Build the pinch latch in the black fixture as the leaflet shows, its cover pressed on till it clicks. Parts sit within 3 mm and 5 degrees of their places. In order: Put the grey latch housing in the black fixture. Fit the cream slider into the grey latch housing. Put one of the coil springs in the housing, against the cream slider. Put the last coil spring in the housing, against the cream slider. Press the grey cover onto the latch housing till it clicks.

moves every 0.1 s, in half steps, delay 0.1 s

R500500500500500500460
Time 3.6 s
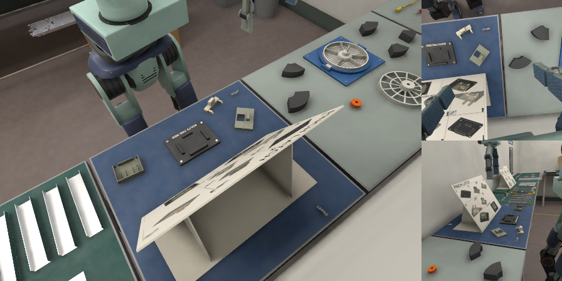C555 R528574385499600500573500569139e456463414

R487504494500500500460
R468512483500500500460
R442522469500498500460
R415532458500498500464
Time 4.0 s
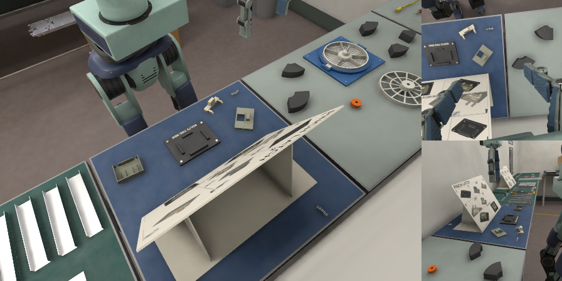C555 R523576382499600500572500569106e455462414

R398538449500498500500
R392538446500496500500
R391540444
R389540444498496502500
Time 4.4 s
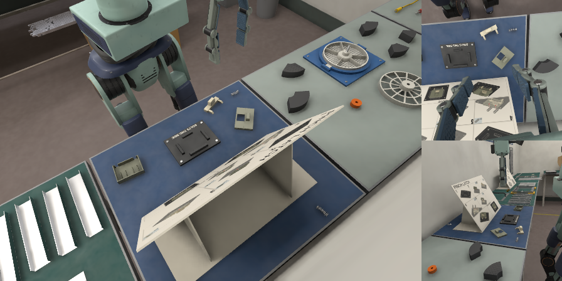C555 R501584371500600501571499571077e447461414

R391540444498496502500
R389540444498496502500
R387542444500496502500
R389540444500496502500
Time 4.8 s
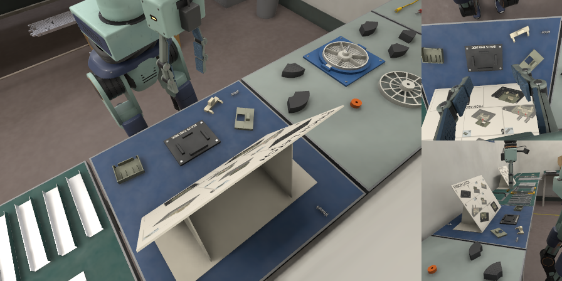C555 R477593360501600501569499573077e443461412

R393540444498496502500
R392540446
R406534452
R427526461500498502500
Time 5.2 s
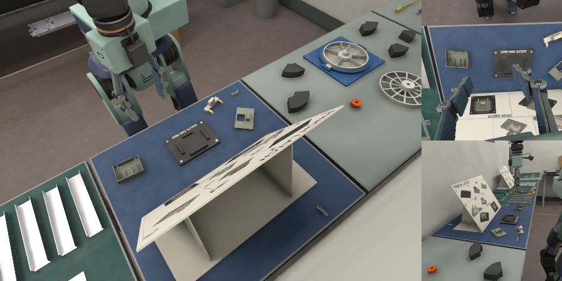C555 R454602348501600501567499574077e444462403

R457516476
R481506491
R496500497
R502500500498500502500
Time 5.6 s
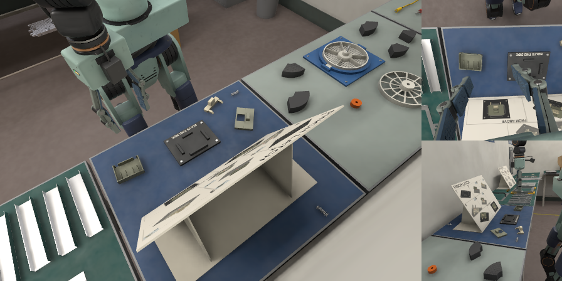C555 R446604344501600501567499575077e445464397

hold
R502500500500500502518
R495512495500504500500
R488530488500508500500
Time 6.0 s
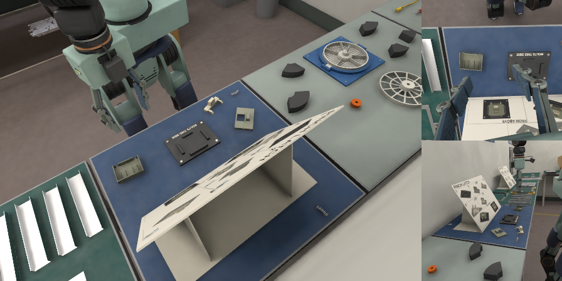C555 R446605344500600500567500575081e445464397

R479554479500516500500
R470576469500526500500
R463590462500534500500
R461594462498536500500
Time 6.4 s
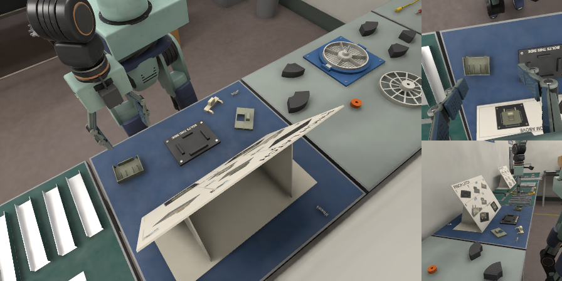C555 R442615340500600500575500566095e447470384

R464584467498530500500
R469564473498522500500
R480538481498512500500
hold
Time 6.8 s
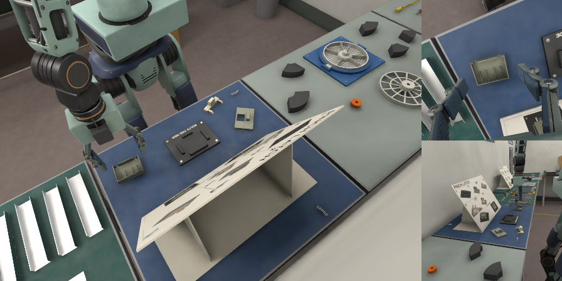C555 R434634332500600501588500547095e445482365

hold
hold
hold
R502522500
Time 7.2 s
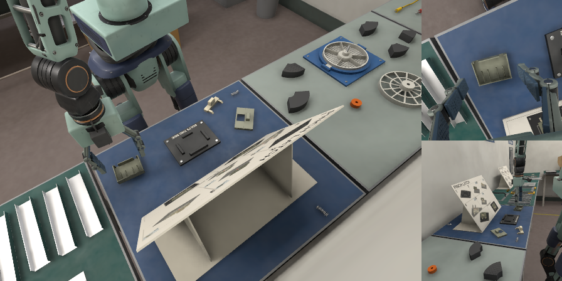C555 R434635332500600500589500546095e444483363

R502540500
R502544500
R500534500
R500518500
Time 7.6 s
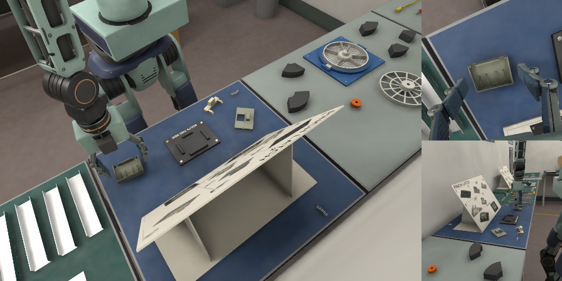C555 R434643332500600500589500546095e442488358

hold
hold
hold
R500500500500500500468
hold
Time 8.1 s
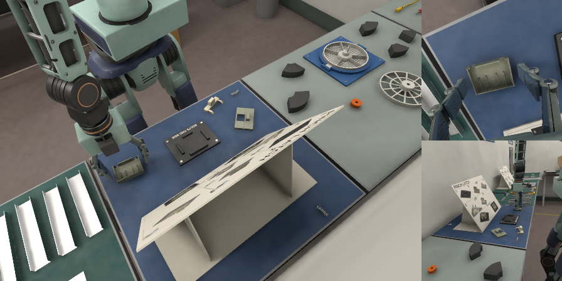C555 R434644332500600500589500546095e441490356

hold
hold
R500500500
hold
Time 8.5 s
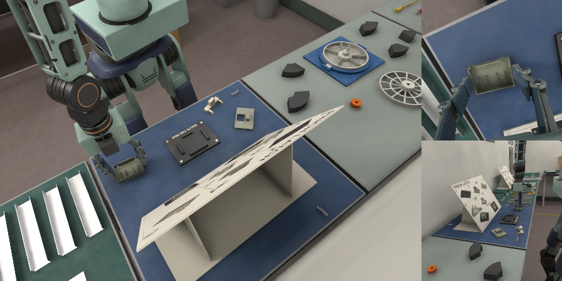C555 R434644332500600500589500546076e441490356

hold
hold
R506476503
R517452508
R551444525500496500500
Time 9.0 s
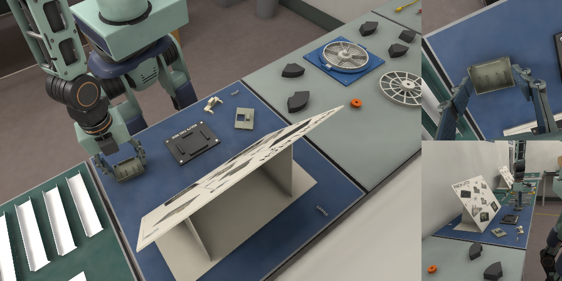C555 R434642332500600500589500546075e442488358

R587452543500492500500
R612472552502492502500
R621490558502492500500
R621506558502490500500
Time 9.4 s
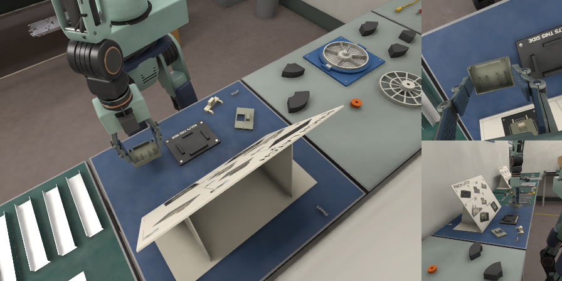C555 R450632340500600499587501550075e455480370

R613516555500490498500
R591526545500494498500
R564530531500496498500
R534520515
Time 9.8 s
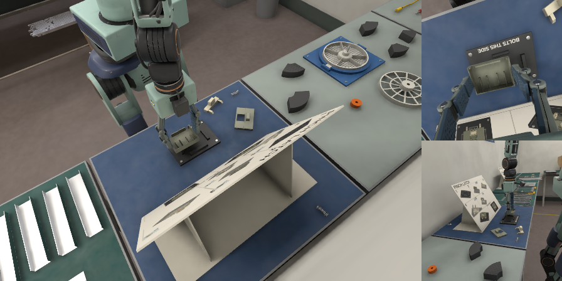C555 R474635351499600500584501555075e471481377

R512504504
hold
hold
R500502500
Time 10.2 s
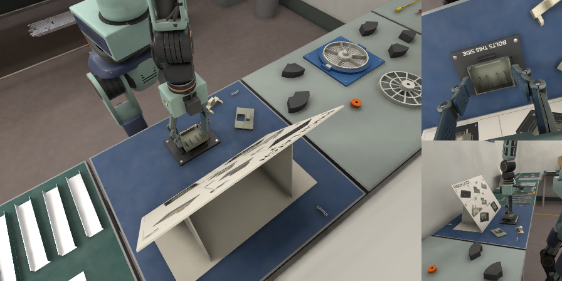C555 R478638353500600500583500556075e473483376

R498506500
R498508500
R498508500
R498508500
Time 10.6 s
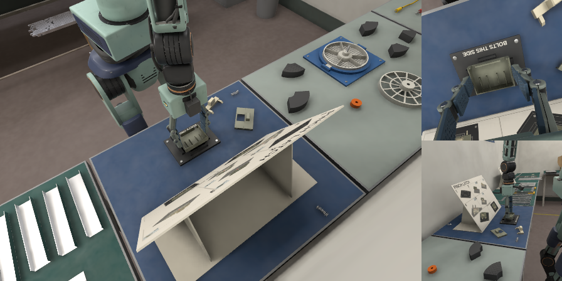C555 R478639353500600500583500556075e473484375

R500508500
R500508500
R500508500
R500508500
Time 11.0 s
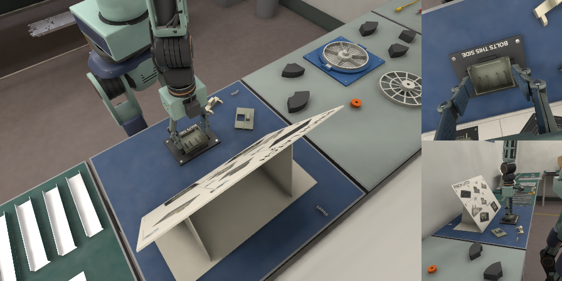C555 R478640353500600500583500556075e473485374

R500506500
hold
hold
hold
R500500500500500500510
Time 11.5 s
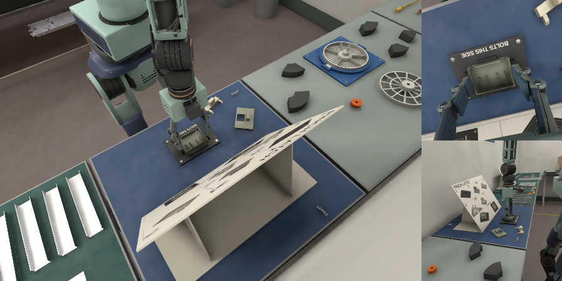C555 R478642353500600500583500556075e473486372

R500500500500500500509
hold
hold
hold
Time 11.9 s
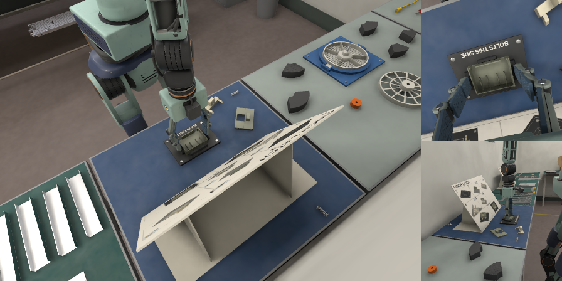C555 R478642353500600500583500556084e473486372

hold
R502478502500504500500
R509458507498512498500
R530458529493532495500
R550470547489552494500
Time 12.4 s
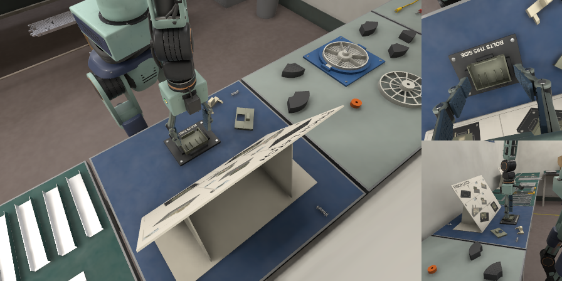C555 R479636354501600499587500550084e473482377

R554484564484566496500
R542496571482570495500
R525500564486560498500
R513500550490546501500
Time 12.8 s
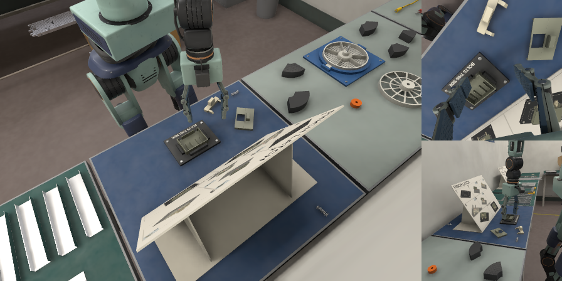C555 R489633368500599486600500504084e480478394

R512500546492540501500
R510500546492538501500
R508500546492534503500
R508500546492532503500e537534641
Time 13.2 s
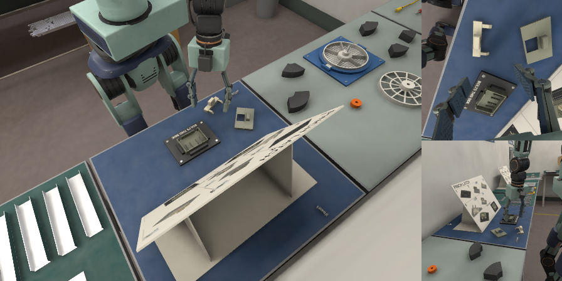C555 R491633378494598480596500473084e491480415

R508500546492532503500e522536628
R504500545493532503500
R505500551493532503500
R503500549493526503500
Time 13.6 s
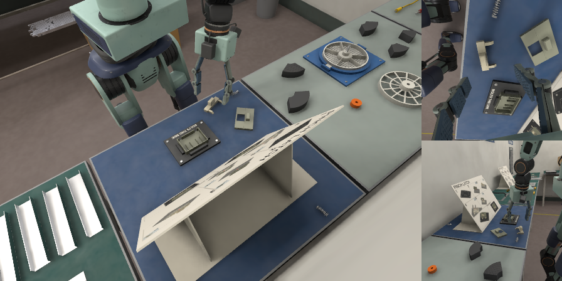C555 R492633387487596477587500451084e497488444

R502500529496514501500
hold
R500500500
hold
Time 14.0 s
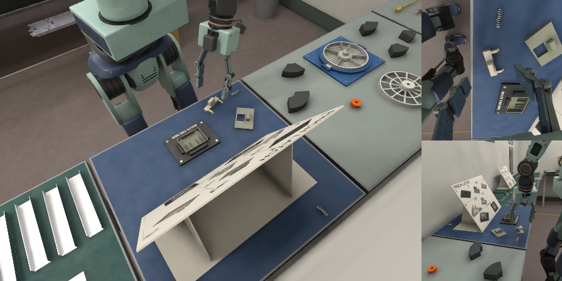C555 R493633392484596476582500443084e495493458

hold
R498522498500500500460
R497540495500500502460
R499542494500500502460
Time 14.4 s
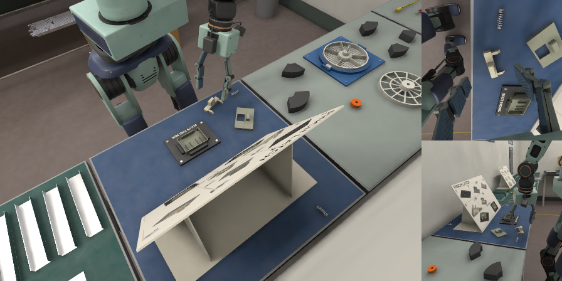C555 R492636392483596476582500443081e497494457

R500532498500500500461
R500518500
hold
R500500502
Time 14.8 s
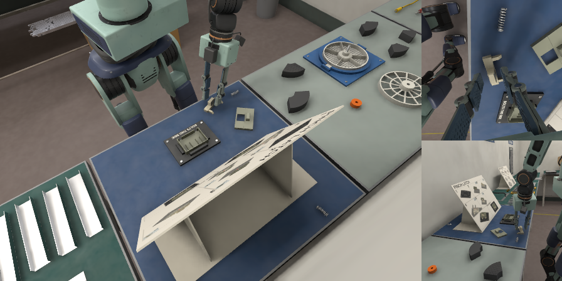C555 R492642392483595475582500443037e502498452

hold
R500500500500500500464
hold
hold
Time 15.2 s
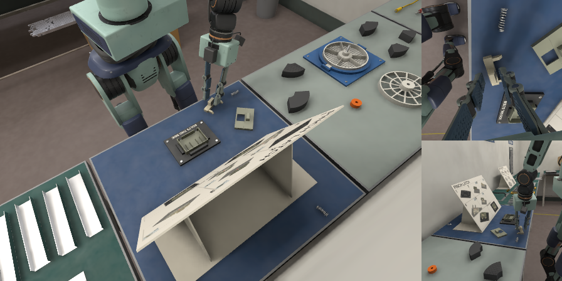C555 R492642392483595475582500443025e502498452

hold
hold
R503476494502500500500
R505454482
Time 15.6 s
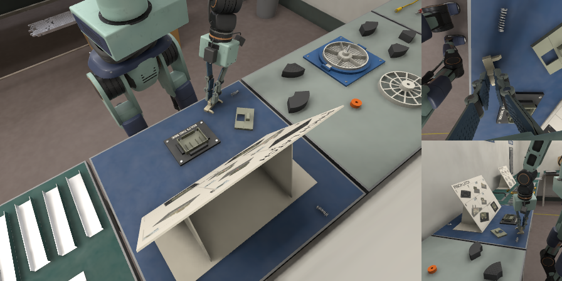C555 R492641392483595476582500443011e502498452

R505444450502498500500
R506450414500496502500
R508468400502480502500
R507488410502460500500
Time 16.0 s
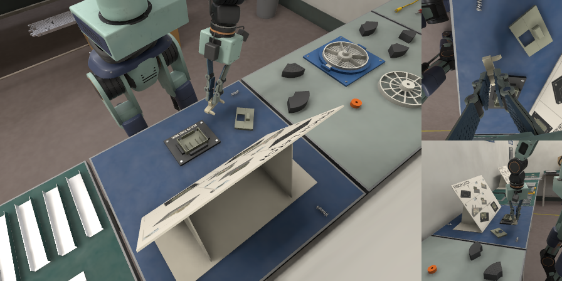C555 R494630379483596477584502446011e499492449

R504498428500442500500
R503500450500430500500
R501500466500430500500
R500498472502436498500
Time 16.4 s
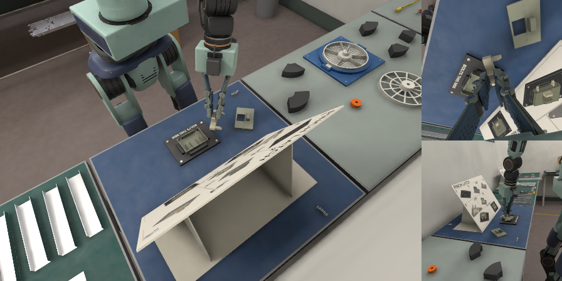C555 R495630365494596473599503487011e496484424

R500498474502440498500
R498496473502438498500
R496498473502434498500
R490500474504430499500
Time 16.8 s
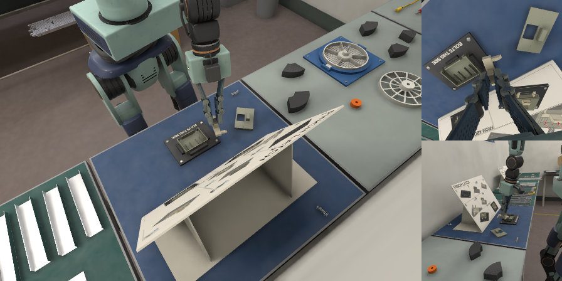C555 R494629360507596474594502534011e482477399

R483500477504426499500
R478500483502422498500
R473500488501420496500
R469500494501420496500
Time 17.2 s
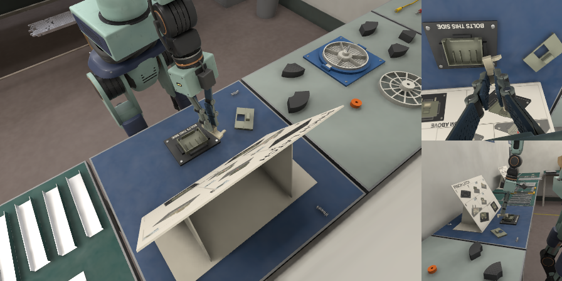C555 R491629356520597484561500580011e463476380

R464502499503422496500
R464504501500420498500
R462508501500420498500
R462512499500420498500
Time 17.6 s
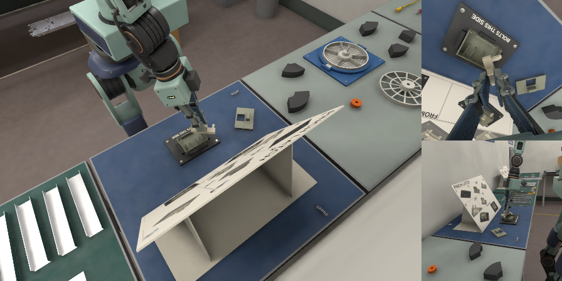C555 R485630355527596498512499599011e439479367

R460516498500422498500
R464518499498432498500
R469518502498448498500
R482512501498468498500
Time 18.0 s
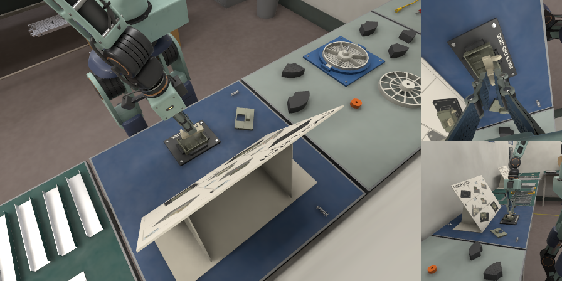C555 R476633355525596514452499588011e415490358

hold
R498502500
R500502502500500502500
hold
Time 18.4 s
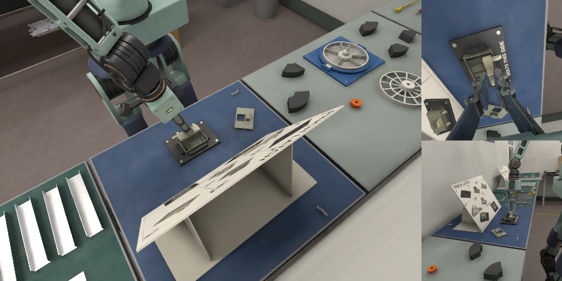C555 R474634356524596516444500583011e410494356

R500500500500500500500
hold
hold
R500502500
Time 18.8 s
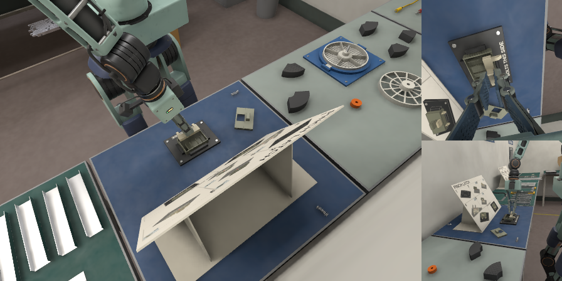C555 R474634356524596516444500583011e411494356

R500506500
R500510498
R500510498
R500510500
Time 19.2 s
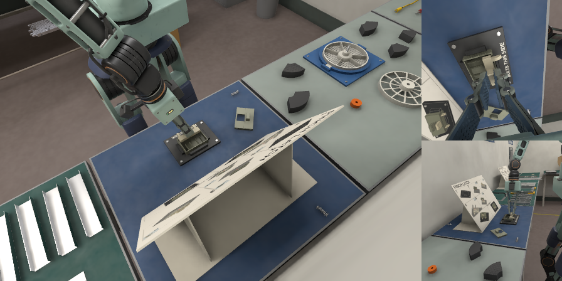C555 R474636355524596516444500583011e411495355

R500510500
R500510500
R500508500
R500506500
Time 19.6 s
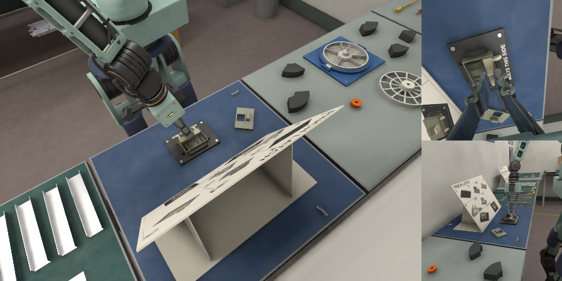C555 R474638355524596516444500583011e413496354

hold
hold
R500500500500500500510
R500500500500500500509
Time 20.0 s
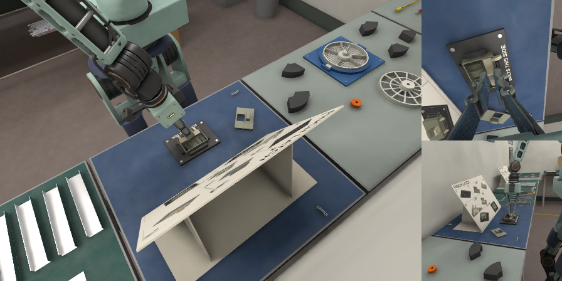C555 R474639355524596516444500583011e413496353

hold
hold
hold
hold
R505480509500500500505e494488511
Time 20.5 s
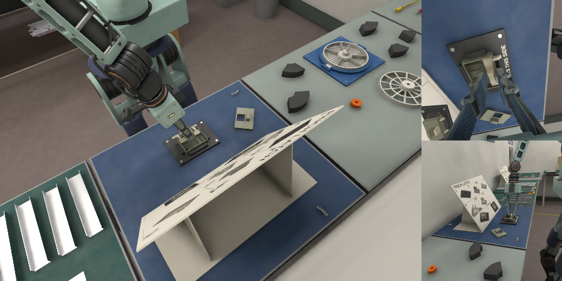C555 R474639355524596516444500583021e413496353

R515462520500500502500e507470523
R539464550495500505500e571448528
R563476580493498509500e636436536
R572488587492498513500e660444543
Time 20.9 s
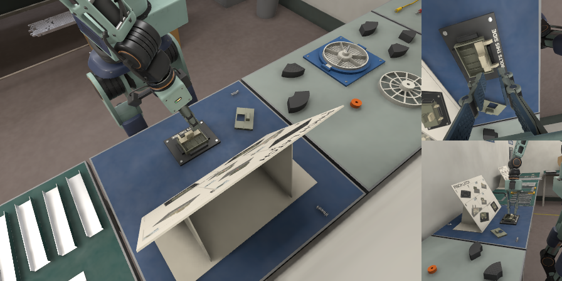C555 R478633361523596515444500583026e419490357

R569494585492498513500e652462550
R567498584492498513500e638476554
R567500586492500513500e627486560
R567504584492500513500
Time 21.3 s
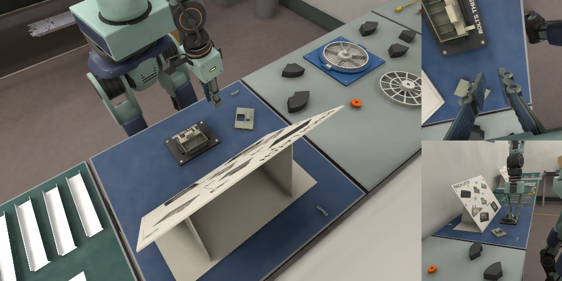C555 R495631381511599508443500582026e452480368

R572510591492500513500
R574518593492498513500
R560524577495498509500
R541526554497500506500
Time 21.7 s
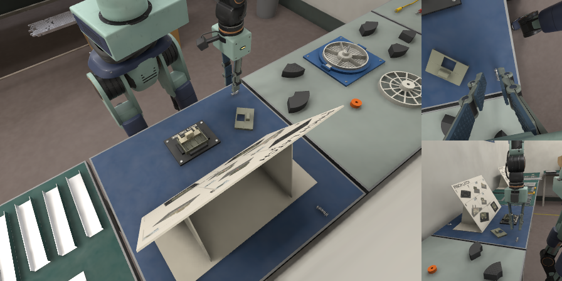C555 R510634400502600501442500581026e477482382

R520518527
R507506509
hold
hold
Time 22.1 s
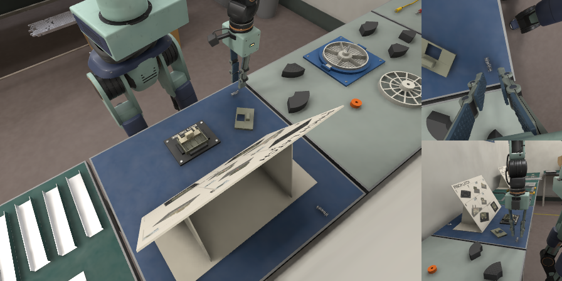C555 R514637405500600500442500582026e486486386

R493508493
R488520488
R488530488
R491536491
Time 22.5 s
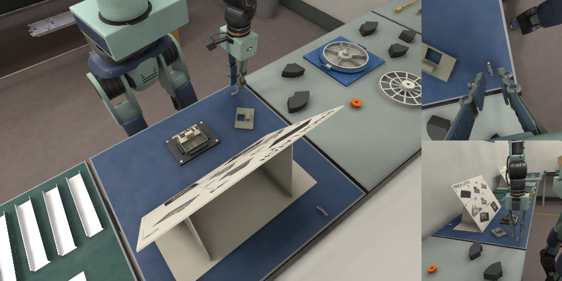C555 R512640403500600500442500582026e487486386

R495530495e529520512
R498520500e521514509
R500510500
hold
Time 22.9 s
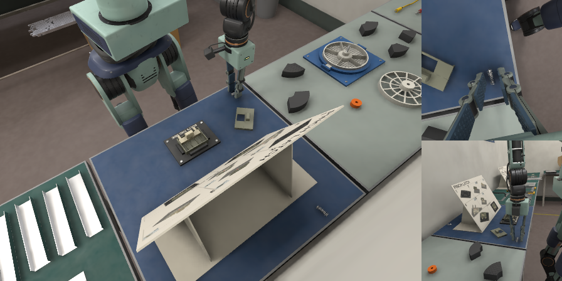C555 R511646403500600500442500582026e493490388

hold
hold
R500500500500498500482
hold
hold
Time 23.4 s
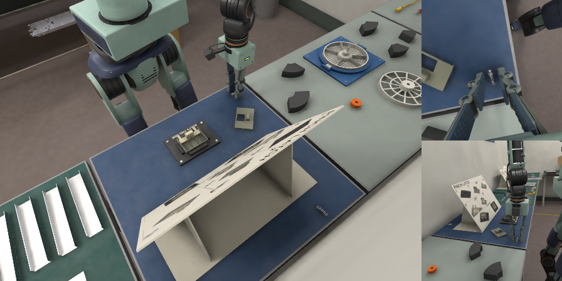C555 R511646402500600500442500581026e493491389

hold
hold
hold
R500500500500500500497
hold
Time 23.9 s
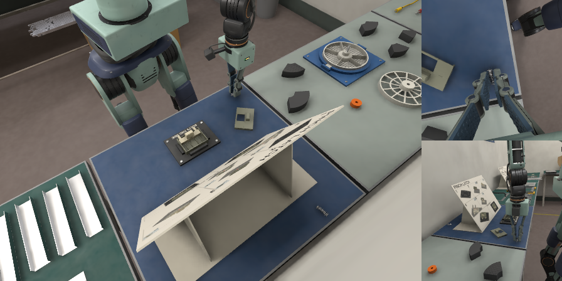C555 R511646402500600500441500581010e493491389

hold
R499476496500510500500
R494452487500520500500
R477444462500540500500
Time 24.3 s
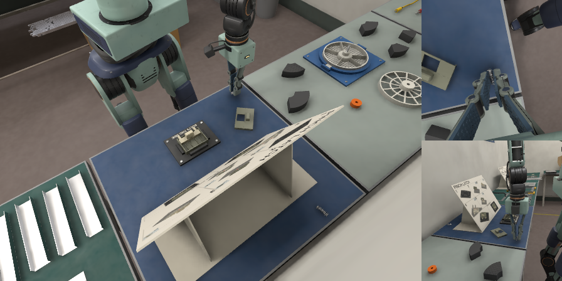C555 R511642402500600500446500584010e491489388

R462448438500560500500
R454462423500572500500
R453480419500576500500
R453492417500580500500
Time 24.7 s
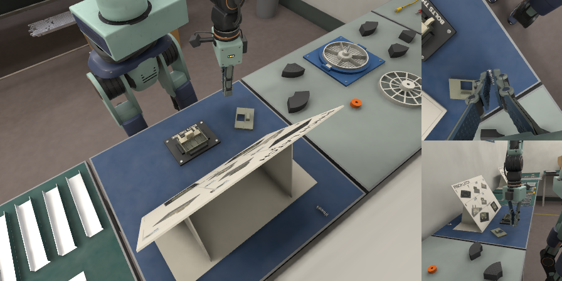C555 R503633389500600500488500599010e476480383

R453496419500580500500
R451498418500580500500
R450502414500580500500
R450506412500576500500
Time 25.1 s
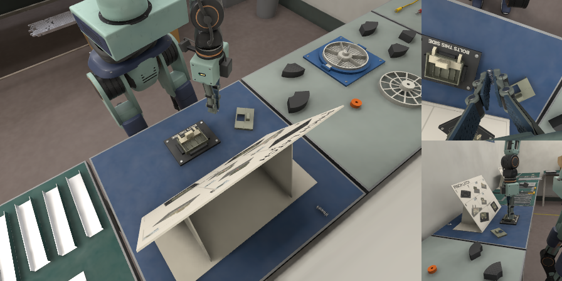C555 R494632373500600500540500592010e466478377

R452512414500568502500
R461524434500550502500
R476532458500530500500
R489524480498516500500
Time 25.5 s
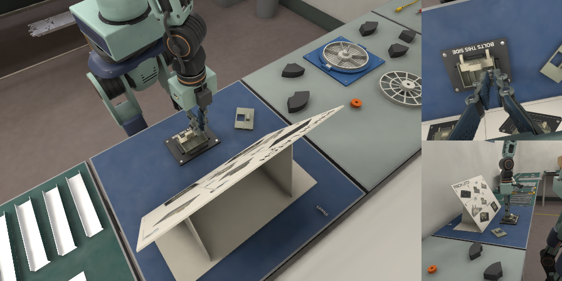C555 R483636355500600501581500559010e459481369

R497508493
hold
hold
R500502500
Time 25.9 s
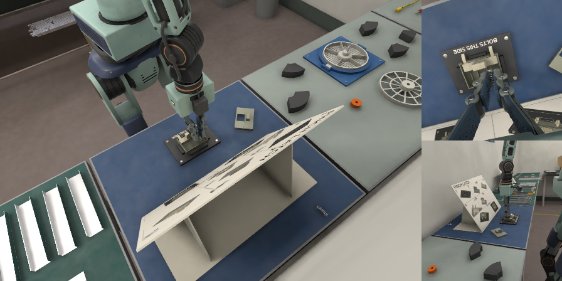C555 R482638353500600500583500556010e460484367

R500506500
R500508500
R500510500
R500508500
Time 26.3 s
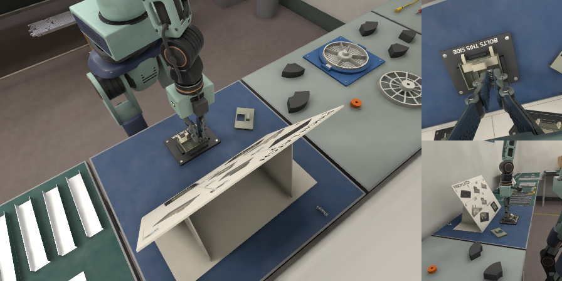C555 R482639353500600500583500556010e461484367

R500508500
R500508500
R500508500
R500506500
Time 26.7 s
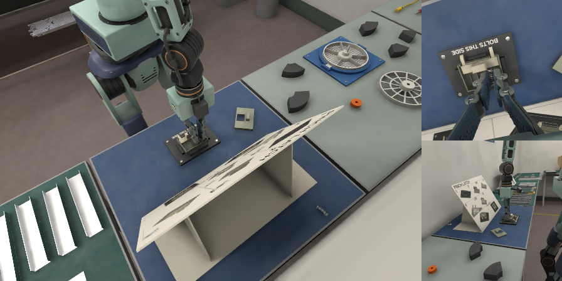C555 R482641353500600500583500556010e463486366

hold
hold
hold
R500500500500500500505
hold
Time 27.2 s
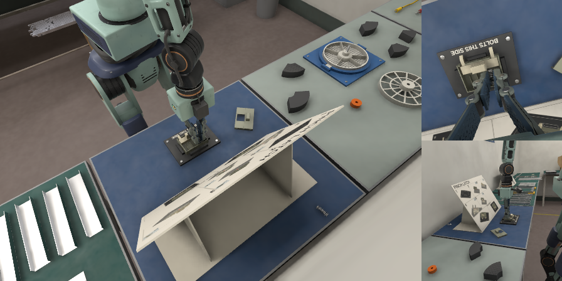C555 R482642353500600500583500556010e464486366

hold
hold
hold
hold
R500478498
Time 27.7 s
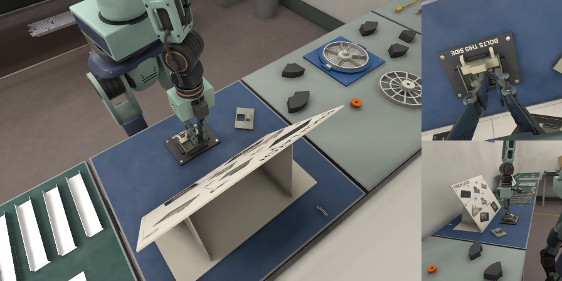C555 R482642353500600500583500556015e464486366

R505452495e452470513
R516426484
R528410472
R542400460
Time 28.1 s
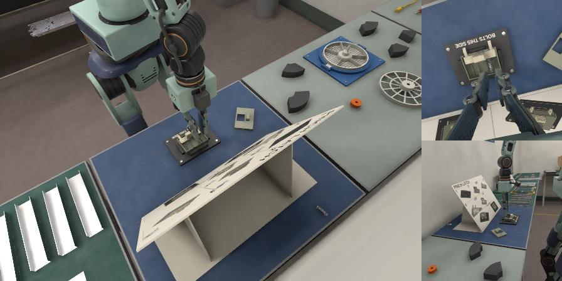C555 R485630351500600499583500556015e455481369

R549398454502498500500
R553400451
R556402449
R558402448500498500500
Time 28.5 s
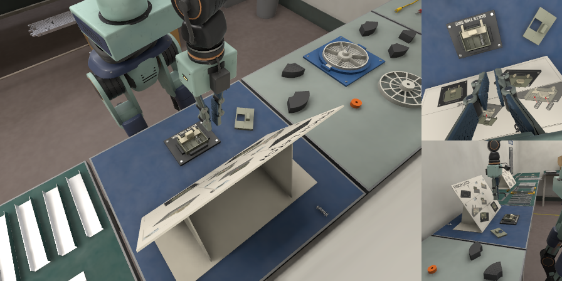C555 R494610342500600500582500557015e447474376

R558400448
R558402448
R558406446e510512485
R563412438
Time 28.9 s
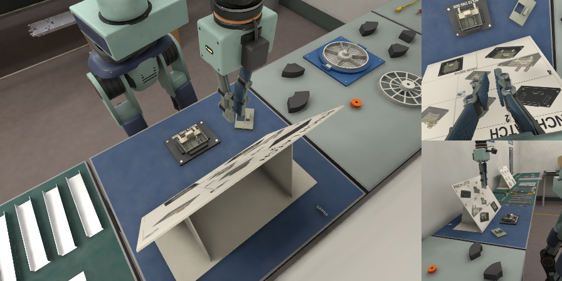C555 R507586330500600500582500558015e447473378

R564420430500498500500
R572436421
R575458414
R575492410
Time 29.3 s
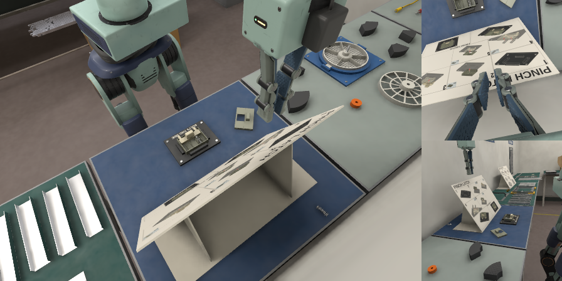C555 R522570314500600500581500558015e454479370

R569522413
R554540431
R535544454
R517530478
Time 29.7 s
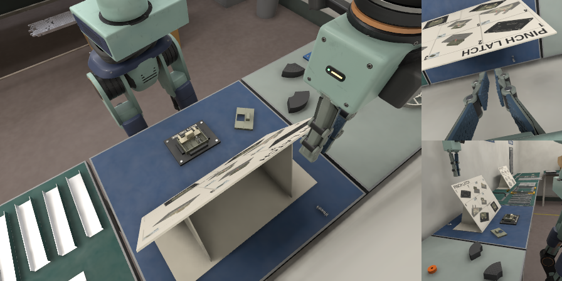C555 R534574298499600501581500558015e469498358

hold
hold
hold
R512512504500500500511
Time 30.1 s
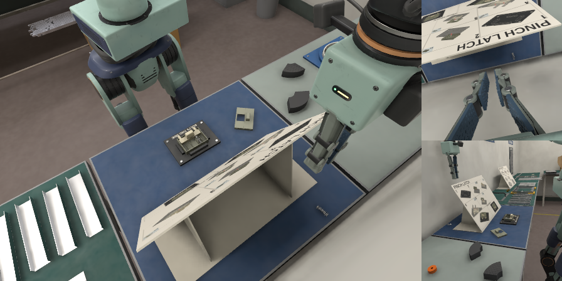C555 R536577297500600500581500558015e471502356

R523522511
R532530519
R539536524
R546544529
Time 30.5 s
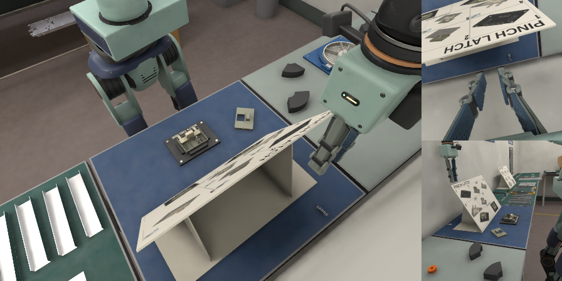C555 R541581299499600500581500558026e474503356

R554552532
R562562535498500498500e534532501
R569570538
R571578538496500497500
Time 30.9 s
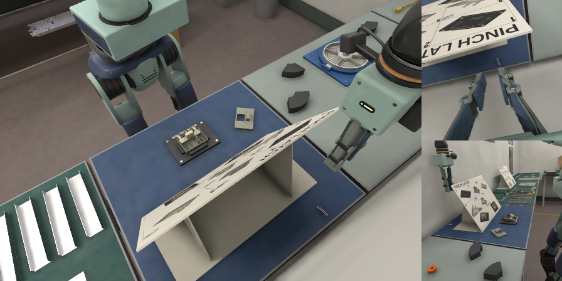C555 R553594307500600500581500558026e481509357

R572582536493500495500
R566590530493500493500
R557594522493502493500
R549602513493502495500
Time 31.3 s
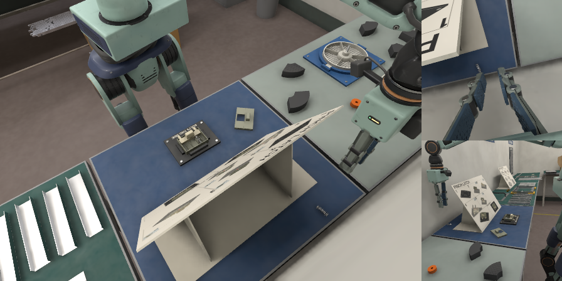C555 R567612314503600496581500558026e491519360

R540604504493500495500
R520600489495500495500
R496588473495500495500
R469562461
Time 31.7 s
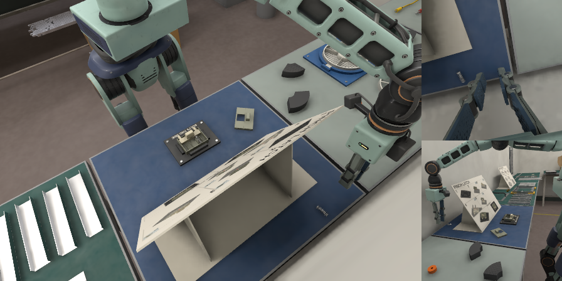C555 R574634314505599491582501558026e498533361

R450532454498500498500
R446512456e462490466
R452504465e464488471
R465500475
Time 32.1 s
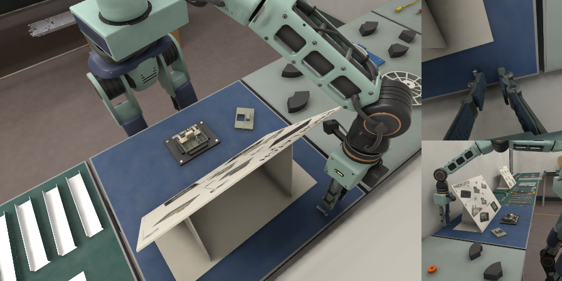C555 R564641305507599490582500557026e493536356

R473500480
R485500490
hold
hold
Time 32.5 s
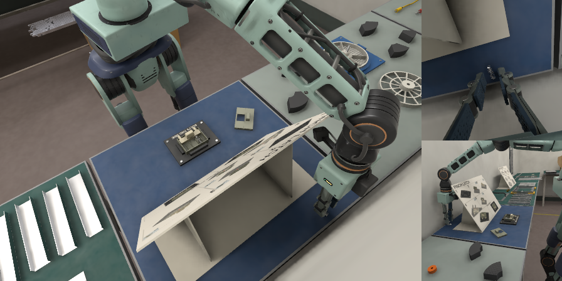C555 R559641301507599490582500558026e489534353

R500512500500502500500
R498522498
R500522498
R500516498
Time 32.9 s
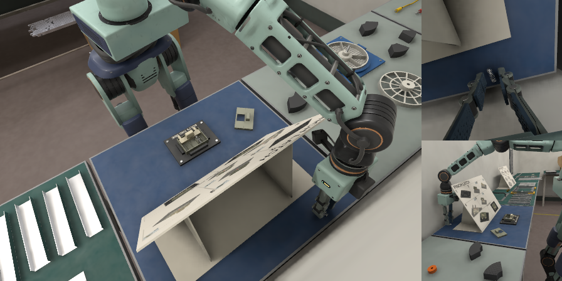C555 R559644301507599490582500557026e489535352

hold
R500504500
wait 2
R500500500500500500482
hold
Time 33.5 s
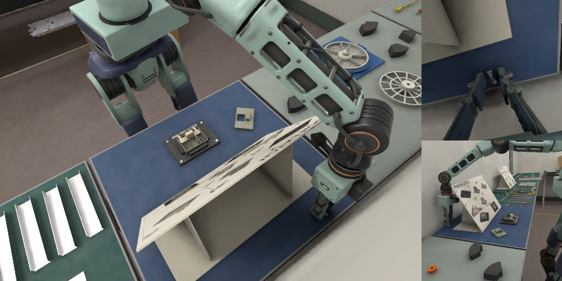C555 R559646301507599490582500557026e489537352

hold
hold
R500500500
hold
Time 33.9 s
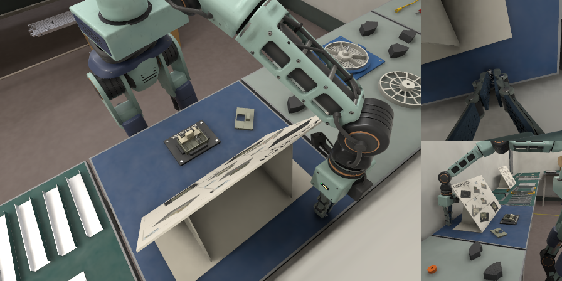C555 R559646301507599490582500557010e489537352

R500500500500502500497
hold
R500500500500500500500
hold
hold
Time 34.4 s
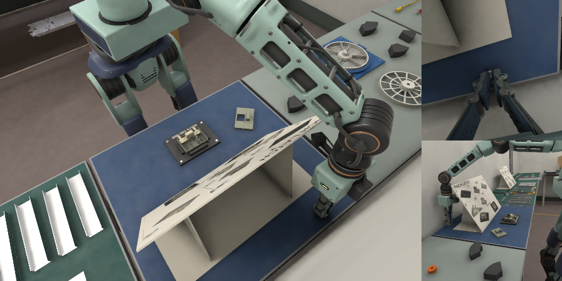C555 R559646301507599490583500556009e490537352

R504488503
R509478505
R526478518
R542486530
R559490543
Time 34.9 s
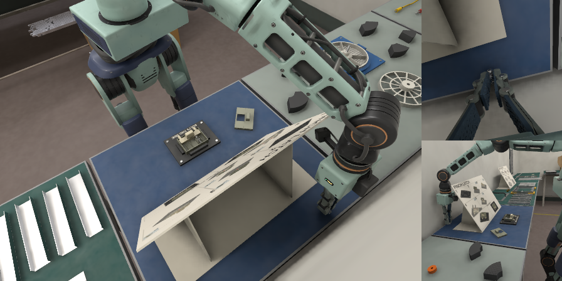C555 R562642303507599490583500556009e491535354

R567490552
R573486569
R567482582
R529480593
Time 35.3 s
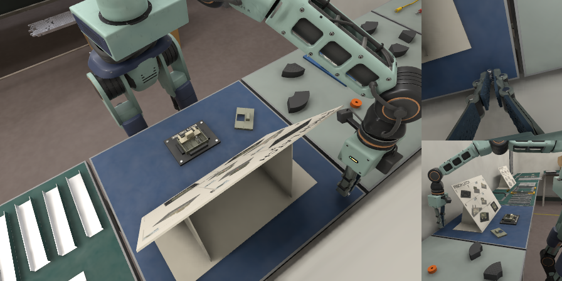C555 R575640314506599490583500556009e500538361

R486484595e484408512
R456484599
R441486603
R431486603
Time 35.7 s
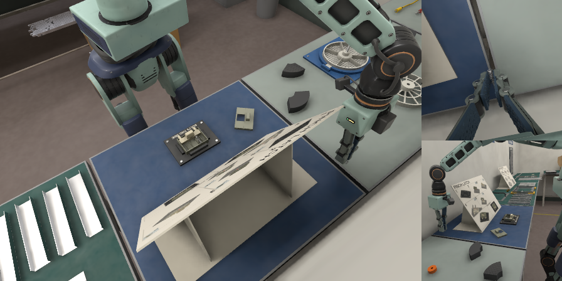C555 R576636335507599489583500556009e499522366

R423488604
R416490597
R407492586
R396492564e462434527
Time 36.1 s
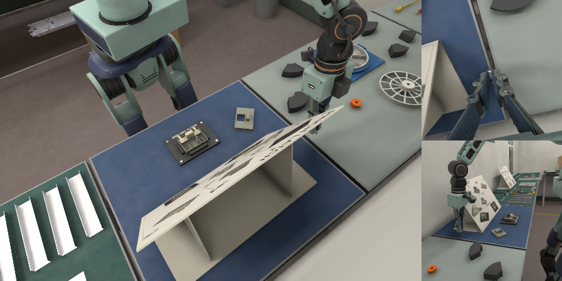C555 R559633356507599489583500556009e494501375

R383494544
R376496519
R375498496
R374500478
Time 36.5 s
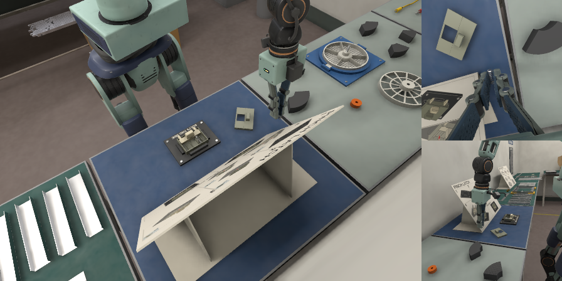C555 R535632366508599489583500556009e485487382

R378502466
R380502463
R380502461
R382504463
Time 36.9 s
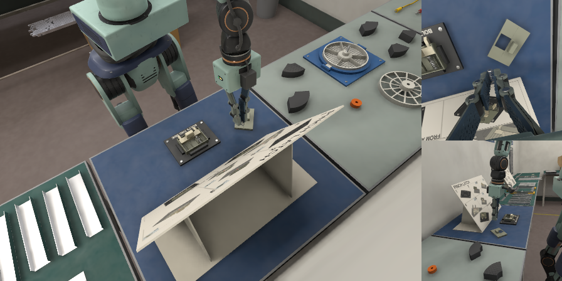C555 R509632360507599490583500556009e474480380

R388506464
R402508468
R417510472
R438520479
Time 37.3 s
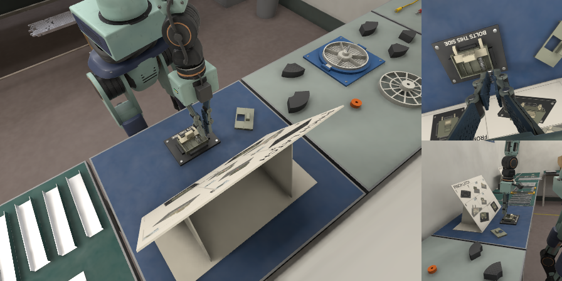C555 R485633353507599490583500556009e463478376

R462530486
R483526494
hold
hold
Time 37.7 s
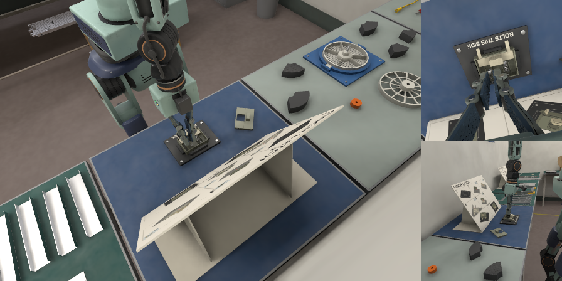C555 R476638350507599490583500556009e465482372

hold
R500500500
R500502500
R500506500
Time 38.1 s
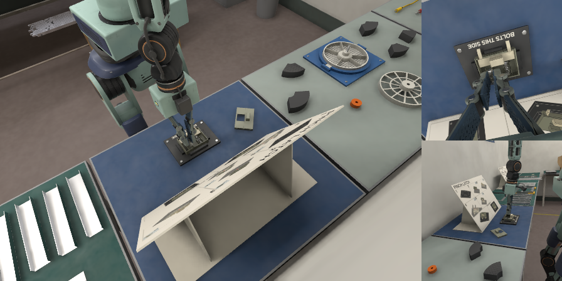C555 R475638349507599490583500556009e466482372

R500510500
R498512500
R500512500
R500512500
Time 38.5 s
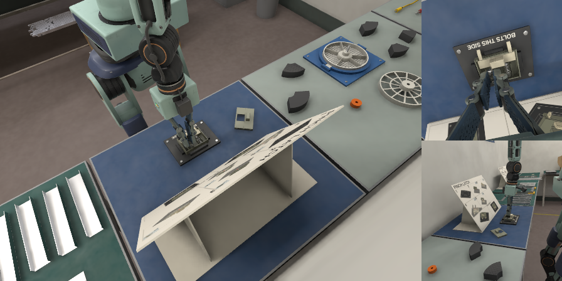C555 R475640349507599490583500556009e468483372

hold
R500502500
hold
hold
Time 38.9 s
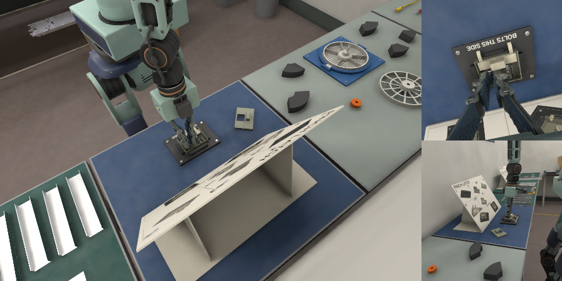C555 R475641349507599490583500556009e470485371

R500500500500500500505
hold
hold
hold
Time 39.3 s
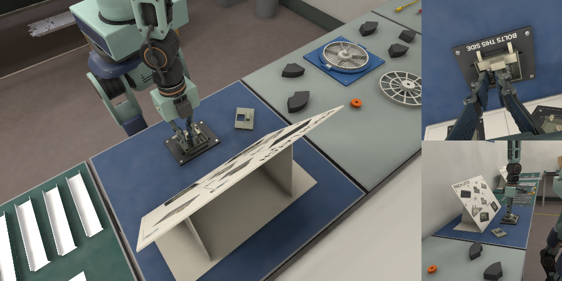C555 R475641349507599490583500556015e470485371

R500498500
R500486500
R500476500
R498482500
hold
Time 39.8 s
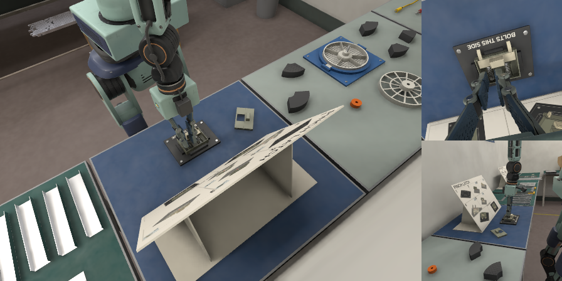C555 R475638349507599490583500556015e467482372

hold
hold
R508482503500498500532
R517468508502494500500
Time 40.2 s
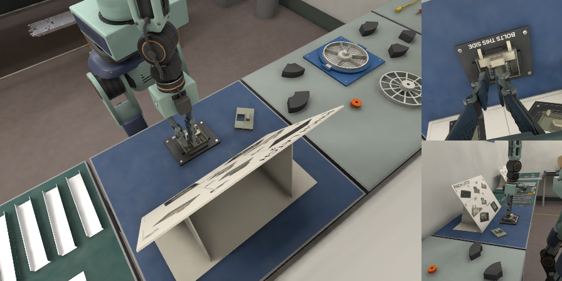C555 R475638349507599490583500556015e466482372

R541468524502482502500e449480503
R569478540504466503500e474494500
R588488549505454505500e497506492
R589496553505448507500e509516481
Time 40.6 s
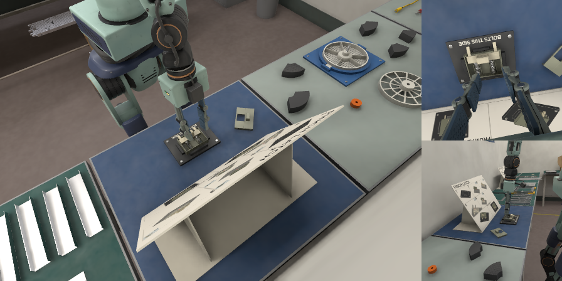C555 R484632354507599492574501567047e457478374

R592500551505446507500e520524477
R589504553505446505500
R589506553505448505500
R584510548503454505500
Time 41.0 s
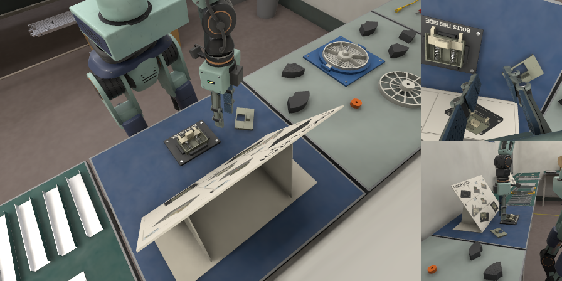C555 R503631366503600498542501591047e462483370

R569514540501466504500
R548516529502478502500
R526510516500488500500
hold
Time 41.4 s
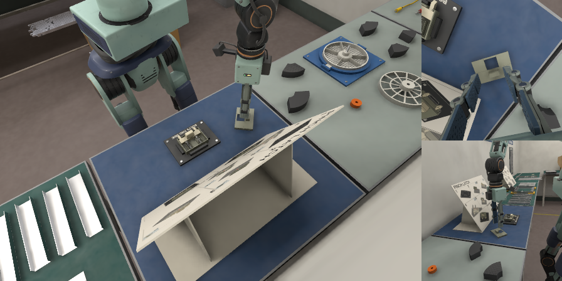C555 R518634374499600500516500599047e472490367

R502500500
hold
hold
hold
R496520497
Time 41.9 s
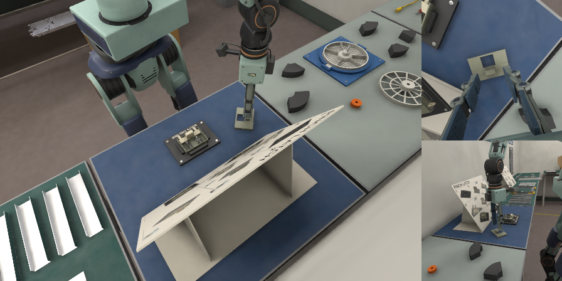C555 R519635375500600500515500599047e473490368

R495540495
R497544495e522530485
R500534498e518524488
R500518500e511512495
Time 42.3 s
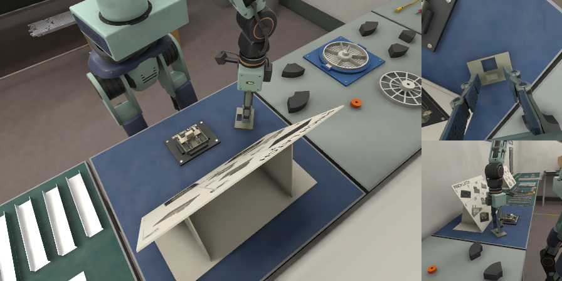C555 R519641374500600500515500599047e477494366

Re504502501
hold
hold
R500500500500500500464
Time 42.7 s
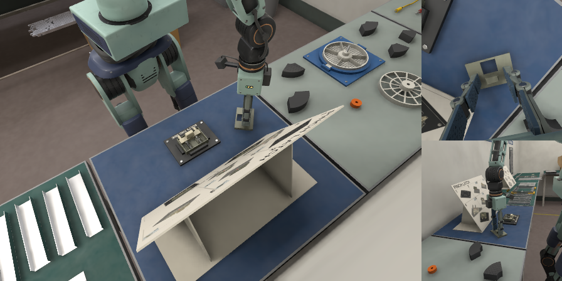C555 R519643374500600500515500599047e478496365

hold
hold
hold
hold
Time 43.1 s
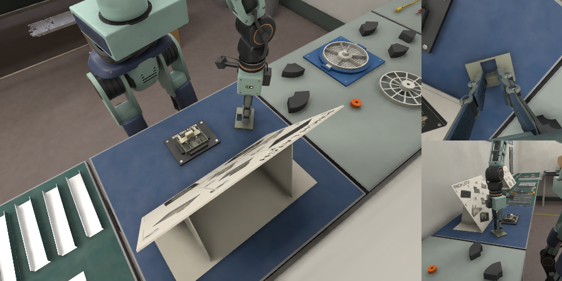C555 R519643374500600500515500599024e478496365

hold
hold
hold
R498480500500504500500
R493460495500510500500
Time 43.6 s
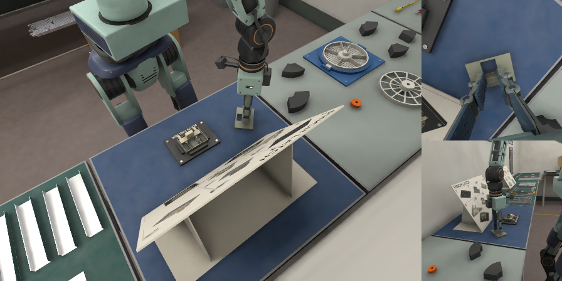C555 R519643374500600500515500599023e478496365

R470446484502522500500
R448442470502534500500
R427456459500544500500
R414474453500552500500
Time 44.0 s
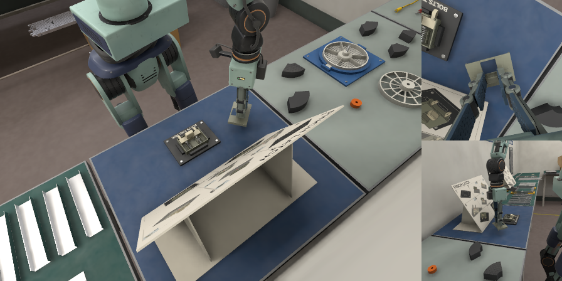C555 R513633371500600500530500595023e468487367

R410490451502554500500
R406498448502554500500
R408506449500552502500
R416510452500544502500
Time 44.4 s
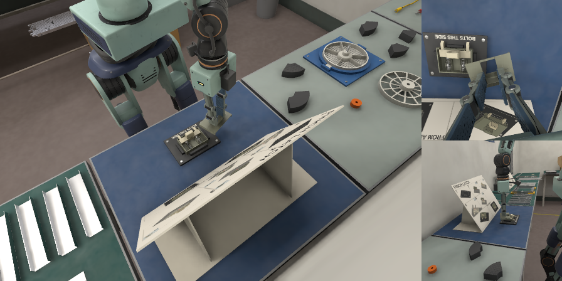C555 R493629360501600501565499576023e455481369

R435518462500532502500
R457524476500520500500e490512484
R479518489498510502500e501510490
R492506497e504502499
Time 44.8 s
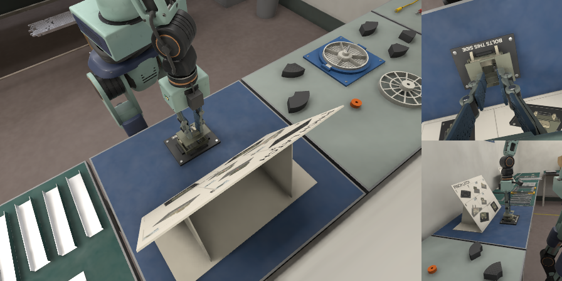C555 R479633352501600501582499557023e449481366

Re504498501
hold
hold
hold
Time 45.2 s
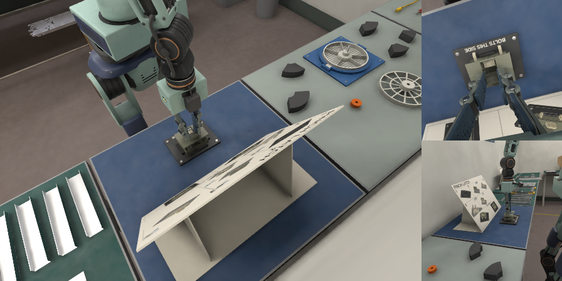C555 R478634352500600500583500556023e449482366

R502504500
R502508500
R502510500
R502512500
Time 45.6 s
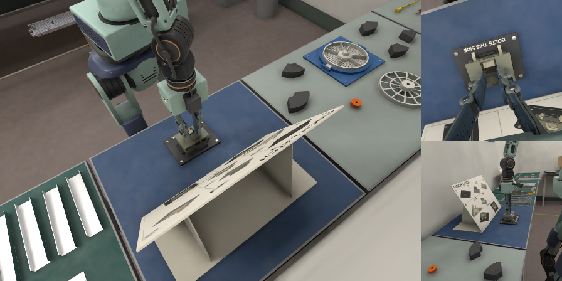C555 R479635352500600500583500556023e450482365

R500512500
R500510500
R500510500
R500510500
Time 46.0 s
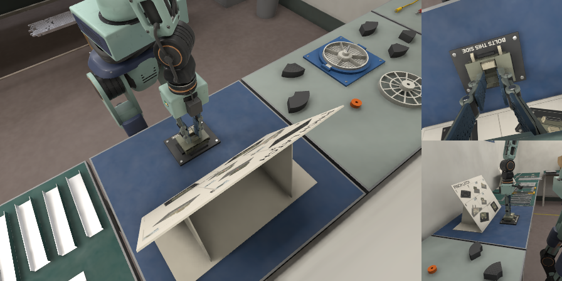C555 R479637352500600500583500556023e453484364

hold
hold
hold
R500504502
R500508502
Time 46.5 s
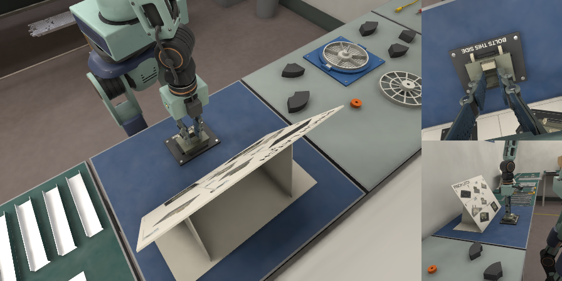C555 R479638352500600500583500556023e454485363

R500510502
R500512502502500498500
R500516502
R502518502
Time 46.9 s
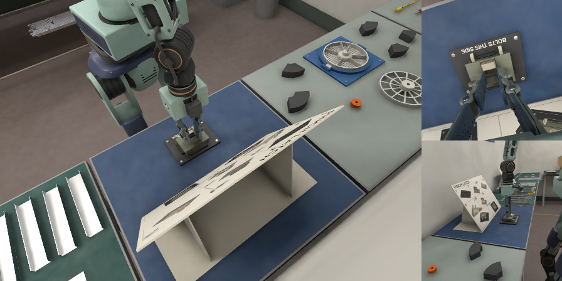C555 R479639352500600500583500556023e454485363

R502518502
hold
hold
R502508502
R502502502
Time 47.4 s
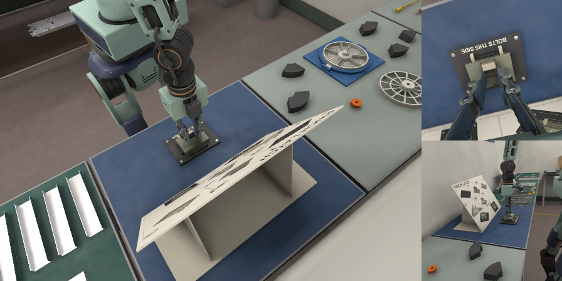C555 R479639352500600500583500556023e454485363

R502498502
R502496502
R502496502
hold
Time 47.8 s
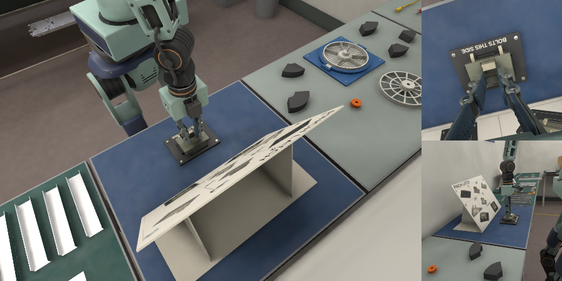C555 R479639352500600500583500556023e453485363

hold
R500502502
R500504502
hold
R500502502500500500500
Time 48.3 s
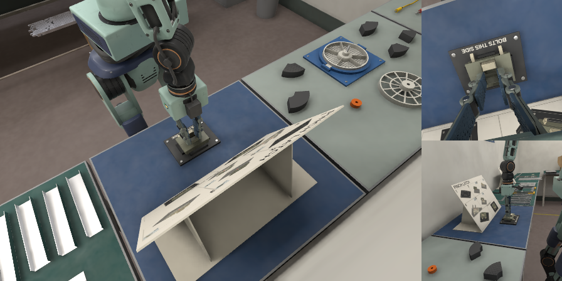C555 R479639352500600500583500556023e453485363

hold
hold
R500502500500500500521
hold
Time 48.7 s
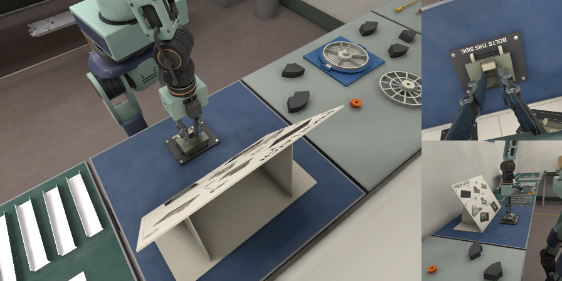C555 R479639352500600500583500556023e454485363

hold
R500500500
hold
hold
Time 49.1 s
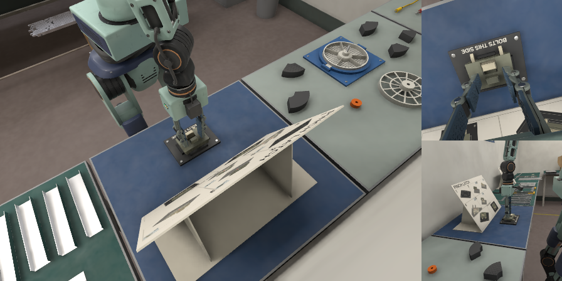C555 R478639352500600500583500556045e454485363

R500496500
R500478500
R498454502
R493428509
R487410518
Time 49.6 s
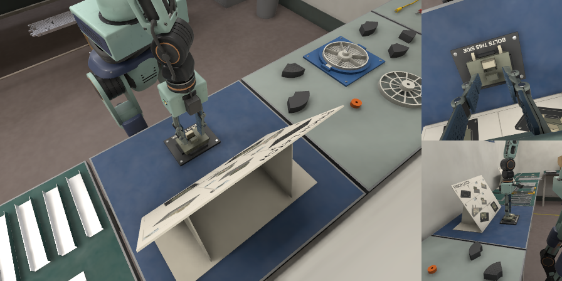C555 R478634352500600500583500556045e450482366

R484414524
R484434524502500500500
R490464515
hold
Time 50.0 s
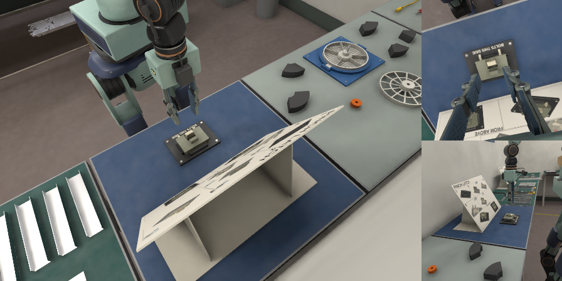C555 R476617357500600499583500556045e438470380

hold
hold
hold
hold
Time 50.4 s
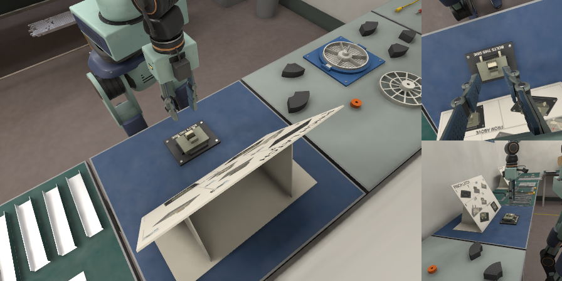C555 R475615357500600500583500556045e437470381

hold
hold
hold
hold
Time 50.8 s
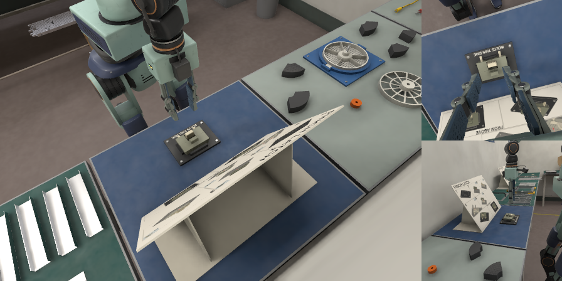C555 R475615357500600500583500556045e437470381

hold
hold
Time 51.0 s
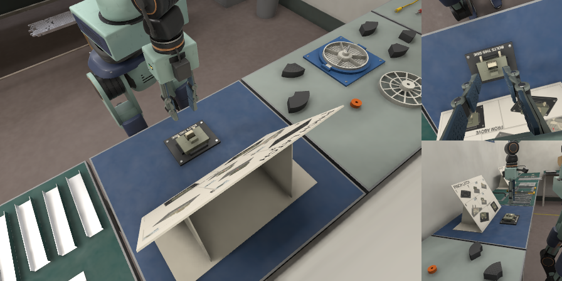C555 R475615357500600500583500556045e437470381

hold
hold
hold
hold
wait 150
done
